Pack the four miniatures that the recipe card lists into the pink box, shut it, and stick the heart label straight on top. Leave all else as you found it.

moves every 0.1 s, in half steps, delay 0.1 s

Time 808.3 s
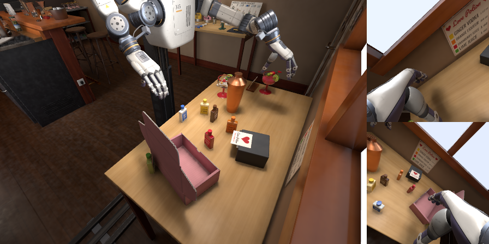C542 R469582390500600500579500439096t515488623i521606624m504606625r487607622l472604602e412470439 L602593430500600500421500561096t515512623i521394624m504394625r487393622l472396602e594564526

hold
Rm500498500
Ri498500500m500481499r500489501l500498501
Ri496500500m500456485r500458494l502476507
Ri495500500m502444462r502436467l506446496
Rm502457456r503448447l507438468
Ri498500500m502481467r502476454l504461454
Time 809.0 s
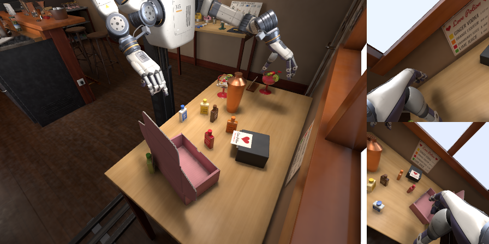C542 R469582390500600500579500439073t515488623i516605624m505548592r489544592l477551599e412470439 L602593430500600500421500561096t515512623i521394624m504394625r487393622l472396602e594564526

Rr501496475l501488464
Rm500499494r500500493l500500483
Rt500501500i499499500m500500496r500500496l501500495
R494508492t500511501i499489501l501500496
R486520482502502498500t500512501r500500499l501500498
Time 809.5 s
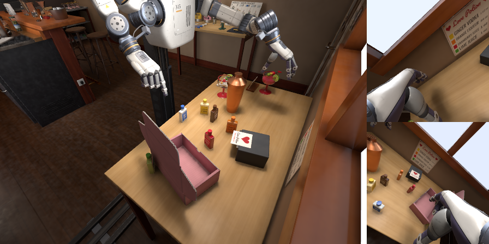C542 R468582390500600500579500439070t515489623i515604624m506544576r490540567l478539561e412470439 L602593430500600500421500561096t515512623i521394624m504394625r487393622l472396602e594564526

R470534460504504490500t500515501i500485501
R451546439506506480500t500513500i500487500
R431548421508508468500t500513500i500487500
R419536413512512458500t500513500i500488500
R423530409518518458500t500512500i500488500
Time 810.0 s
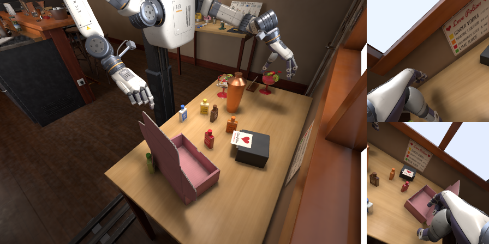C542 R458592376517598504575490435038t515510624i515582625m506544575r490540566l479539560e404481431 L602593430500600500421500561096t515512623i521394624m504394625r487393622l472396602e594564526

R441528407524524468500t500510500i500490500
R475544406526526484500t500508500i500495500
R511564408524528500500t500502500i500497500
R541578420522526506500t500502500i500498500
R559580431518524504500t500503499i500494499m500500499r500500499
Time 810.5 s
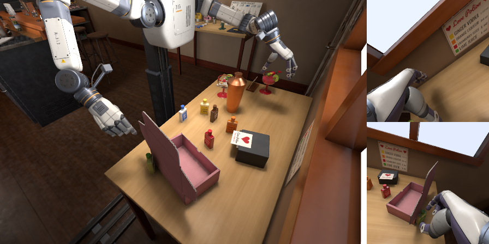C542 R451603354537591518558493419021t515522624i515572625m506544575r490540566l479539560e406496414 L602593430500600500421500561096t515512623i521394624m504394625r487393622l472396602e594564526

R557566449512518502500t501512497i502486497m500500497r500500497l500500498
R546548467506512500500t500505499i500495499m500500499r500500499l500500499
R528526482502508500500t500498501i500504501m500500501r500500501l500500501
Rl500500501
hold
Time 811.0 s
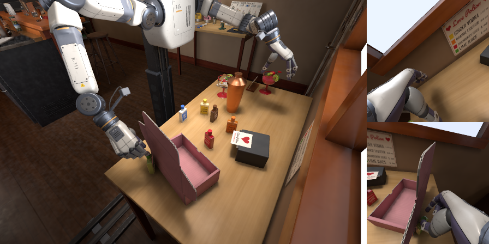C542 R461616344538590521547501412016t515525624i516568625m506544574r490540566l479539560e411511403 L602593430500600500421500561096t515512623i521394624m504394625r487393622l472396602e594564526

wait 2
Ri499500500
hold
R502510500
R502528502
R502540502
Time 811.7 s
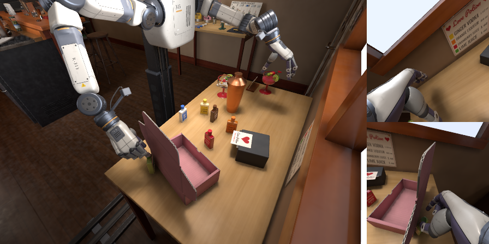C542 R461616344538590521547500412018t515523624i515570625m506544574r490540566l478539559e411512403 L602593430500600500421500561096t515512623i521394624m504394625r487393622l472396602e594564526

R502542500t500502500i500499500
R502532500t500506500i500495500
R500524500
R500514500t500505500i500495500
Rt500504500i501494500
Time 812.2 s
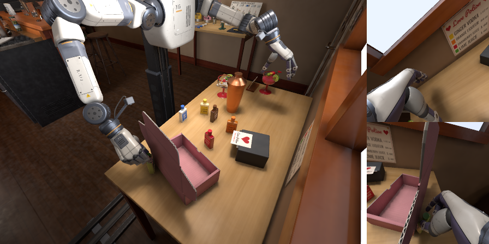C542 R462625344538590521547500412011t515528625i515566626m506544574r490540566l478539559e409521402 L602593430500600500421500561096t515512623i521394624m504394625r487393622l472396602e594564526

Rt500504500
Rt499504500i500494500
Ri500494500
Rt500504498i500495498
R498492500t501510496i501491496m500500497r500501498l501501498
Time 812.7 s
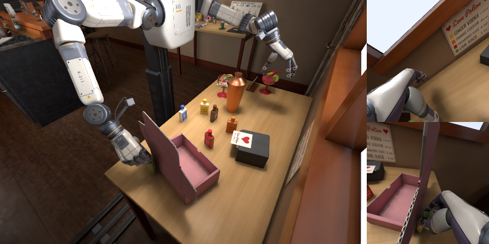C542 R462626344538590521547500412006t515531625i515561626m506544574r490540566l478539559e409521402 L602593430500600500421500561096t515512623i521394624m504394625r487393622l472396602e594564526

R494482498t502516495i502486495r500500497
R488466490i502487495m500500497l501500497
R478452484t501514496m500500497r500500497l500500497
R478458484m500500497r500500497
R488478492m500500497r500500497l500500498
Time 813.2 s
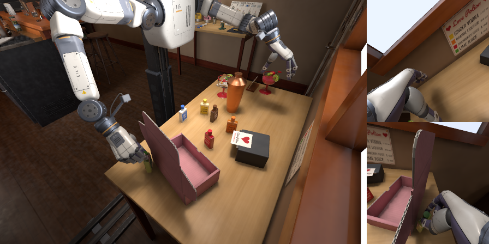C542 R459620342538590521547500412004t515533624i516560625m506544571r490540563l479539556e410515402 L602593430500600500421500561096t515512623i521394624m504394625r487393622l472396602e594564526

R496496498m500500497r500500497l501501498
hold
Rm500500497r500501497l500501498
R498500502
R490498514t502513496m500500497l500500498
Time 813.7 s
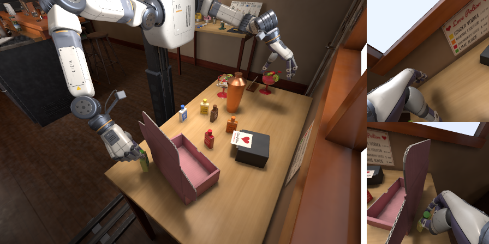C542 R458617341538590521547500412004t515533624i516560625m506544567r490540559l479541553e411513402 L602593430500600500421500561096t515512623i521394624m504394625r487393622l472396602e594564526

R476496528500498500500
R457492551498498504500m500501498r500501499l500501499
R443490571498498506500
R441486587498498506500
R447480595498498508500m500500499r499501499
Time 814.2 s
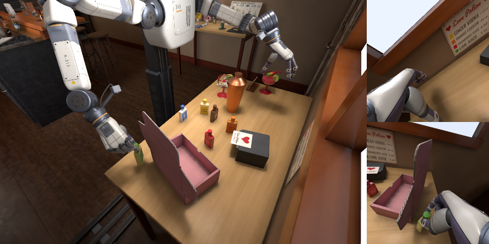C542 R448616353536591520548500412005t515533624i516560625m506545563r490541557l478542551e406505409 L602593430500600500421500561096t515512623i521394624m504394625r487393622l472396602e594564526

R463474598498498510500
R483466598498498512500
R513458592498496514500
R543452577496496514500
R571450555496494516500
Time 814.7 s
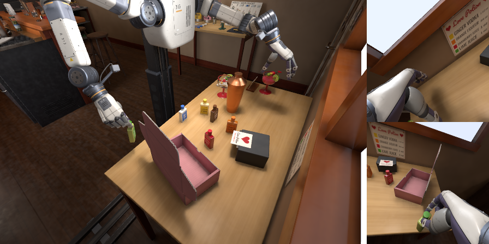C542 R444607377526595518550503413005t515533624i516560625m506545563r490542556l478542551e399490426 L602593430500600500421500561096t515512623i521394624m504394625r487393622l472396602e594564526

R588450531494494516500
R600456505492494518500
R604464485490494516500
R604474465488496516500
R597486449486496516500e507582428
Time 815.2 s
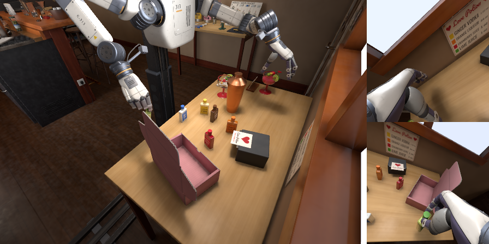C542 R464597381513598513553504415005t515533624i516560625m506545563r490542556l478542551e394494429 L602593430500600500421500561096t515512623i521394624m504394625r487393622l472396602e594564526

R589500433482496518500
R577516425482496518500
R561536421482496518500
R543550423484496516500
R525560432486496514500
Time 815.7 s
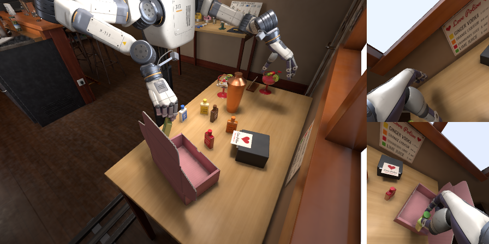C542 R485599364497600500556502417005t515533624i516560625m506545563r490542556l478542551e399518409 L602593430500600500421500561096t515512623i521394624m504394625r487393622l472396602e594564526

R513566440488498512500
R503570450490498512500
R500572460492498510500
R500570474494498506500
R504566488
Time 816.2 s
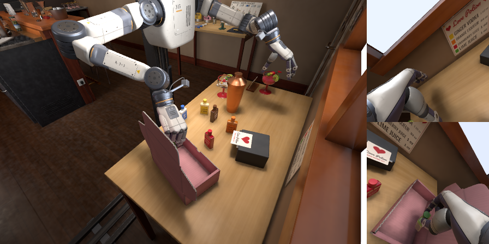C542 R488615349486599491557501418005t516533624i516560625m506545563r490542556l478542551e406542402 L602593430500600500421500561096t515512623i521394624m504394625r487393622l472396602e594564526

R512556502
R520548514
R524542518
R522542518
R516546514
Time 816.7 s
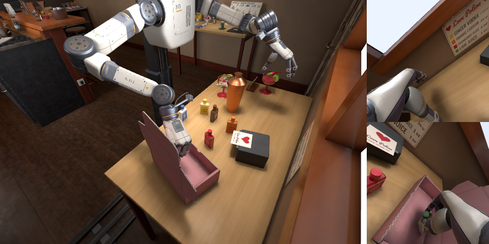C542 R491629350485598490558500419005t516533624i516560625m506545563r490542556l478542551e410553401 L602593430500600500421500561096t515512623i521394624m504394625r487393622l472396602e594564526

R512546508500500498500
R506544506
R504538504t500509497i502491497r500501500
R502530502500500500500t500503499i500497499r500501500
R502522500t500499500i500501500r500499500
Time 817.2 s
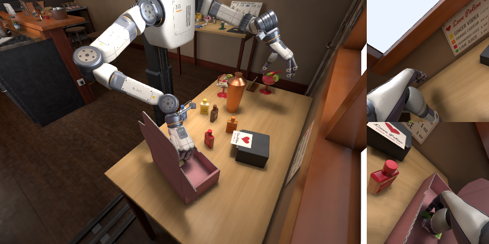C542 R494640352486598490558500418005t516533624i516560625m506545563r490542556l478542551e413562402 L602593430500600500421500561096t515512623i521394624m504394625r487393622l472396602e594564526

R500512498t500496500i499503500r500499500
Rt500494500i500505500m500500501
Rt500492500i500508500m500500502r500500503l500500503
R500500500t500495500i500506500m500499507r500499504l501498505
Rr500499508l500499503
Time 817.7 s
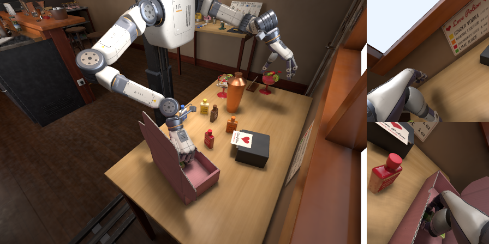C542 R494643352486598490558500418016t515525624i515568625m506545564r490542558l478542553e414564402 L602593430500600500421500561096t515512623i521394624m504394625r487393622l472396602e594564526

Rm500500506l501498505
Rm500500502
Rm500500502r500500502
Rm500499504l500500502
R500494500r500500501
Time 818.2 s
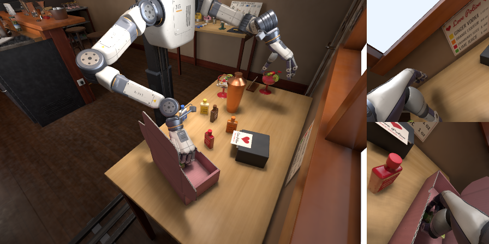C542 R494643352486598490558500418018t515524624i515570625m506544570r490540565l479539558e414564402 L602593430500600500421500561096t515512623i521394624m504394625r487393622l472396602e594564526

R500484500t500499500i500501500m500500502
R502464502504500496500m500500501
R508442506508502490500
R518422514514504482500
R532414528522506472500
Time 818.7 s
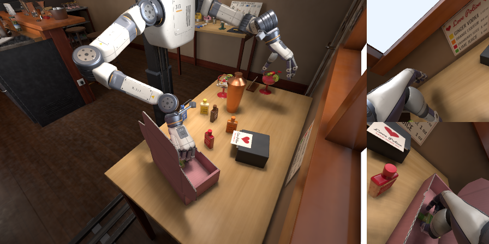C542 R495637353489599493557500418018t515523624i515571625m507543574r490540566l478539560e412560402 L602593430500600500421500561096t515512623i521394624m504394625r487393622l472396602e594564526

R548418541528508464500
R563432553530508460500
R573454557527508458500
R577470557524508458500
R569486549518506466500
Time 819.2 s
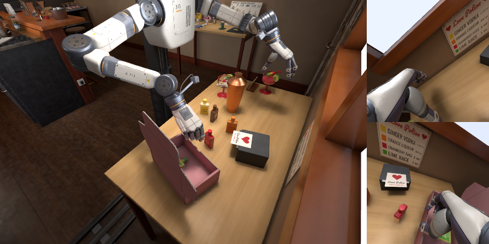C542 R509618364519597513552501415019t515523624i515571625m507543574r490540566l478539560e409551401 L602593430500600500421500561096t515512623i521394624m504394625r487393622l472396602e594564526

R550492535512504476500
R528498520508502486500
hold
hold
hold
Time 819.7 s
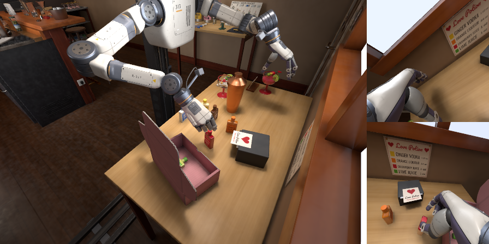C542 R521616372538590522550500413019t515523624i515571625m507543574r490540566l478539560e411556402 L602593430500600500421500561096t515512623i521394624m504394625r487393622l472396602e594564526

R500518500
R502534500
R502544500
R500538498t500504500i500496500
R498530500
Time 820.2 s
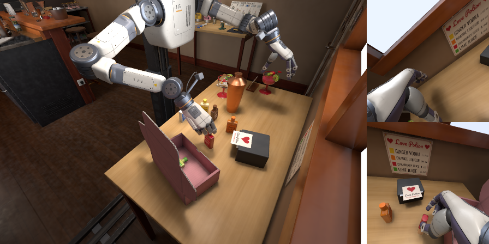C542 R521622372538590522550500413019t515523624i515571625m507543574r490540566l478539560e412561402 L602593430500600500421500561096t515512623i521394624m504394625r487393622l472396602e594564526

R498520500i500496500
R500512502t500503500i500496500
Rt500503500i500496500
Ri500496500
Rt500503500i500495500
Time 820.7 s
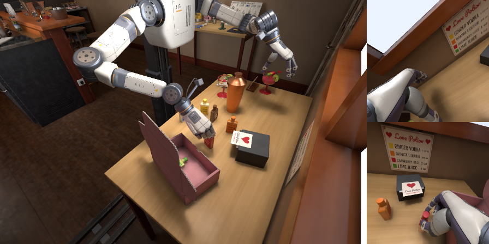C542 R521626372538590522550500413011t515528624i515565625m507543574r490540566l478539560e412563403 L602593430500600500421500561096t515512623i521394624m504394625r487393622l472396602e594564526

Rt500503500i500495500
R500496498t499503500i500495500
R500488498t499500500i500499500
R500476500t500505499i501494498m500500499r500500499l501500499
R500460500t502511497i502489496m500500497r500500497l501500497
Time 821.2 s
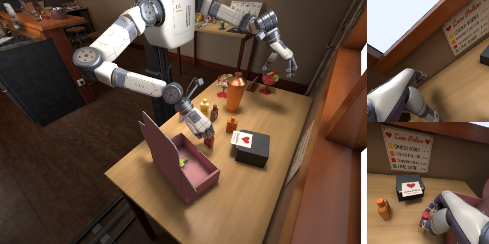C542 R521625372538590522550500413007t515530624i515561626m507543574r490540566l478539560e412562402 L602593430500600500421500561096t515512623i521394624m504394625r487393622l472396602e594564526

R500452502t502514496i502487495
R500464500m500500497r500500497
Rt502515496i502487496m500500497r500500497l501500498
Rm500500497l501500498
Rm500500497r500500497l500500498
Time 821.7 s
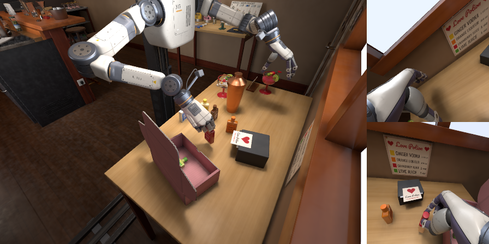C542 R521617372538590522550500413005t515531624i516559625m507543570r490540562l479539556e411558402 L602593430500600500421500561096t515512623i521394624m504394625r487393622l472396602e594564526

Rt502514496m500500497r500500497l500500498
R498492496498500502500
R492480486496500504500m500500497r500501497l500501498
R484458466492498510500
R471440448488496516500m500500497l500501498
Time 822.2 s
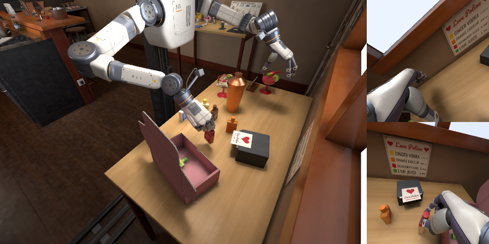C542 R521615371537591521550500413005t515532624i516560626m507544566r490540559l479540553e411556401 L602593430500600500421500561096t515512623i521394624m504394625r487393622l472396602e594564526

R461432432482494524500
R453440421474494534500m500501498r500501499l500501499
R449466415472494540500
R447500411475494544500
R451534419478494540500r499501499
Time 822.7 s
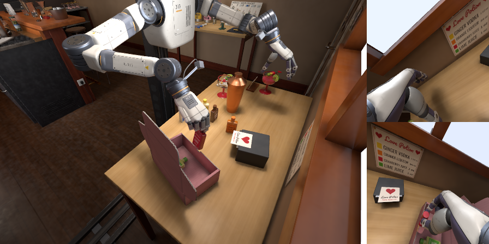C542 R510602353514599505554497416005t516532624i516560626m507544563r490542556l478541551e411551400 L602593430500600500421500561096t515512623i521394624m504394625r487393622l472396602e594564526

R457558433482494532500
R463570448484496524500
R470574462488498516500e512522500
R482572478492498510500e512522500
R494568492496498506500e512524502
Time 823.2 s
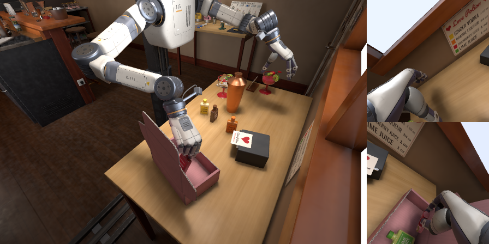C542 R498616336487599491558500418005t516532624i516560626m507545563r490542556l478542551e416558399 L602593430500600500421500561096t515512623i521394624m504394625r487393622l472396602e594564526

R508560504
R518548512
R522542518
R522540518500502498500
R518540514
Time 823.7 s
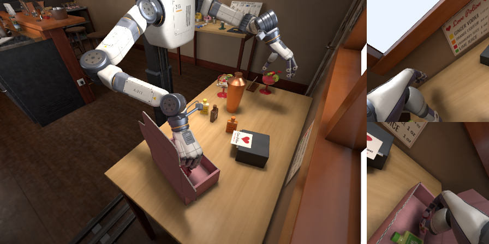C542 R500631338485598490558500419005t516532624i516560626m507545563r490542556l478542551e421566399 L602593430500600500421500561096t515512623i521394624m504394625r487393622l472396602e594564526

R514542510
R510542506t500507498i501493498
R506540504t500499500i500499500
R502532502t500498500i500502500
R500524500t500496500i499504500
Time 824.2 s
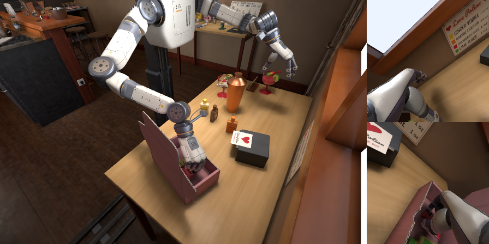C542 R503640340486598490558500418006t516531624i515560626m507545563r490542556l478542551e424571400 L602593430500600500421500561096t515512623i521394624m504394625r487393622l472396602e594564526

R500516500t500492500i500509500m500500502r500499502l500499501
Ri500509500m500497504r501497503l500499504
R500502500t500497500i500506500m500499507r500498506l500499503
Rm499500506r500499504l501499505
Ri500502500m499501506r500500503
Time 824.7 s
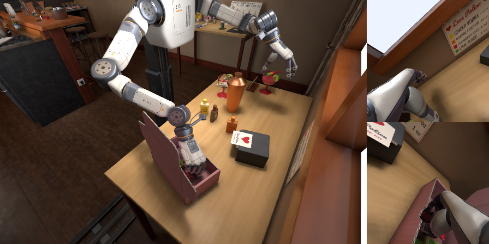C542 R503644340486598490558500418017t515523624i515569626m507542567r490540559l478540554e425573401 L602593430500600500421500561096t515512623i521394624m504394625r487393622l472396602e594564526

Rm500500502r500500502l500500503
R500502500t499500500m500500502r500500502l500500502
Ri499501500m500500502r500500502
Rr500500502
R500500500m500500502r500500502l501500501
R500492500t500499500r500500502
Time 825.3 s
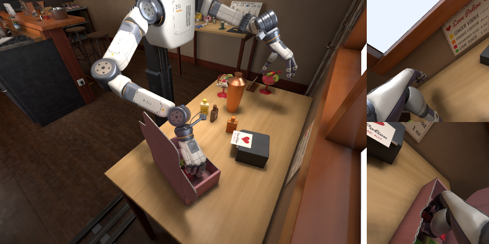C542 R503644340486598490558500418017t515524624i515571625m506543573r490540565l478540559e425573401 L602593430500600500421500561096t515512623i521394624m504394625r487393622l472396602e594564526

R500480500502498498500
R504454502506496494500l500499501
R508430508512492490500i500499500
R520414520518486486500
R532410534526480480500
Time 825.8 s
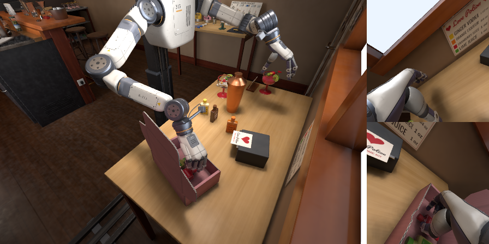C542 R505633341491599495561502421018t515524624i515571626m506543574r490540566l479539560e422568400 L602593430500600500421500561096t515512623i521394624m504394625r487393622l472396602e594564526

R547424553530478476500
R561438567530476474500
R569462577528478476500
R575474583524480478500
R577484587520484482500e522520498
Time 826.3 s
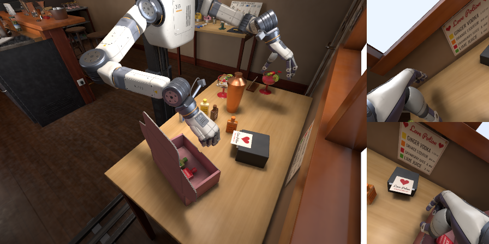C542 R519618357510598518576505435018t515524624i515571626m506543574r490540566l479539560e420563399 L602593430500600500421500561096t515512623i521394624m504394625r487393622l472396602e594564526

R577490587516486484500
R577496585514488486500
R579498587514488486500
R577500583512490488500
R571502579510490490500
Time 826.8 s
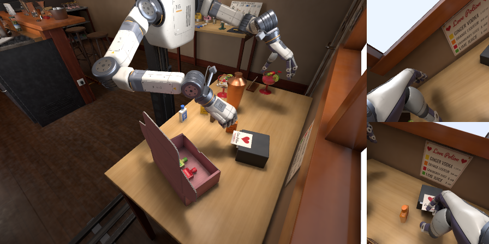C542 R540615380520592533583502445018t515524624i515571626m506543574r490540566l479539560e428570398 L602593430500600500421500561096t515512623i521394624m504394625r487393622l472396602e594564526

R553504559508494492500
R534502540504496494500
R516500520
hold
R500500500
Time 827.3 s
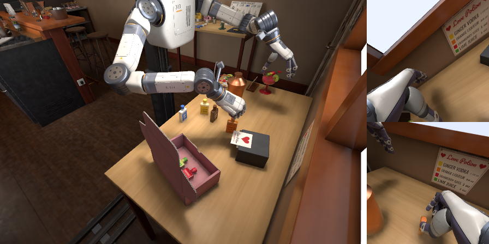C542 R550616392523590537586500449018t515524624i515571626m506543574r490540566l479539560e436577400 L602593430500600500421500561096t515512623i521394624m504394625r487393622l472396602e594564526

hold
hold
R500518500
R500534500
R500544500
R500538498t500505500i500494500
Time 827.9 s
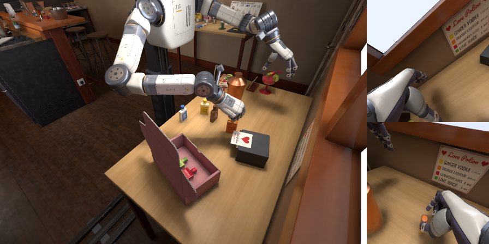C542 R550620392523590537586500449018t515524624i515571626m506543574r490540566l479539560e436578400 L602593430500600500421500561096t515512623i521394624m504394625r487393622l472396602e594564526

R500530500
R500520500i500494500
R500512500t501504500i501494500
Rt500504500i501494500
Rt500504500i501494500
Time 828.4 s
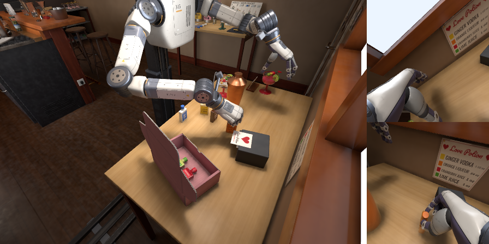C542 R550626392523590537586500449009t515529624i515563626m506543574r490540566l479539560e437581402 L602593430500600500421500561096t515512623i521394624m504394625r487393622l472396602e594564526

Rt500504500i501494500
Rt500503499i500495498l500500499
R500498500t501509497i501490496m500500498r500501498l501501498
R500488500t501514495i502486494m500500497r500500497l501500497
R500474500l501501497
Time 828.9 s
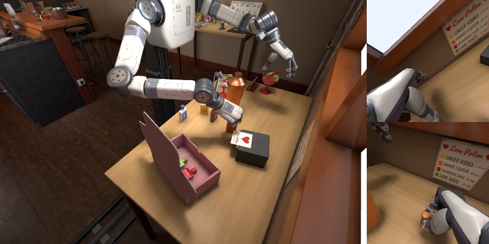C542 R550626392523590537586500449005t515531624i516559625m506543573r490540565l479539559e437581402 L602593430500600500421500561096t515512623i521394624m504394625r487393622l472396602e594564526

R500458500t501515496m500500497r500500497
R500452500m500500497r500500497l500500498
R500466500m500500497l500500498
R500486500t502514496m500500497r500500497l500500498
hold
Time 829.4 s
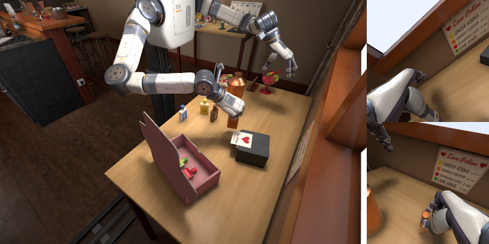C542 R550617392523590537586500448005t515532624i516559625m507543569r490540561l479540555e436578400 L602593430500600500421500561096t515512623i521394624m504394625r487393622l472396602e594564526

Rm500500497r500501497l500501498
hold
R492494496498502502500m500500497r500501498l500501498
R478488490496504506500
R454474481490510514500
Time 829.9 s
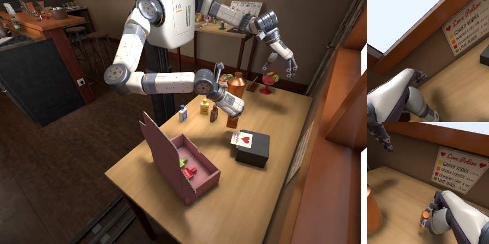C542 R549616391522590536585500448005t515532624i516559625m507544565r490541558l478541552e436578400 L602593430500600500421500561096t515512623i521394624m504394625r487393622l472396602e594564526

R430462469482516520500m500501498r499501499l500501499
R409452455478520524500
R401452445478520526500
R397458437478518526500r500502499
R399466429478516524500
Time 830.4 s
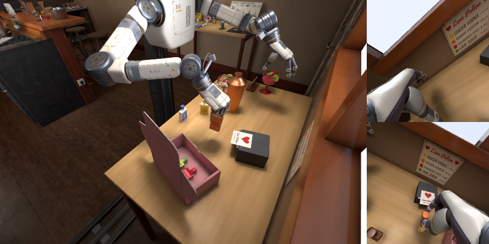C542 R528607380509598519576506435005t515532624i516559625m507545563r490542556l478542551e424565398 L602593430500600500421500561096t515512623i521394624m504394625r487393622l472396602e594564526

R399478425480516520500
R401486421482514518500
R403498419482514514500
R405512419480514512500
R415530425480514512500
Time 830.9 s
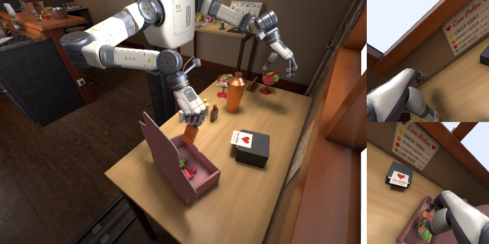C542 R500604358493600500564505424005t515532624i516559625m507545563r490543556l478542551e408544401 L602593430500600500421500561096t515512623i521394624m504394625r487393622l472396602e594564526

R431546437482514512500
R451560453484512510500
R474568472488508508500
R494566492494504506500
R512556508
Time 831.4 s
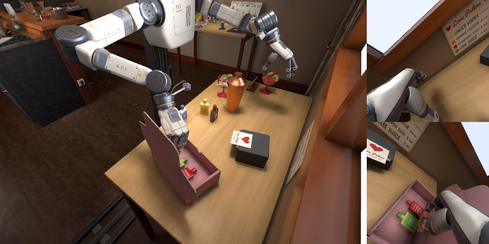C542 R489617347485598490558501418005t515532624i516559625m507545563r490543556l478542551e407544401 L602593430500600500421500561096t515512623i521394624m504394625r487393622l472396602e594564526

R520546516
R524542518500500498500e518532496
R522542516
R518542512
R512544510
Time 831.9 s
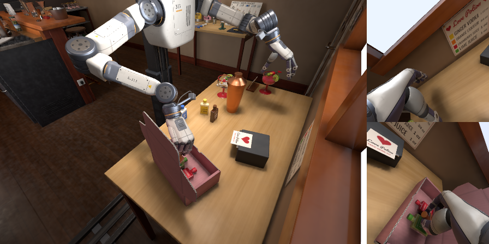C542 R494628351485598490557500418005t515531624i516559625m507545563r490543556l478542551e411553401 L602593430500600500421500561096t515512623i521394624m504394625r487393622l472396602e594564526

R506542504
R502536502t501508498i501493498
R502526502t500499500i500499500
R500516500t500498500i500502500
R500510500t500496500i500504500
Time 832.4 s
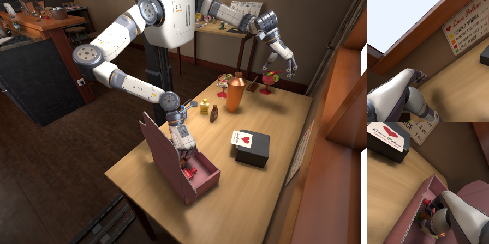C542 R495637352485598490557500418008t515529625i516560625m507545563r490543556l478542551e414560401 L602593430500600500421500561096t515512623i521394624m504394625r487393622l472396602e594564526

Rt500493500i499509500m500500502r500499502l500499501
Ri499509500m500497504r500496504l501498505
Rt500497500i499506500m500499507r500499505l500499503
Ri500502500m500500504r500499503l501499506
Rm500500506r500501504l501499504
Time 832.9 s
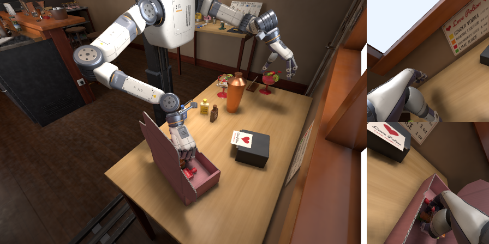C542 R495638352485598490557500418018t515524624i515569625m507543569r490541561l478540555e414560401 L602593430500600500421500561096t515512623i521394624m504394625r487393622l472396602e594564526

Rm500500502
Rm500500502r500501503l500500502
R500498500t500499500i500501500m499500502r500500502l500500501
R500490500500500498500
R500478502502498498500r500499501
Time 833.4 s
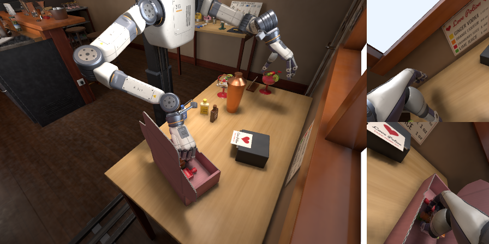C542 R495638352485598490557500418018t515524624i515570625m506543572r490541564l479539559e414560401 L602593430500600500421500561096t515512623i521394624m504394625r487393622l472396602e594564526

R502456512508492492500m500501502r500499501
R506436524516486488500
R511428550522478482500
R517432576526472478500r500500501
R523446598526472476500
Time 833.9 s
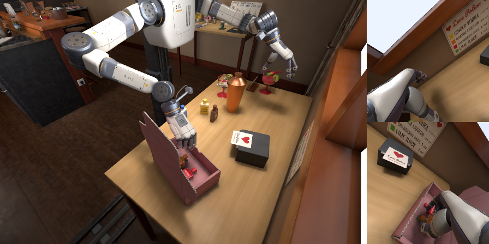C542 R497625359496600500567503426019t515523624i515571625m506543574r490540565l479539559e409550401 L602593430500600500421500561096t515512623i521394624m504394625r487393622l472396602e594564526

R529460610526474478500
R533476620524478482500
R535484622520480484500
R537492622518482486500
R539496622518484488500
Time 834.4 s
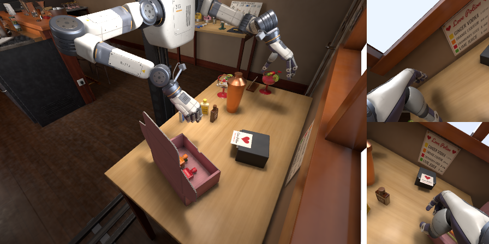C542 R506616389511597520581503442019t515523624i515571625m506543574r490540566l479539559e404538403 L602593430500600500421500561096t515512623i521394624m504394625r487393622l472396602e594564526

R543498619518486488500
R547500617518486488500
R549500609516486488500
R547500599514486490500
R539500578510490492500
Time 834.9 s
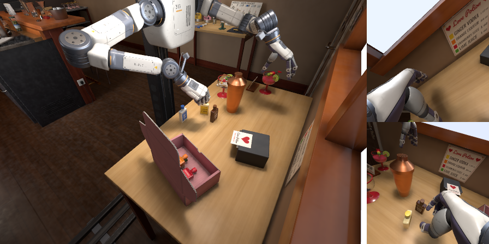C542 R518616418518592535588501453019t515523624i515571625m506543574r490540566l479539559e407548402 L602593430500600500421500561096t515512623i521394624m504394625r487393622l472396602e594564526

R527500552506494494500
R514500526
hold
R500502500
hold
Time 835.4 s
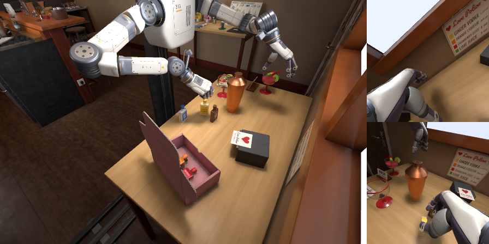C542 R522616428519590539590500456019t515523624i515571625m506543574r490540566l479539559e411558402 L602593430500600500421500561096t515512623i521394624m504394625r487393622l472396602e594564526

R500500500
R500508500
R500526498
R500540498e504514500
R500542500
R500534500t500505500i500495500
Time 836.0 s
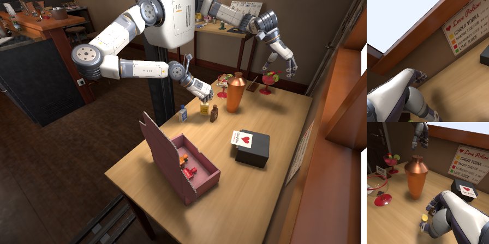C542 R522621428519590539590500456019t515523624i515571625m506543574r490540566l479539559e412560402 L602593430500600500421500561096t515512623i521394624m504394625r487393622l472396602e594564526

R500526500
R500514500t500505500i500495500
Rt500505500i500494500
R500502500t500504500i500495500
Rt500504500i500494500
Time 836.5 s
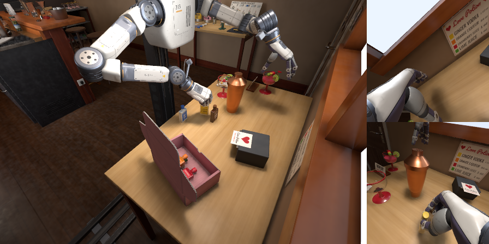C542 R522626428519590539590500456009t515529625i515564626m506544574r490540566l479539559e412563402 L602593430500600500421500561096t515512623i521394624m504394625r487393622l472396602e594564526

Rt500505500i501494500
Rt500501500i500498500
R498494500t500506498i501494498m500500499r500500499
R498482500t501511496i502489496m500500497r500500497l500500498
R500468500t501515495i502486495l501500497
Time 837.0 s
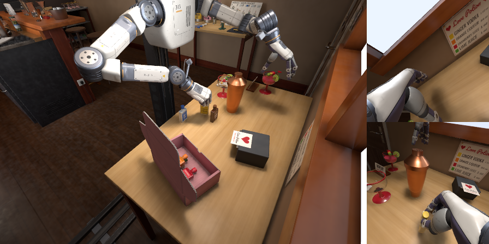C542 R522625428519590539590500456005t515532624i516560626m506544573r490540565l479539559e412562402 L602593430500600500421500561096t515512623i521394624m504394625r487393622l472396602e594564526

R502454500m500500497r500500497
R500456500t502515496i502486495m500500497r500500497l501501498
Rm500500497r500500497l500500498
Rm500500497r500500497l500500498
R500500500
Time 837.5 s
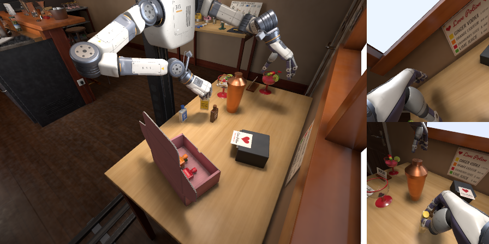C542 R522617428519590539590500456004t515533624i516560626m506544569r490540561l479540555e411558401 L602593430500600500421500561096t515512623i521394624m504394625r487393622l472396602e594564526

Rm500500497r500501497l500501498
R500498498
R494494484
R486486466498502502500m500500497r499501498l500501498
R473476438496504504500
R463466414494506506500
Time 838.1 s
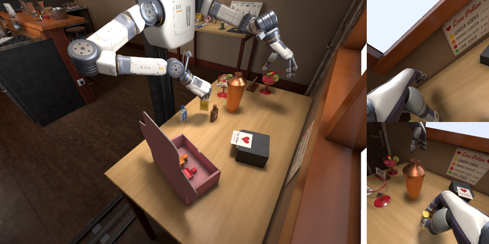C542 R520615423519590538589501455004t515533624i516560626m506544565r490541557l478541552e409551401 L602593430500600500421500561096t515512623i521394624m504394625r487393622l472396602e594564526

R457462397494508508500m500501498r500501499
R457460389494510510500
R461462384492512512500
R467464382492514512500
R471468380490514512500
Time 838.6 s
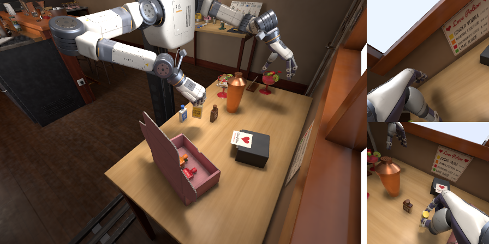C542 R511607399515593533586504449005t515533624i516560626m506545562r490542556l478542551e404537403 L602593430500600500421500561096t515512623i521394624m504394625r487393622l472396602e594564526

R471476378488514514500
R473482380484514516500
R475488378480516516500
R479496378478518516500
R479506378474520518500
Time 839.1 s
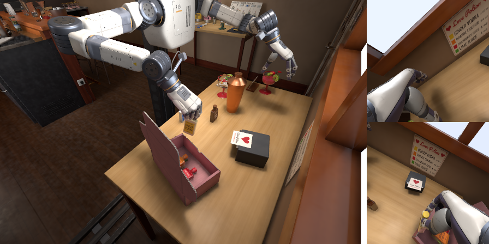C542 R502601365505598518577508436005t515533624i516560626m506545562r490542556l478542551e406540402 L602593430500600500421500561096t515512623i521394624m504394625r487393622l472396602e594564526

R481520384472522520500
R483536394470524520500
R489550416470522518500
R493562438472520518500
R502568466480514514500
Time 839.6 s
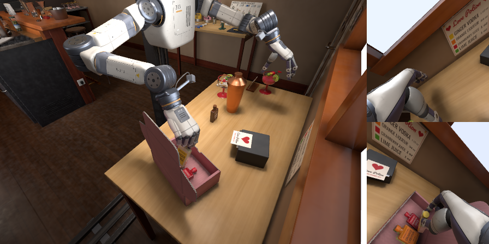C542 R497609338490599496562503422005t515533624i516560626m506545562r490542556l478542551e415554398 L602593430500600500421500561096t515512623i521394624m504394625r487393622l472396602e594564526

R508566486488510508500
R516558506e520528500
R522548516
R524540518
R522542518500500498500
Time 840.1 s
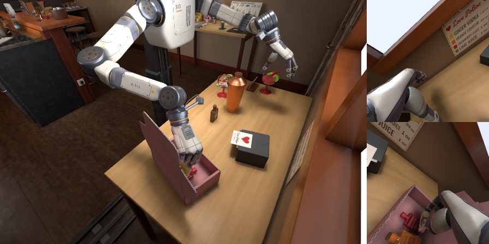C542 R500622336485598490557501418005t515533624i516560626m506545562r490542556l478542551e420561398 L602593430500600500421500561096t515512623i521394624m504394625r487393622l472396602e594564526

R518544514
R512546510t502511497i502489497
R508542506t500504499i500496499
R504536502t500499500i500501500
R502528500t500497500i500503500
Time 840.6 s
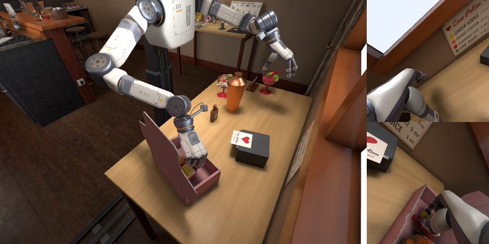C542 R504633339485598490557500418006t515532625i516560626m506545562r490542556l478542551e423568399 L602593430500600500421500561096t515512623i521394624m504394625r487393622l472396602e594564526

R500522500t500495500i500505500
R500512500t500492499i499509499m500499505r500500503l500499501
Rt500494500i499507500m500499504r500499504l500498505
R500500500t500497500i500504500m500499508r500500505l500499504
Rm500500505r500500504l500499503
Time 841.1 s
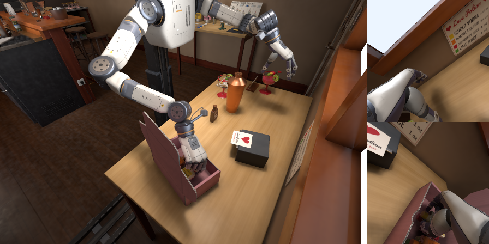C542 R504638339485598490557500418018t515524624i515570625m506544566r490542559l478540554e424570400 L602593430500600500421500561096t515512623i521394624m504394625r487393622l472396602e594564526

Rm500500504r500500504l501500502
Ri500499500m500500502r500500502
Rm500500502r500500502l501500502
Rm500500502r500500502l500500502
Rm500500502
R500496500t500490500i500510500m500500502r500499501l500500502
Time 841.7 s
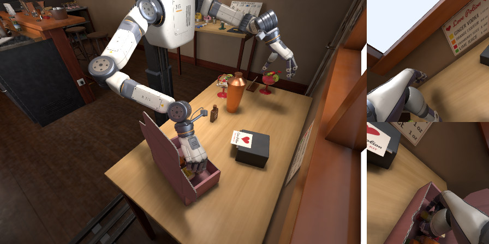C542 R504638339486598490557500418018t515524625i515569626m507544572r490542565l479540558e424570400 L602593430500600500421500561096t515512623i521394624m504394625r487393622l472396602e594564526

R500486500
R502470502502506498500t500490500i500510500r500499501
R504452506502514496500t500492500i500507500r500499501
R506440516504526492500
R510438528506538488500
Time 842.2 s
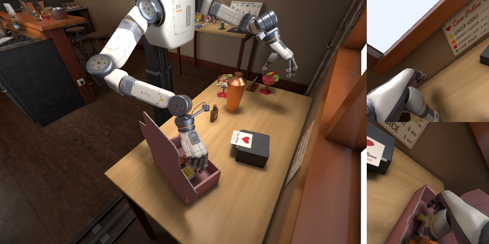C542 R504631340487599492552500415036t515512625i515582626m507544574r490540566l478540560e424568399 L602593430500600500421500561096t515512623i521394624m504394625r487393622l472396602e594564526

R514450540506546484500
R519472548506548484500e508508500
R517492546504542486500
R512502534502530490500
R508506522500518494500
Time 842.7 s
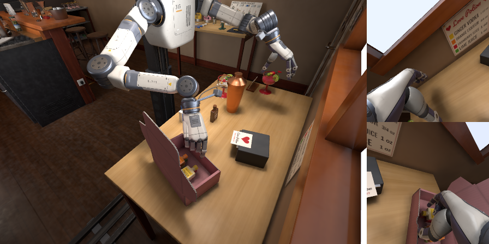C542 R509622350499600498517499401039t515510625i515583626m507544574r490540566l478540560e424568399 L602593430500600500421500561096t515512623i521394624m504394625r487393622l472396602e594564526

hold
hold
hold
R500510500
R500520500
R498536500
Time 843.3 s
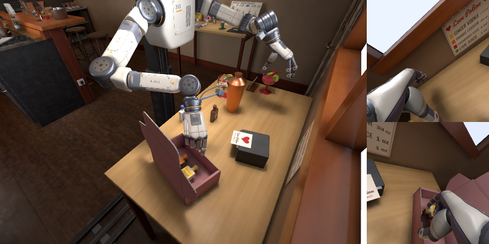C542 R509624352500600498512498401039t515510625i515583626m507544574r490540566l478540560e425571400 L602593430500600500421500561096t515512623i521394624m504394625r487393622l472396602e594564526

R500542500
R500540500502494500500
R500528500500488500500
R500514500500482500500
R500504500500476500500
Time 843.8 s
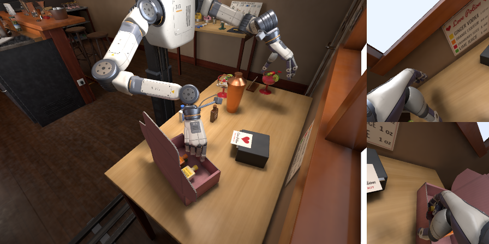C542 R509633352500600499517499401039t515510625i515583626m507544574r490540566l478540560e425573401 L602593430500600500421500561096t515512623i521394624m504394625r487393622l472396602e594564526

R498500500500472500500
R498500502500470500500
R494500506500470500500
R490500510500468498500
R486500512500466498500
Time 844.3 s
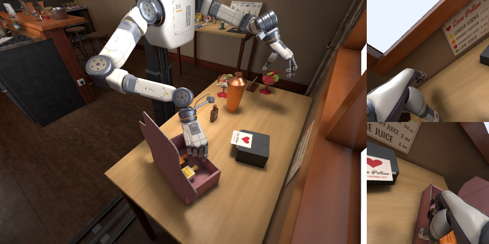C542 R509633353500600499541499409039t517510625i515584626m507544574r490540566l478540560e419567401 L602593430500600500421500561096t515512623i521394624m504394625r487393622l472396602e594564526

R482500512500464500500
R480500512500460500500t496501499
R476500512500456500500t495501499
R472500512500450500500t493501499i501500499
R470502510500448500500
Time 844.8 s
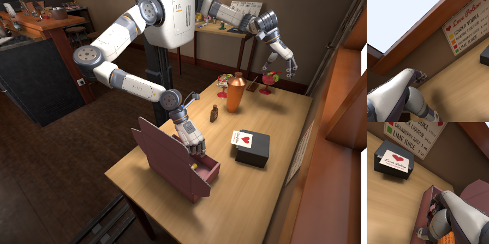C542 R504633356501600499566499425039t519510624i514584626m507544574r490540566l478540560e413559401 L602593430500600500421500561096t515512623i521394624m504394625r487393622l472396602e594564526

R468500506500448500500t493501500
R466500502500448500500t493500500
R466500498500448500500i502500501
R466500496500448500500t494500500
R466500494500448500500
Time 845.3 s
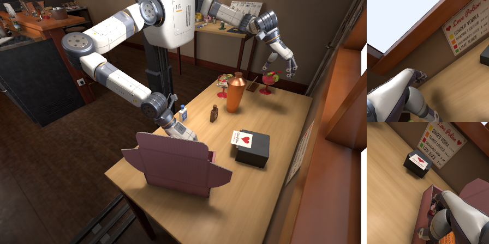C542 R496633357501600499591499459039t516510624i514584625m507544574r490540566l478540560e408549401 L602593430500600500421500561096t515512623i521394624m504394625r487393622l472396602e594564526

R468500492500446500500
R468500488500446500500
R470500488502448498500
R474500486500456498500i502499500
R480500486500462500500
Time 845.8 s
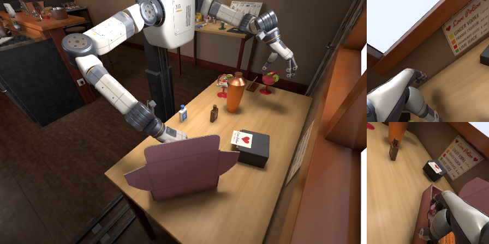C542 R487633354502600501600498505039t514510625i515584625m507544574r490540566l478540560e409553401 L602593430500600500421500561096t515512623i521394624m504394625r487393622l472396602e594564526

R482500486500468502500
R484500486500472500500
R486500488t496501499
R490500494500502500500
R496498498500520502500t497500499
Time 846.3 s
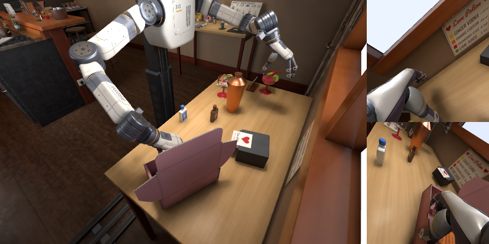C542 R483633351502600501597498526039t514510624i516584625m507544574r490540566l478540560e412557401 L602593430500600500421500561096t515512623i521394624m504394625r487393622l472396602e594564526

R500494502500532500500
R502478502500530500500t501500500i499500500
R500460502500520500500t503500501
R500452500500510500500t504500501
R500458500500504500500i499500500
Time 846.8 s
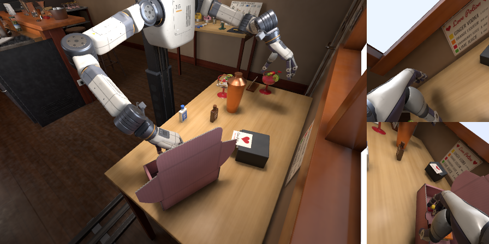C542 R483629351501600500600499505039t512510624i516584625m507544574r490540566l478540560e408549402 L602593430500600500421500561096t515512623i521394624m504394625r487393622l472396602e594564526

R502474500
hold
hold
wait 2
Li498500500m500512501r500507501l500501500
Li496500500m500543488r500533498l502518507
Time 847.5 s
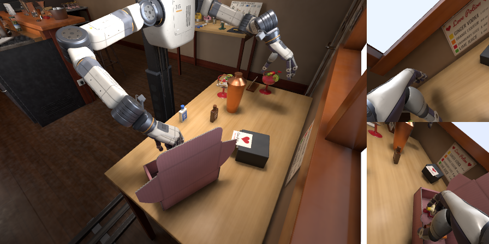C542 R483623351501600500600499504039t515510625i515584625m507544574r490540566l478540560e406545402 L602593430500600500421500561096t515512623i521394624m504394625r487393622l472396602e594564526

Li495500500m501559464r502562474l505549500
Lm502545454r502556453l507563475
Li498500500m502521464r503533451l505546453
Lm501505484r502508471l503518460
Lm500502493l500501479
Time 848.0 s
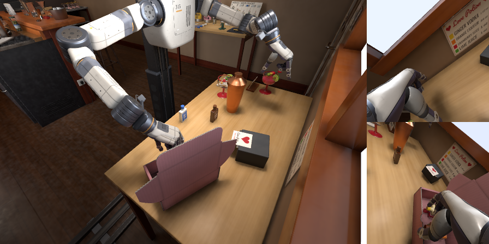C542 R483623351501600500600499504039t515510625i515584625m507544574r490540566l478540560e406545402 L602593430500600500421500561072t515512623i516396624m506455582r490459580l478461582e594564526

Lm500501495l501500496
R500496500 L500498500r500499496l501499496
R500486500e500482500 L500488500e500488500
R500472500e500468500 L500472500r500500498l500500499e500472500
R500456500e500456500 L500454500r500500499l500500499e500456500
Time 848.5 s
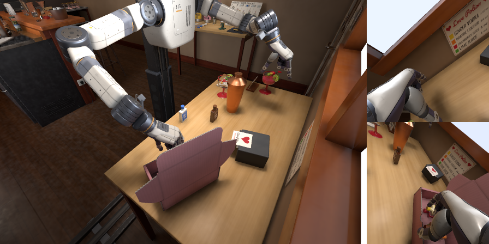C542 R483622351501600501600499504039t515510625i515584625m507544574r490540566l478540560e406544402 L602592430500600500421500561072t515512623i516395624m506457574r490460567l479461560e594564526

R498448502e498450500 L500444500e500450498
R498444500e498446500 L500442500l500499500e500448498
R500448500e498450500 L500448500e500450500
R500452500e500452500 L500454500e500452500
R500456500e500454500 L500456500e500454500
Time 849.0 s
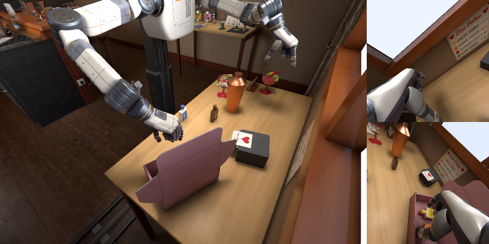C542 R483609351501600500600499504039t515510625i515584625m507544574r490540566l478540560e406531402 L602579430500600500421500561072t515512623i516395624m506457574r490460566l479461560e594551526

R500456498e500454500 L500456500e500456500
R500458500e500458500 L500458500e500458500
R500458500e500458500 L500458500e500458500
R500466500e502462500 L500464500e500460502
R500478500e502474500 L500478500e498472502
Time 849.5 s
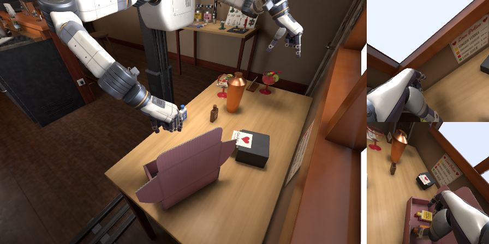C542 R482597351501600500600499504039t515510625i515584625m507544574r490540566l478540560e406518402 L602567430500600500421500561072t515512623i516395624m506457574r490460566l479461560e594538526

Le500486502
hold
R502500498
hold
hold
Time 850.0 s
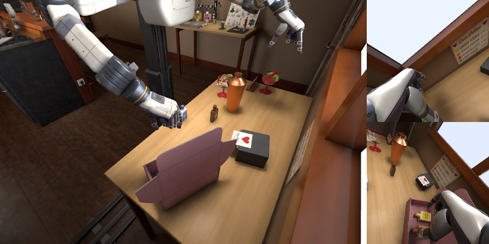C542 R483595351501600500600499504039t515510625i515584625m507544574r490540566l478540560e406517402 L602565430500600500421500561072t515512623i516395624m506457574r490460566l479461560e594536526

hold
B500496500
L500500500 B500489500
B500480500
B500472500
B500464500
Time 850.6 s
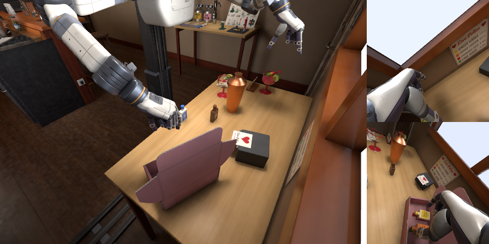C542 R481594349501600500600499504039t515510625i515584625m507544574r490540566l478540560e404517398 L600565428500600500421500561072t515512623i516395624m506457574r490460566l479461560e591536523

B500457500
B500450500
B500445500
R498502498 B500441500
B500437500
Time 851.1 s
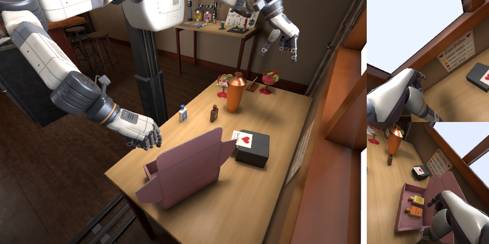C542 R466595329501600500600499504039t515510625i515584625m507544574r490540566l478540560e389517379 L585565408500600500421500561072t515512623i516395624m506457574r490460566l479461560e576536504

B500433500
B500430500
B500429500
B500429500
B500429500
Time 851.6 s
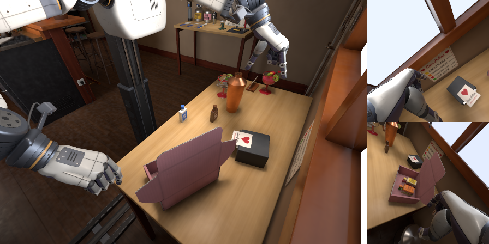C542 R443595300501600500600499504039t515510625i515584625m507544574r490540566l478540560e367517351 L563565379500600500421500561072t515512623i516395624m506457574r490460566l479461560e554536475

B500430500
B500434500
B500436500
B500440500
B499445500
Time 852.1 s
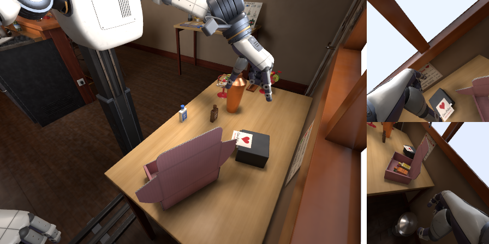C542 R421595271501600501600499504039t515510625i515584625m507544574r490540566l478540560e344517321 L540565349500600500421500561072t515512623i516395624m506457574r490460566l479461560e532536446

B499452500
B501458500
B501465500
B499472500
B499480500
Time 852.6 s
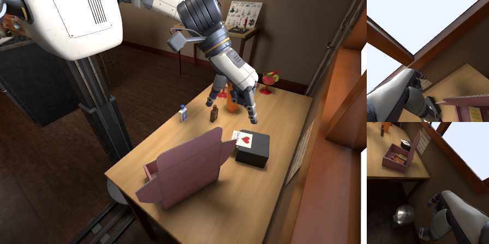C542 R404595249501600501600499504039t515510625i515584625m507544574r490540566l478540560e327517299 L524565328500600500421500561072t515512623i516395624m506457574r490460566l479461560e514536424

B500488500
hold
hold
hold
hold
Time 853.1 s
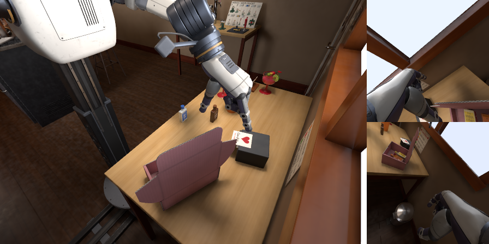C542 R402595246501600500600499504039t515510625i515584625m507544574r490540566l478540560e325517297 L521565325500600500421500561072t515512623i516395624m506457574r490460566l479461560e513536421

hold
hold
hold
hold
hold
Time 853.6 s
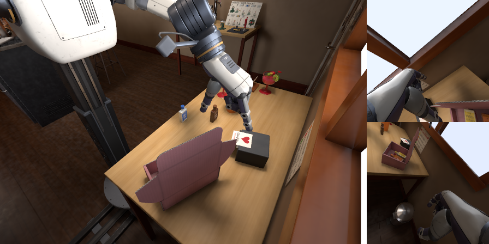C542 R401595246501600500600499504039t515510625i515584625m507544574r490540566l478540560e325517297 L521565325500600500421500561072t515512623i516395624m506457574r490460566l479461560e513536421

R514498512498494498500t500507500i500491500 L510510512504496506500t500492501i499507501
R528498524496486494500t500511500i500488500 L516520522508492512500t500488501i499511501
R553496543494474488500t500511500i500488500 L528540534516484522500t500486501i500512501
R571496561492464484500t500510500i500495500 L536558542522478532500t500487500i500513500
R587494573490456480500t500504500i500495500 L542574539524472538500t500487500i500513500
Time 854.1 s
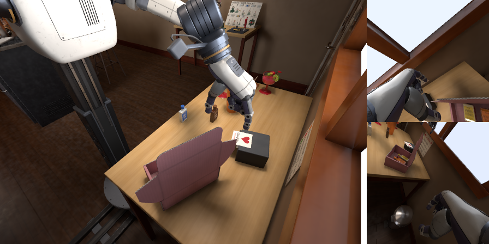C542 R409594252507600498598494516023t515520625i515572625m507544574r490540566l478540560e326520297 L525571331489599508417487554053t515499624i515407625m506457574r490460566l479461560e512538422

R591494577490454478500t500503500i500496500 L540580530520470540500t500487500i500513500
R593494577488454478500t500500499i500498500 L534578516516468542500t500487500i500513500
R591496577488452478500t500506499i501494499m500500499r500500499l500500499 L526570506514470540500t500489500i500511500
R589494575490454478500t500502500i500499500m499500500r500500499l500499500 L516552500510478530500t500492500i500505500
R591494575490454480500t500504499i500495499e554560493 L508534498506484520500t500499500i500504500
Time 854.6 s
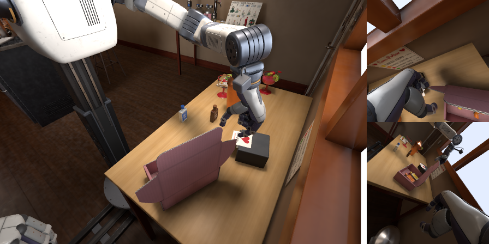C542 R431593270525597494584482552016t515525624i515568625m507544574r490540566l478540559e332530296 L532587336455588515417452530026t515482624i515425625m506457574r490460566l479461560e508539416

R591494575490454480500t501508498i501491498m500500497r500500497l501500498e564558493 L504516498t500498500
R593494575488452478500t500499500i500501500m500500501r500500501l501500500e572558495 Lt500498499i500505499r500500499l500500499
R589494573490454478500e574554499 Lt501487497i502514497m500500498r500500497l500500498
R585494571490456480500m500500502r500500502 Lt500496500i500504500m500499500r500500499l500500499
R577496561490462484500 Lt501490498i501509498m500500498r500499498l500500498
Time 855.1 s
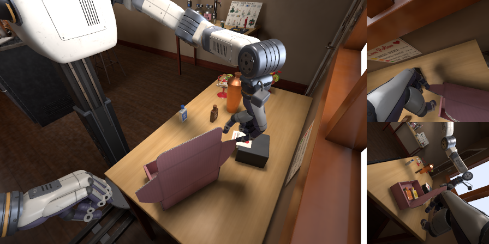C542 R457591291545589500548476584012t515527624i516566625m506544574r490540566l479539559e352547295 L532592336446583514420444522012t516473623i516435624m506457573r490460565l479461559e506538412

R567498553492468486500 Lt499506502i498492502m500500502r500500502l500500501
R548498539494476488500 Li499493501
R530498526496484492500
R514498512
Lt500501500
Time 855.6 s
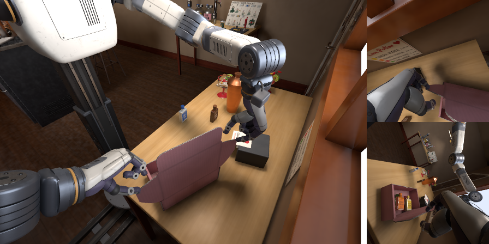C542 R470590302554584506525478594014t515526624i516567625m506544574r490540566l479539559e364553296 L532592336446583514420445522019t515477625i515429625m506457574r490460566l479461559e506538412

L500500500
hold
hold
R500512500 L502512500502498500500
R500526500500502500500 L502526500502496500500
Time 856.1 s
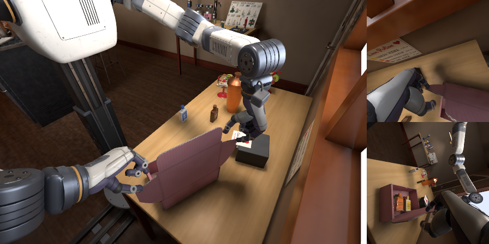C542 R471591302554584506525478594014t515526624i516567625m506544574r490540566l479539559e364553296 L533593336446583514420445522020t515477625i515429625m506457575r490460566l479461559e506538411

R498542502500508500500 L500542500500492500500
R498548502500518500500 L502548500500484500500
R500538504500534500500 L500536504500470500500
R500520508500548500500e450496505 L500518506500454500500
R498508512500556500500e444482499 L496508512500444500500
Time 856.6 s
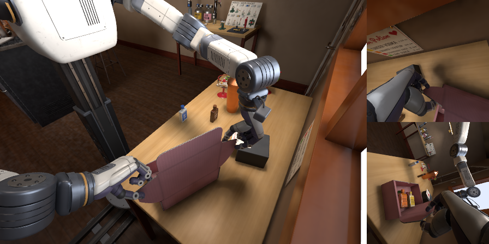C542 R471600302553584497541477588014t515526624i516567625m506544574r490540566l479539559e361556298 L533601336445583506417444509020t515477625i515429625m506457575r490460566l479461559e504542411

R496504516500560500500e450478499 L494504514500440500500e510522532
R498500518500556498500e462484500 L492502514500444500500
R500498520500548498500t500501500e474504510 L490502514500450500500
R500498520500544498500e482540534 L488500512500454500500t502500500
R502500520500546500500t502505499i500497499e491572558 L486502512500454500500
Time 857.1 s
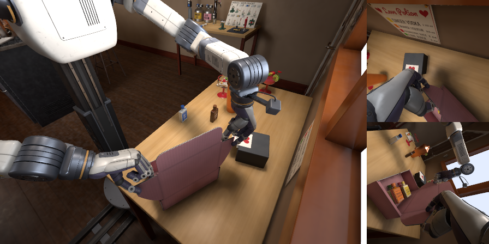C542 R470600305546584473576478561016t514524624i516567625m506544574r490540566l479539559e350553299 L531602338449583479422445470020t513478625i515428625m506457575r490460566l479461559e505547418

R504500520500550500500t502510498i500493498m500500497r500500498l500501498e501592578 L484502512500452502500t503500500i499501500
R506500520500556500500t503515497i501488497r500500497l500500497 L480502514500446502500t504500500
R506500520500560500500t502514497i501489497m500500497l501500497 L478500514500442502500
R508500520498564500500t502510498i501492498m500500497r500500497l501500497 L474500510502438500500e498514516
R510500518498566502500t502505499i500495499m500500497r500500497 L474502508502438502500t504499500e498510512
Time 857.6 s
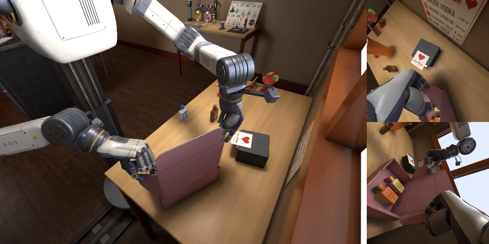C542 R471600310530584456595477521004t514533623i516561624m506544571r490540563l479539557e351575318 L527602341463583458444444439021t514478624i515429625m506457574r490460566l479461559e504554424

R514500520500562502500t502502500i500499500m500500497l500500498 L472500504500442502500i499501500
R520502522500558502500t502499501i499501501m500500497r500500497l500500498 L468502502500446502500
R524502524500546502500t502498501i499503501m500500497r500501498l500501498 L466502494500456500500
R528502528500532502500t502495501i499506501m500500502r500501502l500500502e565518553 L462502490500470502500
R524502522500518502500t502494501i499507501m500498505r500500503l500499504e544504515 L470500488500484502500t501499500
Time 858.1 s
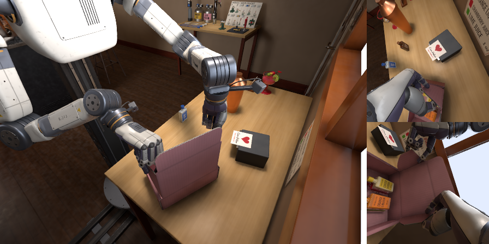C542 R474600315507584447594477476007t513530624i516561624m507544566r491540559l479540553e369591347 L520602341485583446477444420020t517478624i515428626m506457574r490460566l479461559e502558425

R516502514t502495501e526498494 L480500492500492500500t498500500
R504502504500496502500t503497500m500499504r500500502l500499503e500496480 L494498496500504500500
R492500496500484500500r500500502e476492468 L506500502500516500500i500503499
R480500488500468500500t504501499e445482443 L522500506500532500500i500504499
R470502482500452500500t503502500m500501501r500500502l500501501 L534500510500548500500
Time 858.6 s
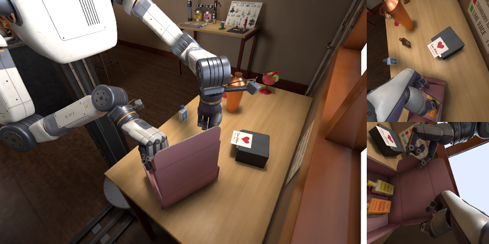C542 R476600316508584446595477478017t514523625i515568625m507542573r491540564l479538558e372591345 L518602340484583447475445421020t516477624i515428625m506457574r490460566l479461559e500559424

R468500476500440500500t502503500 L538498508500560500500t499500500
R474498474502438500500m500501501r499500502 L534498502500562500500i500502500
R480492474502440500500t501503500 L530490500500560500500i500501500
R486482478502444500500t499499500i500503500 L528482498500554500500t500503500i500498500
R488456482506458498500t499496500i500504500 L520464496498546498500t500507500i500492500
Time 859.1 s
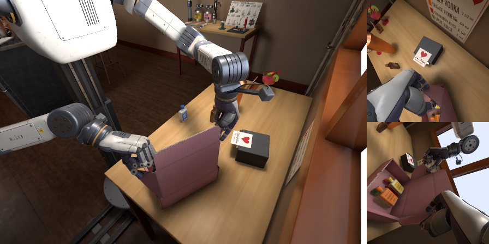C542 R470599311535584458592477531015t517526625i515568625m507543574r490540566l478539559e350571314 L526600341458583463437444445019t515478624i515430625m506457574r490460566l479461559e506552425

R490428486512474494500 L512450496494538496500t500507500i500492500e522470508
R488402490528486490500t499497500 L504450498484540492500
R482388492546496485500 L504466500474546486500
R478388490560502481500 L506482502468552484500
R476398490566504479500 L508490502464554484500
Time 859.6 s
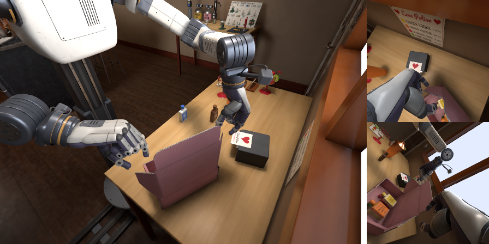C542 R466575309548587488585458532021t515522625i515572625m507543574r490540566l478539559e342550299 L528591341452582468418446483030t515484624i515422625m506457574r490460566l479461559e511550433

R478428488564504477500 L510494500464552484500
R484456486562506475500e464504522 L512496500464552484500
R496494484560506471500e485586562 L514498500464554486500
R506528482558506465500 L516500500464554486500
R520560480556506461500 L516502502462554484500
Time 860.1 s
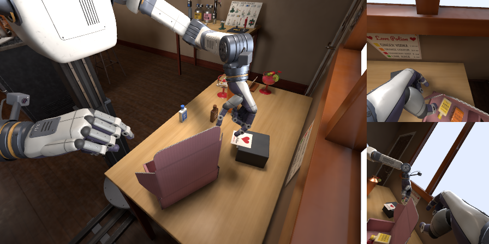C542 R464566307567569528572430498021t515522625i515572625m507543574r490540566l478539559e336558309 L530589341447578467417460539030t515484624i515422625m506457574r490460566l479461559e512553446

R536580480552504463500 L516502502460552482500
R546580485544502469500 L514504504460552480500
R548568489534502478500 L514506504462552480500
R534544494522502488500 L512508502462552478500
R516522496 L510510500460550478500
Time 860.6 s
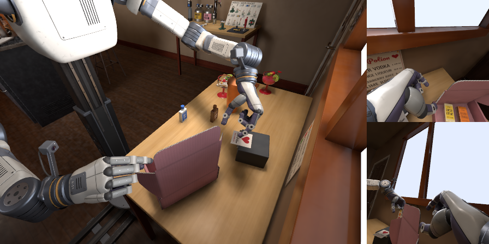C542 R474581304581539544554421471021t515522625i515572625m507543574r490540566l478539559e353583331 L534590342444575466438489578030t515484624i515422625m506457574r490460566l479461559e510557451

L508514500460550476500
R498500500500500500500 L510520500462552476500
L514524498464550478500
L516526496468544480500
L512522496476532486500
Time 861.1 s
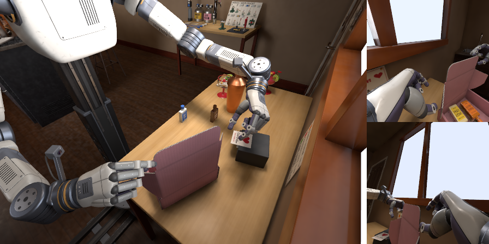C542 R475582304582537545553421469021t515522625i515572625m507543574r490540566l478539559e357585333 L537594341443574466478526594030t515484624i515422625m506457574r490460566l479461559e507560442

L504510498488518492500
hold
L500500502
hold
hold
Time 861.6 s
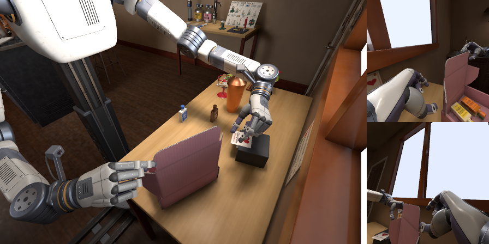C542 R475582304581537545553421469021t515522625i515572625m507543574r490540566l478539559e357585333 L538596341442574466490535593030t515484624i515422625m506457574r490460566l479461559e507556433

hold
hold
R502500502
R510504510500502500500
R520508518e510508508
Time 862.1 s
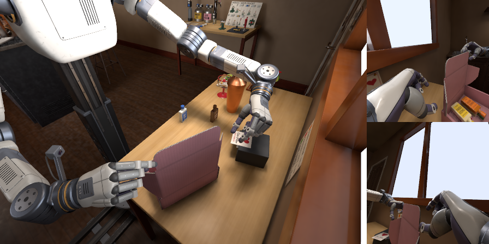C542 R475582304581537545553421469021t515522625i515572625m507543574r490540566l478539559e357585333 L538597341442574466490535593030t515484624i515422625m506457574r490460566l479461559e507556433

R530512524496502498500e520510510
R536514526488498494500e532510510
R524512524472492486500
R506506522456486479500
R488504530446488475500
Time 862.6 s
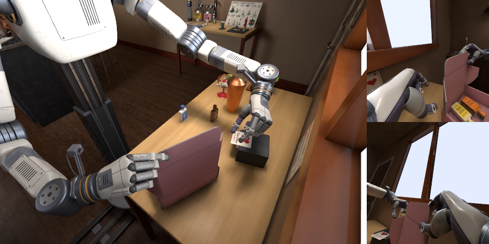C542 R482585310583537541546412486021t515522625i515572625m507543574r490540566l478539559e364587336 L538597341442574466490535593030t515484624i515422625m506457574r490460566l479461559e507556433

R478506540444492473500
R475510548440494473500
R475514552434494471500e488508524
R479518546432496473500e486504518
R482522540430498473500t497500500i501499500e486504518
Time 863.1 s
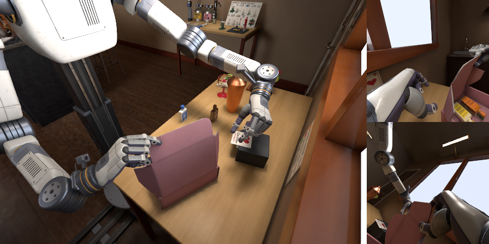C542 R476587320589535527526409533021t518522625i514573625m507543574r490540566l478539559e364589342 L538597341442574466490535593030t515484624i515422625m506457574r490460566l479461559e507556433

R486524532428500473500t495500500e488504518
R490526528428502475500i502497500e486504518
R494528522426506477500t493499499e486504518
R496530518426508479500e482502520
R500532514428516485500t494498499i502496500e476502528
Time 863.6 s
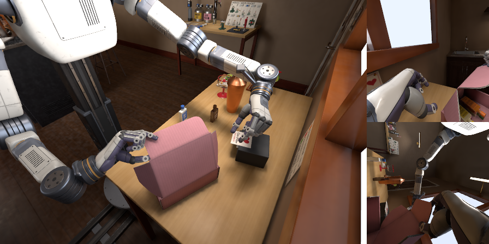C542 R473593327597525505511442581021t517523624i514573625m507543574r490540566l478539559e360591347 L538597341442574466490535593030t515484624i515422625m506457574r490460566l479461559e507556433

R502534512432524491500t494498500
R506536506442536505500
R510536500458548516500
R512530494474548518500i501496500
R510520492486538514500t502500500e482500528
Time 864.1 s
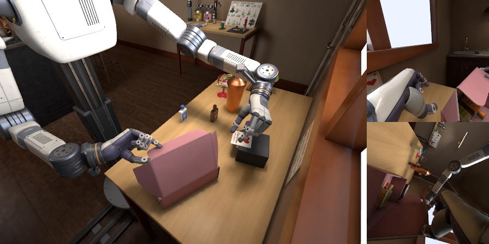C542 R474600327592521467536487592021t511521624i515571625m507543574r490540566l478539559e353591358 L537596341442574466490535593030t515484624i515422625m506457574r490460566l479461559e507556433

R500512496494522510500t504501500e478496502
R486508502t504500500i501500499e470492494
R464508510t503500500i501500499e458486504
R450506519504502500500t501496500i501505499
R446504521518504502500t501494500i501507500
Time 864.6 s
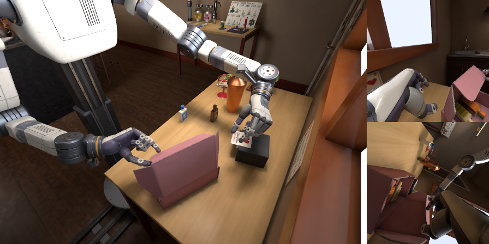C542 R470603328586524455548493587022t515521624i516571625m507543574r490540566l478539559e346590361 L538597341442574466490534593030t515484624i515422625m506457574r490460566l479461559e507556433

R452498517534506506500t500495500i499507500
R462496506550510509500
R470492496560512511500
R476488486564514511500
R480486480564514513500
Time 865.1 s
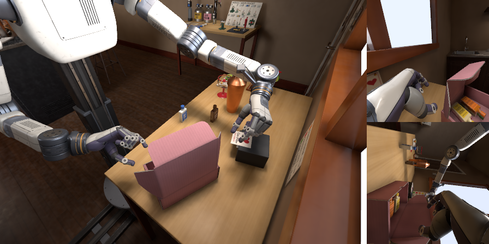C542 R459603330580546462556466576030t515515624i515579625m507543574r490540566l478539559e336586365 L538597341442574466490535593030t515484624i515422625m506457574r490460566l479461559e507556433

R482486472566514513500
R486484468566514513500
R490484462566516513500e510502476
R492484458564516513500e512504474
R493486456564516513500e516504472
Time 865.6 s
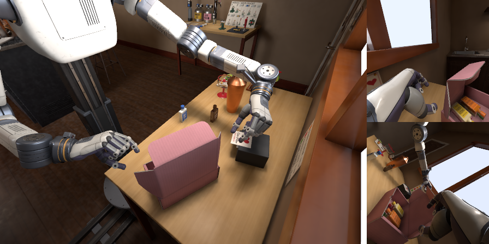C542 R455600323570570486569439539031t515515624i515579625m507543574r490540566l478539559e336586360 L538597341442574466490535593030t515484624i515422625m506457574r490460566l479461559e507556433

R497486454564516511500e516502468
R501488454564518509500
R505492452566518507500
R511496452566516505500
R517498452566516505500
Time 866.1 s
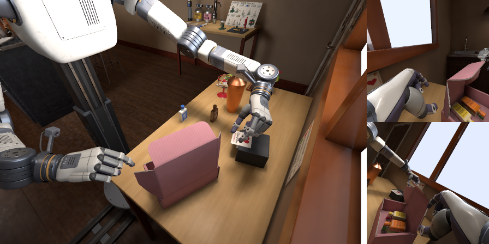C542 R455597312564573523577437486031t515515624i515579625m507543574r490540566l478539559e342587350 L538597341442574466490535593030t515484624i515422625m506457574r490460566l479461559e507556433

R523504456566516505500 L498502498
R532508460564516505500 L494504494500502500500
R538510464562516503500 L488508490
R540512468556514505500 L488508488500502500500
R530510478540510504500 L490508490500502500500
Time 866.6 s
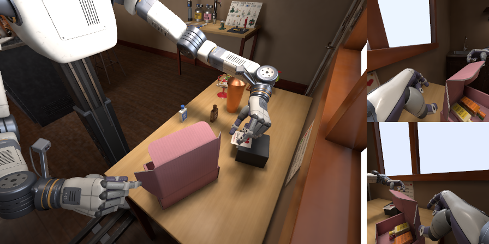C542 R463598303566555551574459447031t515515624i515579625m507543574r490540566l478539559e352588344 L536598339442574467491534593030t515484624i515422625m506457574r490460566l479461559e506557431

R518506488522506502500 L492504492
L494502496
hold
L500500500
R500500500
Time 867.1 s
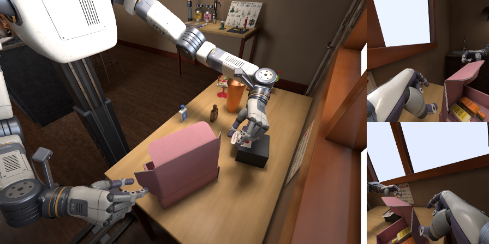C542 R465599301567550554573465441031t515515624i515579625m507543574r490540566l478539559e355588343 L535598338442574467492535593030t515484624i515422625m506457574r490460566l479461559e506557430

hold
R502502504 L496502500
R506504510 L488506504
R510508522498498500500 L476510510498500498500
R512510532 L466510514496498498500
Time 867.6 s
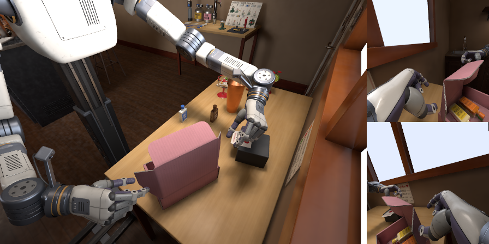C542 R466599302567550554573465441031t515515624i515579625m507543574r490540566l478539559e355588343 L533599338442575467492535593030t515484624i515422625m506457574r490460566l479461559e505558431

R514510538498498498500 L460510514
R518508540498498498500 L458508510
R522506536 L458506500498500500500e488522534
R528504530498500500500 L458504492
R526504528498500498500 L462504492496500498500
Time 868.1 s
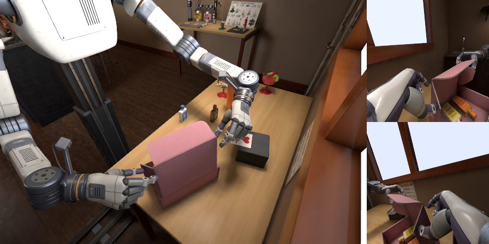C542 R471601311567551554574464443031t515515624i515579625m507543574r490540566l478539559e356590348 L523601340443574465491537593031t514485624i515422625m506457574r490460566l479461559e501566442

R520508526494500498500 L466510498494500498500
R506516530492500496500 L470518508492500496500t501499500
R494526532486502492500i500500501 L476526522488500492500
R486534532484502490500 L480534528484500490500t502499500
R484538530482500490500t501501500e482502534 L482538530480500490500
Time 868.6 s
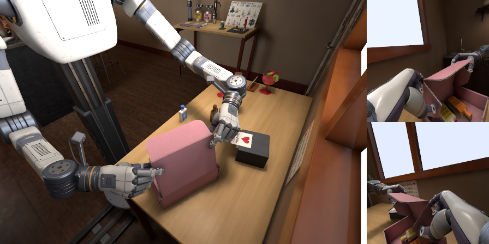C542 R473605318569552550572456446031t515515624i515579625m507543574r490540566l478539559e357592353 L516605342447574460493544590031t514485624i515421625m506457574r490460566l479461559e497572448

R486540526482500488500i500499500e482498520 L484542526480500490500
R488544522482500488500t501501501e486498516 L486546522482500490500
R492544516482500490500e494500518 L490546516482500490500
R494544514482500490500i500498500e502502514 L490546512482500490500
R496536510484500492500e502502508 L494538508484500492500i501502501
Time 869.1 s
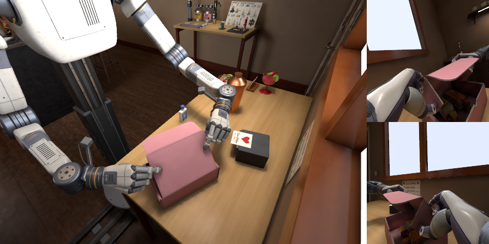C542 R470617324574553541567440455032t515515625i515579626m507543574r490540566l478539559e354592361 L513617348454570446498560580031t515485624i515420625m506457574r490460566l479461559e487580453

R498522504490500494500 L498524504
R502510500i500497499e500500496 L498510500496500498500
Rt500502499 Li500503500
hold
L500502498
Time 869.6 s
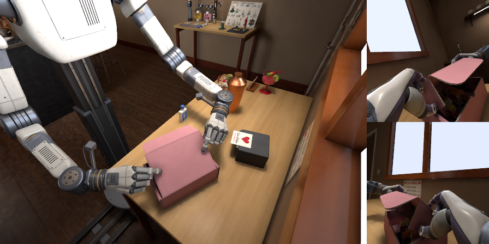C542 R470620325576553538565437458031t515514625i515578625m507543574r490540566l478539559e354592360 L512620349455569443500564577032t515485624i515421626m506457574r490460566l479461559e485581452

R500500500i500498500 Li500503499
Rt500503500 L500502500
R496500496 L504502502i500503499
R490500494 L510498506t500498500
R488500492 L518482508i500504500
R490502494 L520460510t500505500i500496500
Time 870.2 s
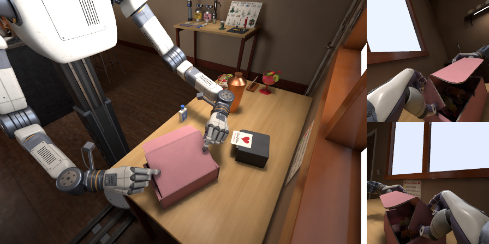C542 R468620324576553538565437458030t515516624i515578625m507543574r490540566l478539559e353592360 L514619349455569443500563577030t515485624i515422625m506457574r490460566l479461559e486580452

R494502498i500498501 L514432508502498498500t500514500i500486501
Rt499500500 L504414504506494496500t500505500i500494500
Rt500499500 L482408496514490494500t500511500i500488500
Rt500498500 L464410492518486490500t500507500e527476564
Ri500496499 L452430491518486490500
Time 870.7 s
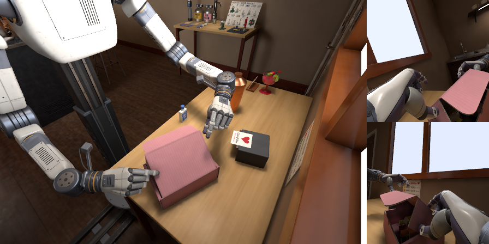C542 R467620323576553538565437458030t515517624i515579626m507543574r490540566l478539559e353591360 L514601350461574446498558581047t515496625i515410626m506457574r490460566l479461559e490578461

L454454493514488492500
Ri501496499 L472478494508492496500
L490490496
Ri501496500
hold
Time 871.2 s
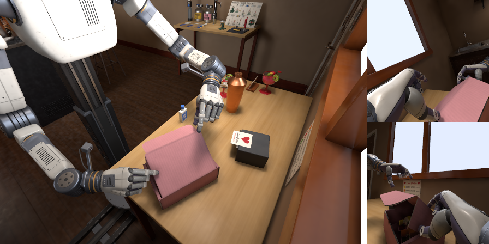C542 R467620323576553538565437458031t515515624i515579625m507543574r490540566l478539559e353591360 L507593349469581450495551586055t515501625i515406626m506457574r490460566l479461559e494574469

Ri500496500
hold
Ri500495500 Lt500503500i502497500m499499511r500501505l500501501
Lt500507499i504492499m498488532r499499524l502503513
Lt500510499i505491499m498458547r497472550l499491538
Lt500509499i504492499m499445540r496444550l494459547
Lm500454519r498442531l491438531
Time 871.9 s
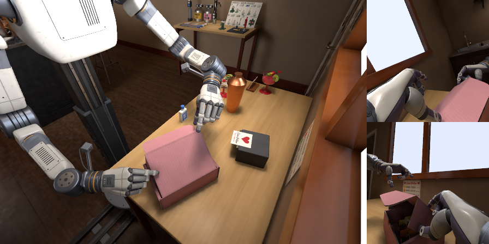C542 R467620323576553538565437458031t515515624i515579626m507543574r490540566l478539559e353591360 L507593349469581450495551586070t515507624i518399625m504446607r489459592l480464575e494574469

Lm500471503r500461507l494445507
Ri501495499 Lr501480498l498469493
Lr500489498l500488494
hold
Ll500498499
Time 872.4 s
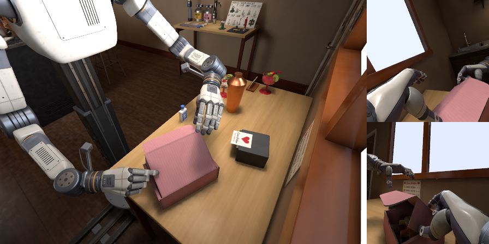C542 R467620323576553538565437458030t515515624i515578625m507543574r490540566l478539559e353591360 L507593349469581450495551586096t515512623i521394624m504394626r488395622l472397603e494574469

hold
Ri500496500
hold
hold
hold
hold
Ri500496500
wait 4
Ri500496499
L498502500t500494502i500505502m500503500r500504500l500502501
L482504496508494496500t500482502i500515501m500512500r500512500l501509505
L462506492520488492500r500512500
Ri500496500 L440508489530484488500t500488500i500510500m500511500r500512500e516486498
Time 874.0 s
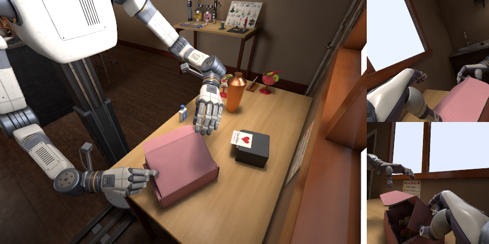C542 R468620323576553538565437458030t515515624i515578625m507543574r490540566l478539559e353591360 L505594349471583452493548588084t515502625i521405626m504401626r487401622l472401605e495573470

L424514487536480486500t500492499i500509499m500511499r500512500l500508503e500504480
L416520485536476484500t500496500i500504500m500511500r500510500l500509503
L412530481536470478500t500496500i500504500m500505500r500505500l500509502
L412536477534468472500m500499500r500503500
Ri500496500 L426532479528470476500t500490499i500506500m500500499
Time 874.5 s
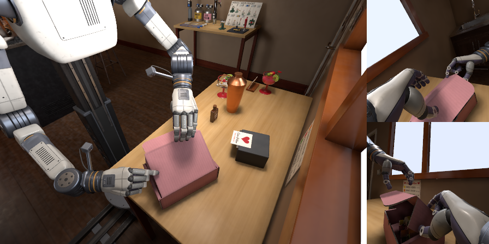C542 R468620323576553538565437458030t515515624i515578625m507543574r490540566l478539559e353591360 L485599346492597476480522595061t515491625i521414625m504415625r487415622l472414609e486580458

L446524483520478482500t500498500i500501500m500502500r500501500
L472516490512488490500t500489499i500506500m500506500
Lt500505500i501499500m500502501
hold
L502500500
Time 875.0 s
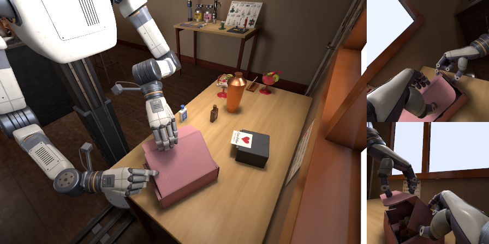C542 R467620323576553538565437458030t515515624i515578625m507543574r490540566l478539559e353591360 L476604343506599488469513594049t515483624i521419626m504418625r487416622l472415609e479584450

Lt500503500i500499500
L500502498502500500500
R500502498 L502510500506502502500
R506502488500496506500 L502516502
R516504470500488516500 L502518504502504502500
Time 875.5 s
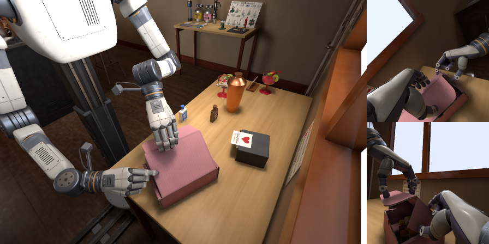C542 R467620323576553538565437458030t515515624i515578625m507543574r490540566l478539559e353591360 L476605343505599490469511595058t515490624i521417626m504417626r487416622l472415609e479584450

R525510452502480524500 L500518502494502498500
R533518438504476530500i501500500 L500516502486502492500
R533528436504474534500i500503500 L498514502482500488500
R531534442502472536500 L498512504480500488500
R524540458502474532500i500503500 L500516502476500488500
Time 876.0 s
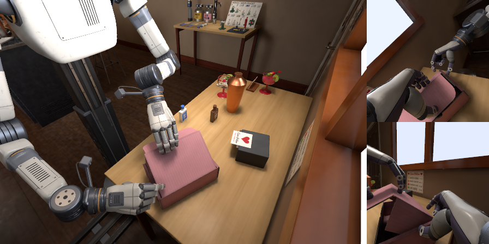C542 R473625311553567552585456471030t515515624i515576625m507543574r490540566l478539559e364585331 L477608344510598481472521594059t515490624i521416625m504417626r487416622l472415609e477586456

R512540480502480526500 L504524496470500484500
R502536498502486520500 L506532490472500484500
R498526504500490514500 L508536484482500490500
R498516504 L512536478
R500510502500498502500 L514536476502500502500t499499501
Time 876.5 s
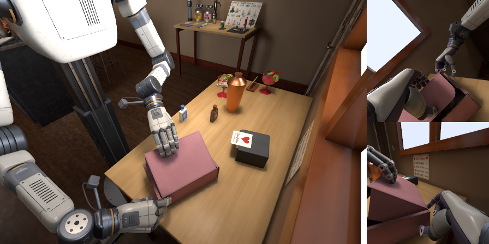C542 R474634308531574560595473484031t515515624i515578625m507543574r490540566l478539559e373582324 L478614341519591463475541588059t515490624i521416625m504417626r487416622l472415609e470588462

R502504500 L510534482510500506500
Ri500499500 L504532494516500508500t499497501
L500526502522500512500t500498500m500501500r500502500l500502500
L498520508524500514500t500492500i500505500m500503500r500506500l500505500
L498514506522500512500m500504499l500505500e526488478
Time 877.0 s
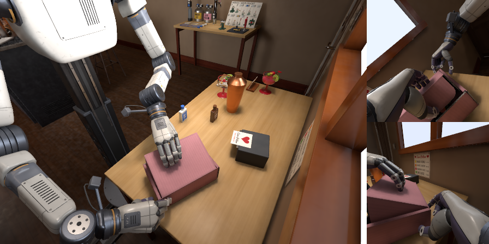C542 R474634308531574560595473484031t515515624i515579625m507543574r490540566l478539559e373582324 L479621339514595472473531591063t515493625i521415625m504416626r487416622l472415609e473588457

hold
Lt500493499
hold
hold
L496510508502500500500t500493500
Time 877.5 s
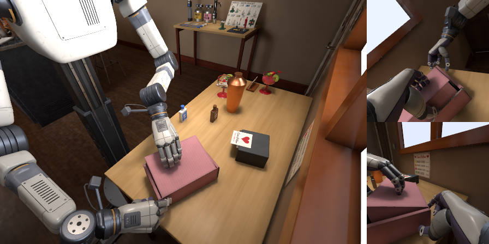C542 R474634308531574560595473484031t515515624i515579625m507543574r490540566l478539559e373582324 L479622340510598480472522593061t515492624i521416625m504416625r487422622l472420609e476586454

L492516516500500498500t500495500i500503500m500503500r500499500l500499500
L490526520498500498500t500498500i500501500m500501500r500495500l500495500
L490530518t499502500i500499500m500499500r500493500l500493500
L492532514500500500500r500494500
L494532510l500497500
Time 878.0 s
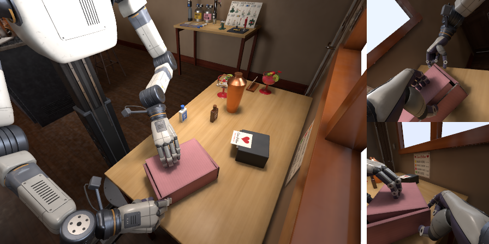C542 R475634308531574560595473484031t515515624i515578625m507543574r490540566l478539559e373582324 L477625342511597479472524593060t516489624i521415625m503414625r487418622l472415609e474587458

L496528508m501502500
R500496498 L498520506i500502500r500499500
R500482494 L498512506m501503500
R498468490 L498504504i500503500m501505501
R498450484 L498480502i500504500
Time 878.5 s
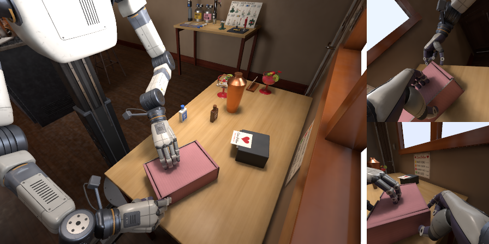C542 R474633308531574560595473484031t515515624i515578625m507543574r490540566l478539559e373581324 L477629344511597477472525593065t515491624i521412625m503411625r487414622l472412609e472588460

R496442480e478482472 L498456502m501506500
R496446482 L500446500i500501500m500502500
R498460488 L500456502i500499500m500499500
R500478496 L500476500
R500492498 Lm500498500
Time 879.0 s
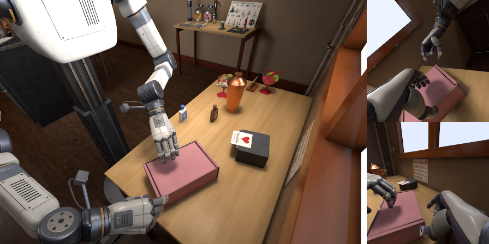C542 R474621304531574560595473484031t515515624i515578625m507543574r490540566l478539559e368578318 L476621344511597479472523593060t515491624i521416625m504416626r487414622l472412609e474587459

hold
hold
hold
R500488500
R500472500
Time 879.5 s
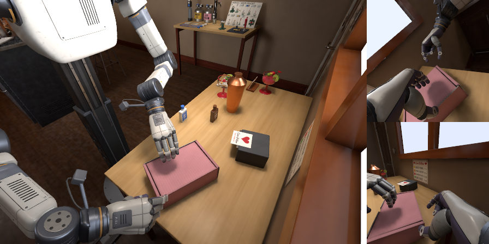C542 R474619304531574560595473484031t515515624i515578625m507543574r490540566l478539559e367578318 L476619344511597479472523593062t515491624i521415625m504415626r487414622l472412609e474587459

R500448500
R500434500
R500424500
R500424500
R500438500
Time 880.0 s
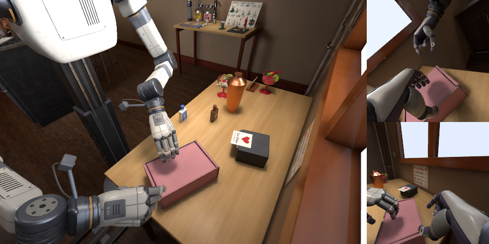C542 R474605303531574560595473484031t515515624i515578625m507543574r490540566l478539559e364575315 L476619344511597479472523593062t515491624i521415625m504415626r487414622l472412609e474587459

R500458498
R500480500
hold
R500500500
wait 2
B500504500
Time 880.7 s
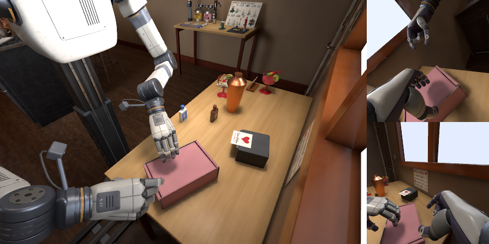C542 R474597303531574560595473484031t515515624i515578625m507543574r490540566l478539559e362572312 L476619344511597479472523593062t515491624i521415625m504415626r487414622l472412609e474587459

B500515500
B500531500
B500545500
B500554500
B501557500
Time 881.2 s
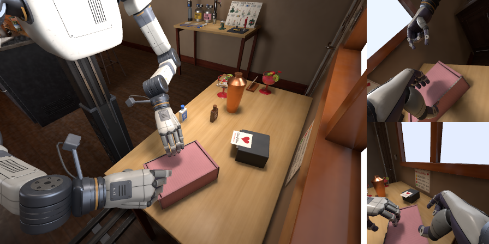C542 R480597311531573560595473484031t515515624i515578625m507543574r490540566l478539559e369572321 L483619352511597480472523593062t515491624i521415625m504415626r487414622l472412609e481587468

B501554500
B499545500
B499533500
B501517500
hold
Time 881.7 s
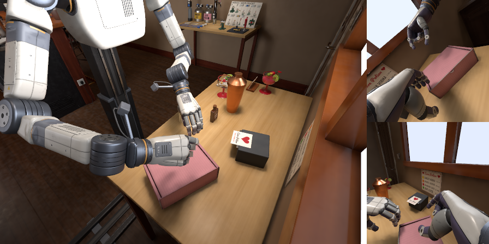C542 R497597334531574560595473484031t515515624i515578625m507543574r490540566l478539559e385572342 L500619374510597479472523593062t515491624i521415625m504415626r487414622l472412609e497587489

hold
hold
hold
hold
hold
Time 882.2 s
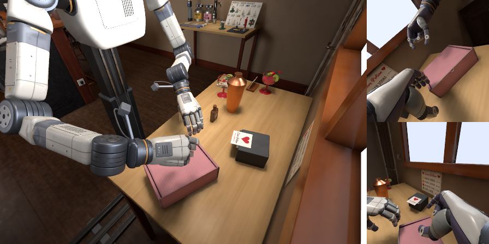C542 R497597333531573560595473484031t515515624i515578625m507543574r490540566l478539559e386572342 L500619374511597479472523593062t515491624i521415625m504415626r487414622l472412609e498587489

hold
hold
hold
hold
R514506510494498496500t500507500i500493500 L506494510t500495500i500505500m500505500r500505500l500505500
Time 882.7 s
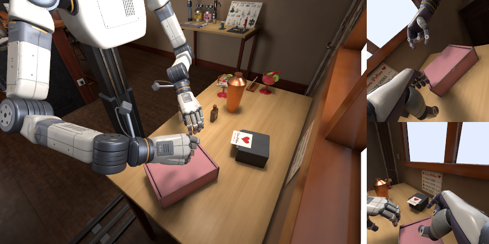C542 R497597334531574560595473484031t515515624i515578625m507543574r490540566l478539559e386572342 L500619374511597479472523593062t515491624i521415625m504415626r487414622l472412609e498587489

R532514518488496492500t500512500i500488500 L516486520
R554528531480490484500t500502500i500497500 L528474536i500505500m500505500r500505500l500504500
R571540543472486478500t500505499i500495499m500500499r500500499 L541464550t500496500m500501500l500502500
R579554555464484472500t500503500i500496500m500500501r501500500 L551454563t501487498i500507499m500504499
R581562559458484471500t500504500i500496500 L557446573t500496500i500503500m500502500
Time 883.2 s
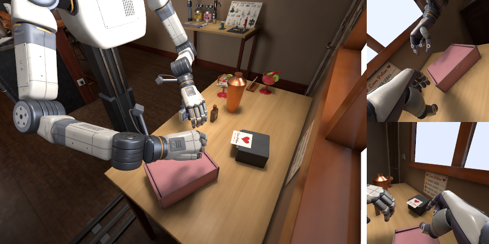C542 R509604340536578550592460496019t515523624i515570625m507543573r490540566l478539559e397578349 L506614382511597479472523593051t515486624i521421625m504420626r487420622l472418609e504583499

R577568559458486471500t500503500i500497500 L553448571t500502500i500499500m500501500
R573568555458486473500t500503500i500497500m499501500 L545456561
R563566549464488476500t501508498i501492498m500500498r499501498l501500498 L530470542
R554560539470490480500t500501500i500499500m500501500r499500500l501500500 L520480526
R538546528480492486500i500502500l500500501 L510490512
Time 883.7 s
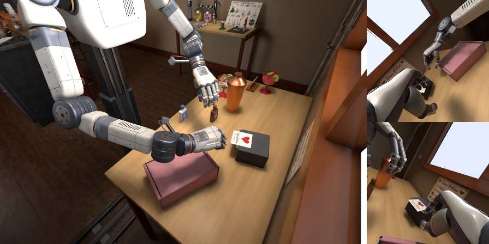C542 R527619352549582530580444522011t515528624i516564625m506543574r491540566l479539559e410583360 L517603397511597479472523593049t515485624i521421625m504421625r487420622l472418609e512575511

R524528516486496490500i499504501m500500501 L504496504
R510512506
R502504502
hold
hold
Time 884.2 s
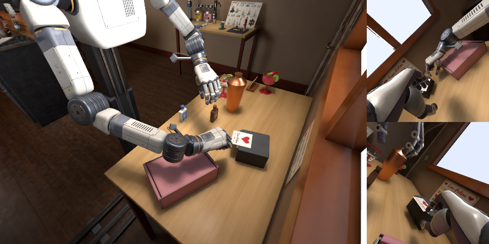C542 R533626356554581522575441531012t515528624i515566625m507544574r490540566l478539560e417584365 L519602398511597479472523593049t515485624i521421625m504421625r487420622l472418609e513574513

hold
R508502504
R516502508
R528504512
R536506514
R536504516
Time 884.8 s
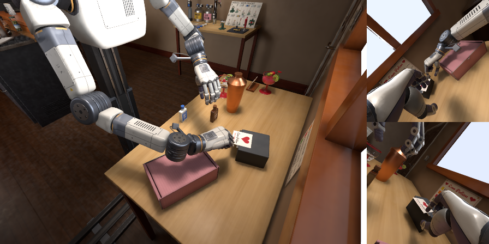C542 R536626358554581523575441531012t515528624i515566625m507543574r490540566l478539560e420584366 L518602398511597479472523593049t515485624i521421625m504421625r487420622l472418609e513574513

R532502514
R522502510
R514500504
R504500502
hold
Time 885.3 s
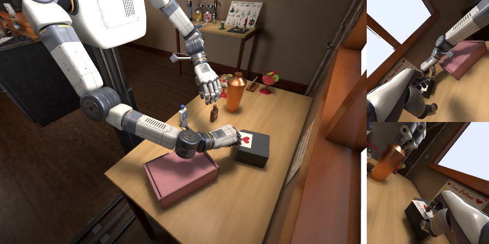C542 R543627360554581523575441531012t515528624i515566625m507543574r490540566l478539560e427582368 L519602398511597479472523593049t515485624i521421625m504421625r487420622l472418609e513574513

Rt500505500i500496500
R500500500
Ri500496500
Rt500504500i501496500
Rt500503500i501496500
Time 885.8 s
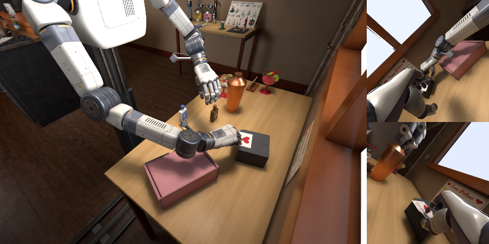C542 R543627361554581522575441531006t515532624i515562625m507543574r490540566l478539560e427582368 L519602398511597479472523593049t515485624i521421625m504421625r487420622l472418609e513574513

Rt500503500i501496500
Rt499504500i500496500
Ri500496500
Rt500504500i500499500
Rt500502499i500497499
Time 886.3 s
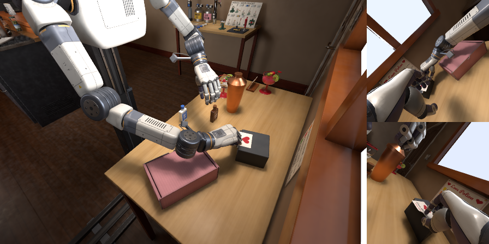C542 R543627361554581523575441531000t515536624i516558626m507543574r490540566l478539560e427582368 L518602398511597479472523593049t515485624i521421625m504421625r487420622l472418609e513574513

Rt501506498i501493498m500500498r500501498l501500498
Rt501507497i501490496m500500497r500500497
Rm500500497l501500497
R502498500t501507498i502490497m500500497r500500497l501500497
R506494500m500500497r500500497
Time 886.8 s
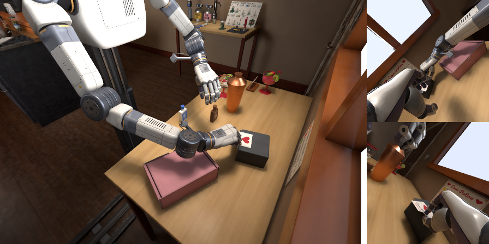C542 R543627361554581523575441531000t516539623i516556625m507544572r490540564l479539558e427582368 L519602398511597479472523593049t515485624i521421625m504421625r487420622l472418609e513574513

R508488500m500500497l501500498
R512484502i501492497m500500497r500500497l500500498
R514482502m500500497l500500498
R514480502t499506498m500500497r500501497l500500498
R512484502t498503499i500497499m500500497l500501498
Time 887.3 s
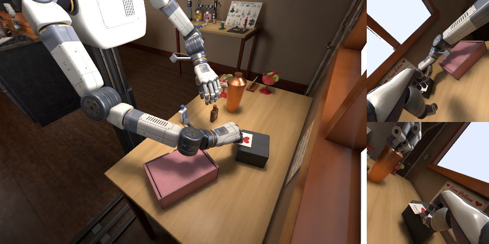C542 R545624361554581522575441531000t517540623i517553624m507544567r490540560l479540554e428581367 L518602398511597479472523593049t515485624i521421625m504421625r487420622l472418609e513574513

R508486500i500499500m500501498l500501499 L500500500
R504490498i501498499r500502499
R502492498t498506498i501496499l500501500
Rt498508497i501495498
R500494498t498509497m500500499r500501499l500501499
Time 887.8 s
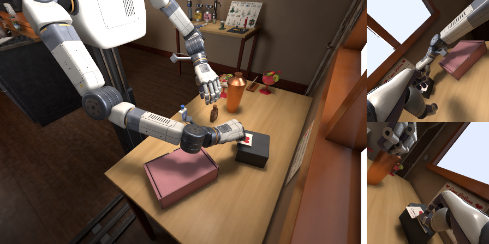C542 R547622361554581523575441531000t517538624i517553625m507545564r490542557l478541552e429580367 L519602398511597479472523593049t515485624i521421625m504421625r487420622l472418609e513574513

R500494498
R500494498t497510497
Ri501495498m500500499
Rr499500499
R500496498
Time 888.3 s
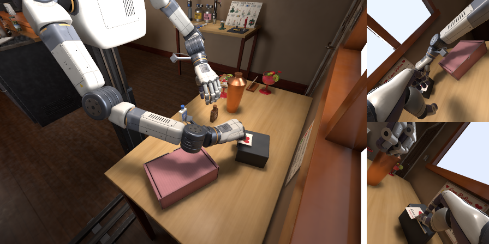C542 R547621361554581523575441531000t517538624i517553624m507545563r490543557l478542551e429580366 L519602398511597479472523593049t515485624i521421625m504421625r487420622l472418609e513574513

hold
hold
Rt496505498i500496499
R500504500i500495499m500500501
R502502500t497506498i501494498
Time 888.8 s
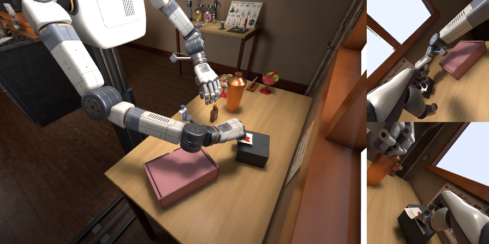C542 R547620361554581522575441531000t517540624i517553625m507545563r489543556l478542551e429580366 L518602398511597479472523593049t515485624i521421625m504421625r487420622l472418609e513574513

Rt496503499i501496499r500500501
Rt496505498i501495498
R502498500t496506498
Rt497507497i501494497
Rt496506498i501495498
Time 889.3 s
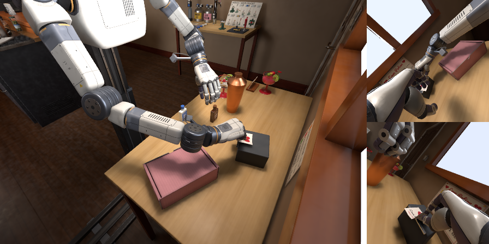C542 R547620361554581522575441531000t517539624i517553625m507545564r490542557l478542551e429580366 L518602398511597479472523593049t515485624i521421625m504421625r487420622l472418609e513574513

R502500500t496507498i501494498m500500499r500500499
Ri501493498
Rr500501499
Rt496507497
hold
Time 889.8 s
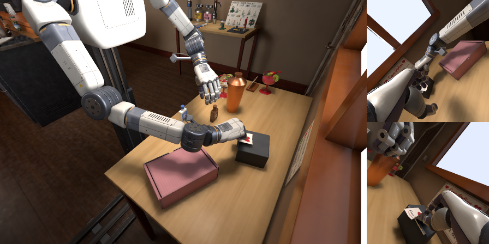C542 R547620361554581523575441531000t517539624i516553625m507545563r490543556l478542551e429580366 L518602398511597479472523593049t515485624i521421625m504421625r487420622l472418609e513574513

hold
R502492500 L484506502502500506500t500488500i500512500m500512500r500512500l500511500
R502482500 L464514502504502516500
R500464500 L438526493506504526500t500489500i500512500m500512500r500512500l500510500e494510484
R500448500t498504498i501496498e484496476 L422536477508504534500t500497500i500505500l500505500
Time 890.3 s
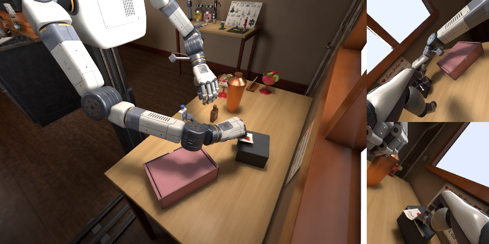C542 R547618361554581522575441531000t515541623i517552625m507545563r490543556l478542551e429580366 L515603399506598480471521594033t515477624i521429625m504430626r487428622l472427610e512574513

R498428494500502498500t500501500i500499500m500500501r500500501e480494468 L425544447502502538500t500497500i500504500m500503500r500504500l500504500
R496414488500504498500t501501500m500500502r500499502l501499501 L439548419494502538500t500501500i500499500m500501500
R492400480500508496500m500499503l501499502 L465544394484502534500t501492498i500504499m500503499
R490392472502512492500t502503500i501497499r500499502 L487536382478502528500t500498500i500501500m499500500
R484386468502518488500 L505526380478500522500t500492498i500504499m500502499
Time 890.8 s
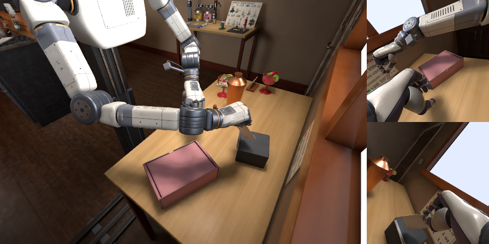C542 R547597358557580520575440528000t513540623i517553625m507544565r490542558l479541553e422578357 L497615380473594478469514594019t515471624i521436625m504436625r487435622l472433610e507582494

R474382468504522486500t502504499 L515520380480500516500t501487496i500507498m500504498
R458388476504526484500i500496499 L521512390484500512500t500501500i500499500m500499500
R442396483506530482500i500497499e446528521 L525508398488500510500t500506502i500497501m500498501
R420416495506534480500t501502499m500500501e435544553 L527504408492500506500t499509503
R402436503506534478500t502504499i501496499e423554581 L527502418494500504500
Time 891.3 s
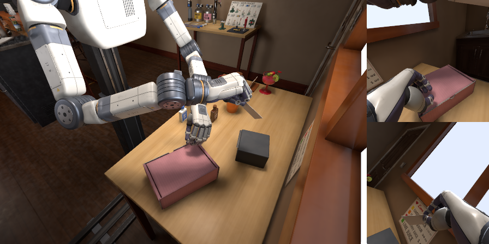C542 R537568351570571508570429510000t514541624i517552625m507544566r490542559l479541553e410583358 L500619352460585466467521592017t515469624i521437625m504436625r487435622l472433610e508580471

R384462505506534478500t502505499 L521502438
R376486501506532482500t502506498i500495498m500501499r500500499 L514502458498498502500
R376510497504526486500t502507498i500494498m500501498l500501499 L508500480
R378526491500522490500t503508497i501493497m500500497r500501498l500501498
R384546483498520494500m500500497r500501498
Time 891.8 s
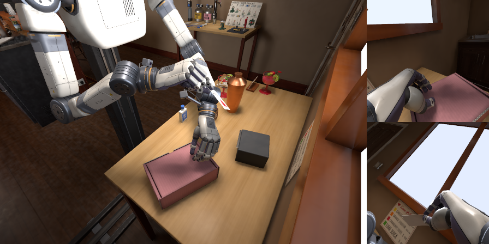C542 R507562350580559490558419489000t514541624i517552625m507545566r490542558l478541553e382591380 L504619339458583464466522591020t515470624i521436625m504436625r487435622l472433610e508576460

R394560475498518498500r500501498
R410578469498514500500
R426592465498512500500
R446602467498510500500
R464606470498508500500t502505499i500496499
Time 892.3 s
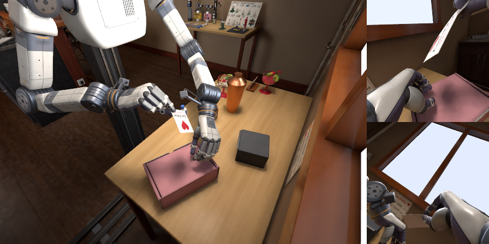C542 R485577344580557478554418484000t514541623i517552625m507545563r490543556l478542551e357583383 L504619340459584464466523591020t515470624i521436625m504436625r487435622l472433610e508576461

R486602478498506500500t502502500i500498500m500500502r500499501l501500501
R498596486498506500500m500500503r500499502l501499502
R508588492t503503499m500499504r500499503l501499503
R510586496500504502500
R508574496
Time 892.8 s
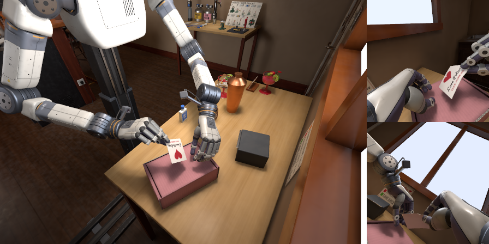C542 R481602339579556473553417482000t515541624i517553626m507544566r490542558l479541553e353578375 L504619340459584464466523591020t515470624i521436625m504436625r487435622l472433610e508576461

R504564500502502502500
R502552500502500504500
R500542500
R498530500500500504500
R498520502
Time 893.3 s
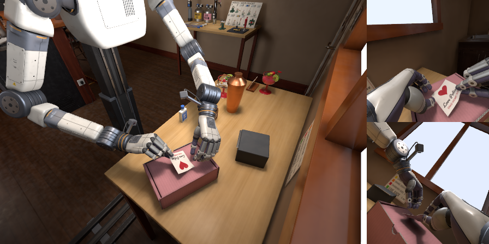C542 R482618338577558473554418481000t516541624i516553626m507544567r490542560l479540554e358581372 L504619340459584464466523591020t515470624i521436625m504436625r487435622l472433610e508576461

hold
R500502500
hold
hold
R500492500
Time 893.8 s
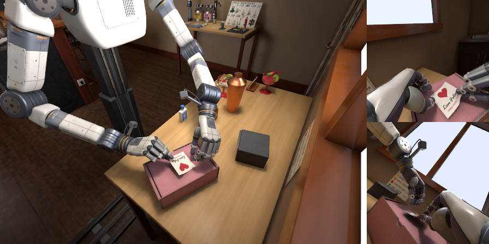C542 R482620338576558473555419481000t516541624i516553626m507544567r490542560l479540554e358581373 L504619340459584464466523591020t515470624i521436625m504436625r487435622l472433610e508576461

R500486500500502500500
R500484502500510500500
R500488504500516498500
R500498504500518498500
R502508502500516500500t501502499i501496498m500500501r500499501e515518548
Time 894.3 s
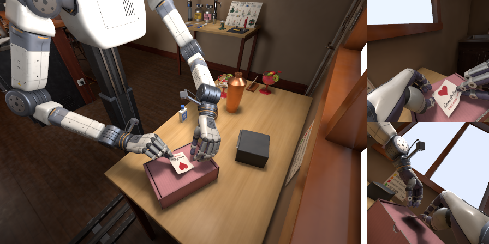C542 R482618339575558468554419478000t516541624i516553626m507544567r490542560l479540554e358583379 L504619339459584464466523591020t515470624i521436625m504436625r487435622l472433610e508576461

R502516500e512510526
R500516498500504502500e506504508
R500510498
R500504500
hold
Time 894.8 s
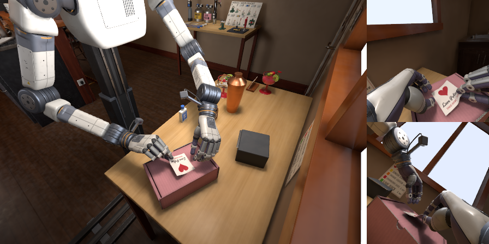C542 R482620338572559463552419474000t516540624i517552625m507544568r490541560l479540554e360585386 L505619340459584464466523591020t515470624i521436625m504436625r487435622l472433610e508576461

hold
R500506502502502504500 L486502498
R498512502504504506500 L472506496
R498516504506506510500 L452510495
R498516504506506512500 L444512493
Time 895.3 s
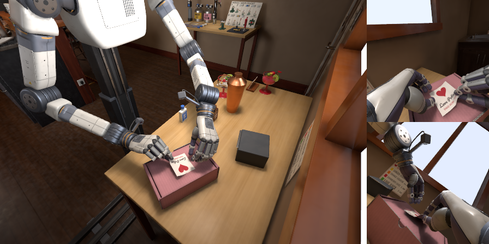C542 R482622339570561463554421472000t516540624i517552625m507544568r490541560l479540554e361586388 L502619339459584464466523591020t515470624i521436625m504436625r487435622l472433610e507577460

R500514504506504510500 L446516493
R498510502504502506500 L460522494
L476524496
Rt500502500i500498500 L490522498
Rt500501500i500499500 L498516500
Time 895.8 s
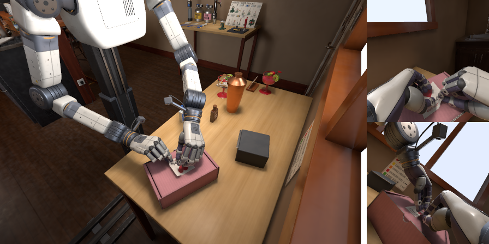C542 R481625339565567463558425467000t516540624i517552625m507544568r490541560l479540554e363587395 L491624338459584464466523591020t515470624i521436625m504436625r487435622l472433610e500581459

Rt500499500i500501500 L498514502
R502498498t500497500i500503500
R502496498t501495500i500505500
R500496498t500487500i499512500m500500503r500500502l500500502
R500496500t500486500m500500504r500500503l500498503 Lr499499501
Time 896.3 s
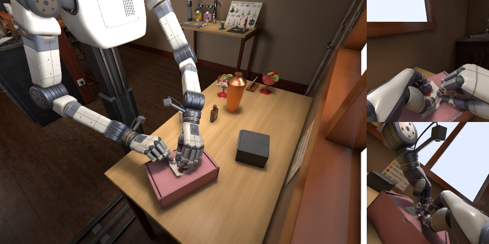C542 R481624340565567463558425467000t516537624i517555625m507544568r490541560l479540554e363587395 L491625338459583463466524591020t515470624i521436625m504436625r488436621l472433610e499581459

R500494500t499487499i498508500m500500502
R498494500t500490500m499500502r500500502l500499503
R496496500m499500502r500500502 Lr499497502
R496496502i500501500r500500502
R494498502m500500502
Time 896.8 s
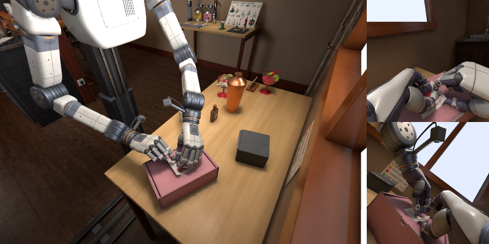C542 R481623339565566463558425467016t515524624i515566625m506543572r490541564l478539558e363588395 L490625338459583463466524591020t515471624i521436625m504436625r488437620l472433610e499581459

R490498504t500497500r500499501 Lr499496503
R488500506t501499500
R488500504t501501501l501500501 Lr499495503
R490502502t500505501
R490502502t500506500 Lr498495502
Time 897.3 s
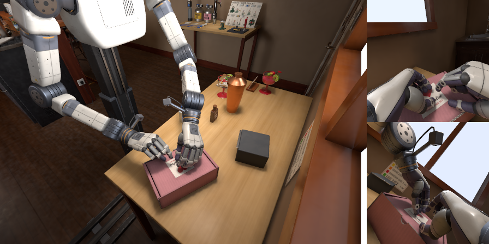C542 R479622341565566463558425467019t515521624i515566625m506543574r490540566l479539559e361587396 L490624338459584463466524591020t515471624i521436625m504436625r488436622l472433610e499581459

R490502502
R490502502
R490502504 Lr498494502
R490500504500500502500
R488498504502500504500
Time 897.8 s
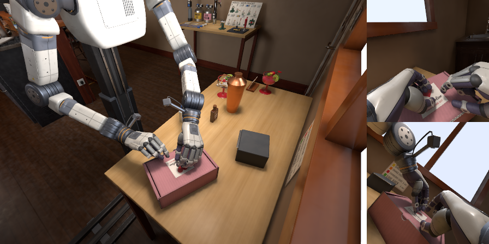C542 R476622342565567463558425467013t515527624i515566625m506543574r490540566l479539560e359585397 L490624338459584463466524591020t515471624i521436625m504436625r487436622l472433610e499581459

R486496504502500504500 L502514500r499494502
R486496506502500504500 Lr499493502
R490496502502500504500
R496500500
hold
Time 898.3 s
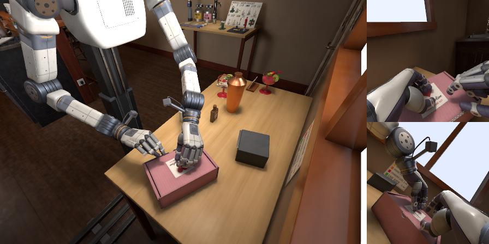C542 R473621344563569464560428466013t515527624i515566625m506543574r490540566l479539560e356584401 L490625338459584463466524591020t515471624i521436625m504436625r488436621l472433610e499581459

hold
hold
hold
Lr498493503
R504502494
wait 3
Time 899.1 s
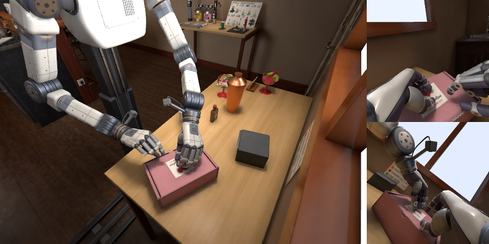C542 R473621344562569464561428466013t515527624i515566625m506543574r490540566l479539560e356584401 L490624338459584463466524591020t515471624i521436625m504436625r487435622l472433610e499581459

R500490498
R500476498
R502456498
R502442496
R502442498
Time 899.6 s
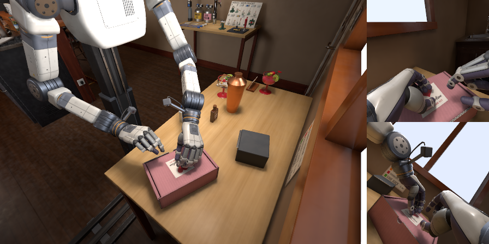C542 R473615344562569464561428466013t515527624i515566625m506543574r490540566l479539560e356584404 L490624338459584463466524591020t515471624i521436625m504436625r487435622l472433610e499581459

R502454498
R502472496
hold
hold
R502504498
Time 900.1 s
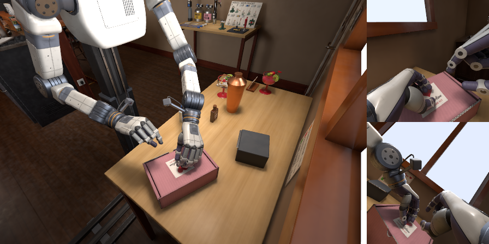C542 R473606343562569464561428466013t515527624i515566625m506543574r490540566l479539560e358584410 L490624338459584463466524591020t515471624i521436625m504436625r487435622l472433610e499581459

Lr499492502
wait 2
Rt499496501i500506501m500500504r500500501
Rt499485502i500516502m499502519r499499514l500499504
Rt500471501i500530501m498522542r498511539l500501525 Lr498493503
Rt501468499i505531499m497555546r497545554l497523545
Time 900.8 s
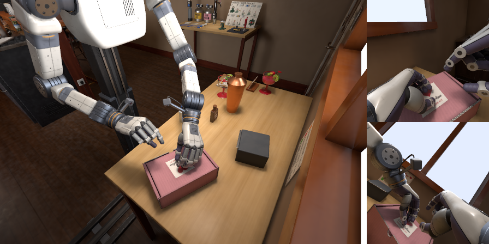C542 R473607344562569464561428466026t514519626i515577627m506543586r490538574l479538562e358584410 L490625338459584463466524591020t515471624i521436625m504436625r488435621l472433610e499581459

Rt501474497i503521497m499554531r498561542l491557541
Rt500486497i505511497m500538509r499551518l492563518
Rm500519500r500526501l495540499
Rr500513498l500517493
Rt500502501i501501500m500503500r500505498l501506497 Lt500504500i500496500m500496500r498488502l501497500
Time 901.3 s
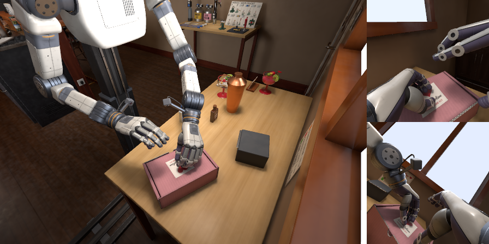C542 R473606344562569464561428466096t515488623i521602625m504603625r487600623l472597606e358584410 L490624338459584463466524591020t515471624i521436625m504436625r488435622l472433610e499581459

L502508500
L502498502t500506500i500494500m500494500r498485502l500495500
L502478508t500512500i500487500m500488500r498478500l500488500
L500456518t500511500m500489500
L496438540i500492500r501497498
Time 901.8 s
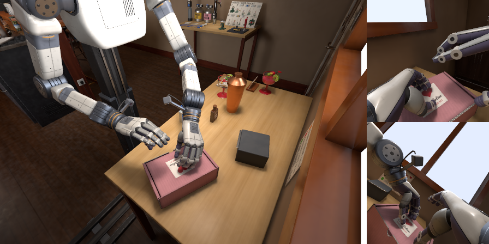C542 R473607343562570464561428466096t515490624i521603625m504604625r487604621l472603603e358584410 L491622339459584464466523591039t515480625i521426625m504426625r485415623l472423610e500581460

L493432562r502507499
L487436584
R500500500500498502500t500507501i500496500m500494500r500494500l500496502 L481448600500502502500r501505500l500499500
R504500496500492510500t500513501i500489500m500488500r500487500l500491504 L473464610
R506502494500486520500i500488500m500488500 L469476616
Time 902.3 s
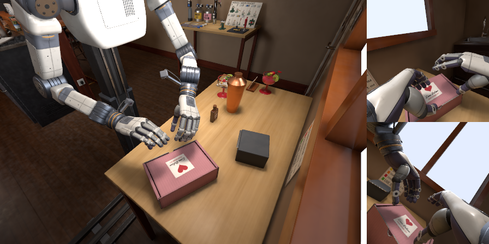C542 R473607343562570465562429466093t515493624i521600626m504601625r487601621l472601604e358584410 L488607358458583464466523591050t515486624i521421625m504421625r487419622l473418610e501585477

R508504490500476534500i500489500m500488500r500488500l500494503 L469486608
R508506488499468546500i500495500m500495500r500495500l500492503e509508414 L475492592
R510508482499462552500t499501498i500495500m500495500r500495500e513506380 L481498568
R512512480501462552500t499500499i500500499m500499500r500497500e522500368 L490500542502500500500
R514514478501462554500t500502500i500497500m500497500l500498500 L496500520
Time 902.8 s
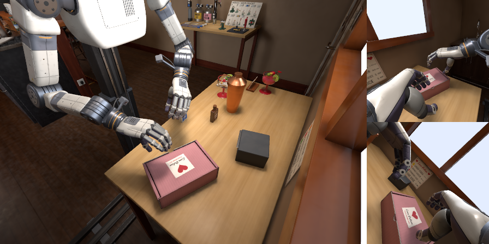C542 R474609341541588478588455486068t515504625i521587625m504587625r488587621l472588609e361586394 L481604381458583464466523591050t515486624i521421625m504421625r487420622l472418610e499585501

R512514480501464554500t500503500
R512516482499462552500t500504500m500498500
R512518484499462552500
R512520482499462552500i500498500m500499500
R512520482499464554500t500506500i500496500m500497500
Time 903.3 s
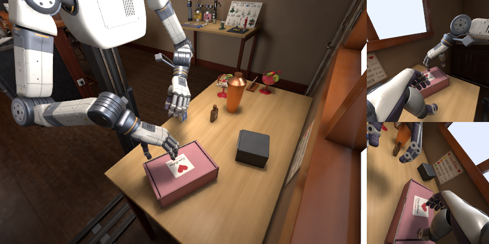C542 R476613336503599484598500518062t515508625i521584625m504585625r488585621l472587609e373583362 L481604383458584464466522591050t515486624i521421625m504421625r487420622l472418610e499585504

R514522482499464554500t500502500i500499500m500499500
R514524484499464550500t500500499i500501500
R510520488500470540500t500498500m500501500
R506518492500478530500
R502526496500488516500i500501500 L498500500
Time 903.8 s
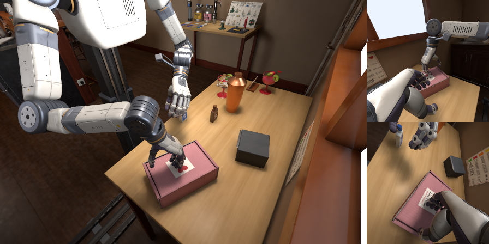C542 R477619332468592479581538545059t515510624i521584625m504584625r488585621l472587609e395576346 L481604383458584464466522592050t515486624i521421625m504421625r487420622l472418610e499585504

R500536498
R500528500
R500514500502500502500
R502510494516500512500m500502500
R504508488528500520500i500503500
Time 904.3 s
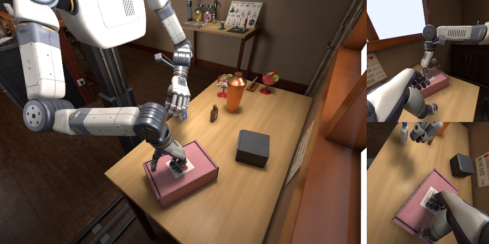C542 R478623332464591479577542548058t515509625i521582625m504582625r488585621l472587609e400576346 L481604383458584464466522591050t515486624i521421625m504421625r487420622l472418610e499585504

R502508490524500516500i500504500m500503501
R498506494i500502500m500504501
R494494498
R498484500500502504500i500499500m500505501r499502501
R518486512r499502501
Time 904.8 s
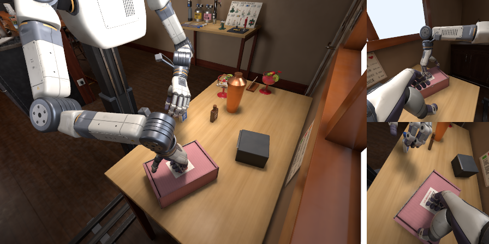C542 R478622331457590491574541554061t515509625i521585625m504585625r488584621l472587609e406573344 L481604383458584464466522592050t515486624i521421625m504421625r487420622l472418610e499585504

R538496524m500499500r500501500
R532512522
R514520508r500499500
R502516500r500499500
R496512498496500498500
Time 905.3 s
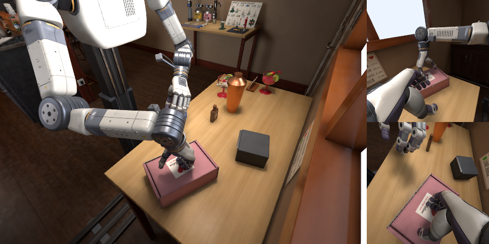C542 R484622334456589491574541554059t515509625i521584625m504583625r488583621l472587609e412574345 L481604383458584464466522591050t515486624i521421625m504421625r487420622l472418610e499585504

R494514502484500490500r499502501
R490514504472500484500r499503501e450522517
R490512504476502488500m499504501
R492508500
R496496496496500502500
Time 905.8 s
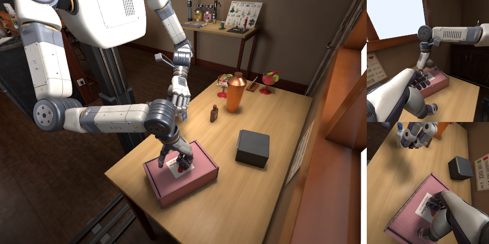C542 R483623335465591479578541547059t515509625i521583625m504583625r487585622l472587609e405576348 L481604383458584464466522591050t515486624i521421625m504421625r487420622l472418610e499585504

R500486496m500503500r501500499
R518486508m500502500
R534496522m500499500r500499500
R530510522
R514520510
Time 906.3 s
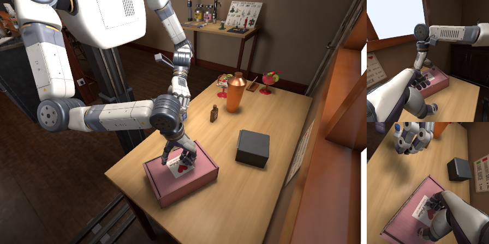C542 R487621337464591478577542547061t515509625i521584625m504586625r488585622l472587609e408576348 L481604383458584464466522592050t515486624i521421625m504421625r487420622l472418610e499585504

R502518502
R498512498504500502500
R500510492516500512500
R502508488528500520500i500503501
R502508490524500516500i501504501m501503501
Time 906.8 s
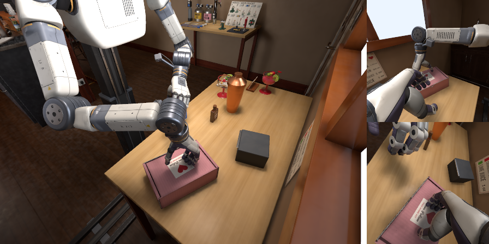C542 R489623338461591484576542551058t515509625i521583625m504582625r487584622l472587609e412576349 L481604383459584464466522591050t515486624i521421625m504421625r487420622l472418610e499585504

R498506494i500501500m501504501r500502500
R494494496m500505501
R492484498r500504501
R496484498
Rm500499500r500500501
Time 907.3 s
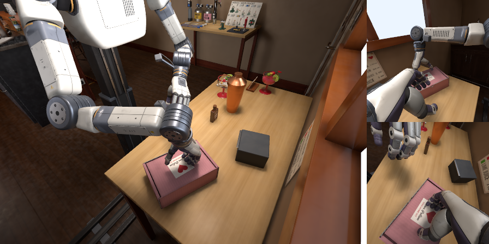C542 R489621337457590491574541554061t515509625i521585625m504586626r488586622l472587609e416574347 L481604383458584464466522592050t515486624i521421625m504421625r487420622l472418610e499585504

R502498500500500502500r500499500
Rm500498499
hold
R498492500
R498480500
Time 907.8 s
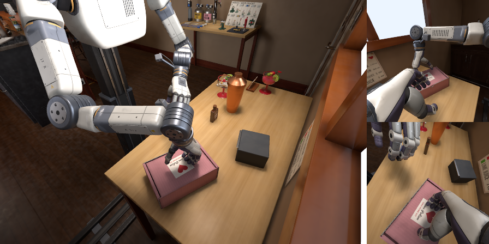C542 R489620337456589491573542554060t515509625i521585625m504584625r488585622l472587609e417573347 L481604383458584464466522592050t515486624i521421625m504421625r487420622l472418610e499585504

R498460504t500496500i500504500m500504500r500504500l500504500
R494438512
R486420524t500493500i500507500m500507500r500507500l500506498e488488480
R476414536e476474462
R469414546t500494500i500505500m500506500r500506500l500505498e467462448
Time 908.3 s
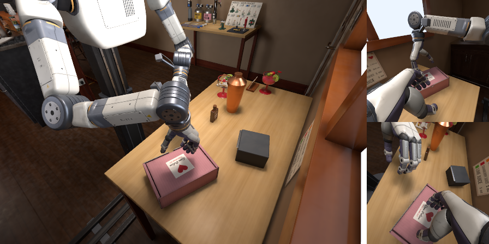C542 R486604342456589491574542554073t515503625i521591625m504591625r488591622l472593608e414570342 L481604383458584464466522592050t515486624i521421625m504421625r487420622l472418610e499585504

R465416552e469452444
R469428548e475452450
R478448536e484458460
R488470522e492472476
Re496486488
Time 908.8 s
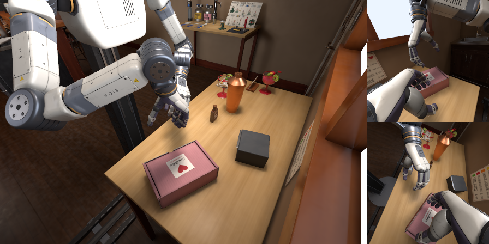C542 R480588351456589490573542554080t515499625i521594626m504594625r488595622l472596606e409561333 L481604383458584464466522592050t515486624i521421625m504421625r487420622l472418610e499585504

hold
hold
hold
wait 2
R498498502
hold
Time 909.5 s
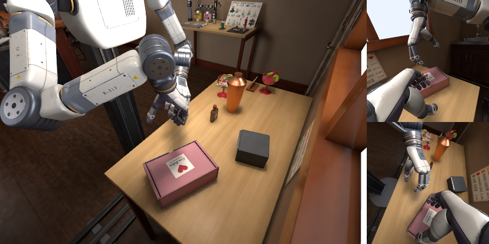C542 R479588352456589491573542554080t515499625i521594626m504594625r488595622l472596606e408559331 L481604383458584464466522592050t515486624i521421625m504421625r487420622l472418610e499585504

hold
hold
hold
hold
hold
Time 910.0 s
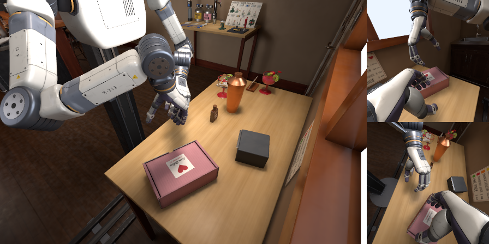C542 R479587352456589491573542554080t515499625i521594626m504594625r488595622l472596606e408559331 L481604383458584464466522592050t515486624i521421625m504421625r487420622l472418610e499585504

hold
hold
hold
hold
hold
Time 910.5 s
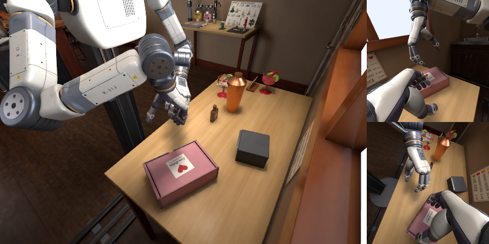C542 R479587352456589491573542554080t515499625i521594626m504594625r488595622l472596606e408559331 L481604383458584464466522592050t515486624i521421625m504421625r487420622l472418610e499585504

done
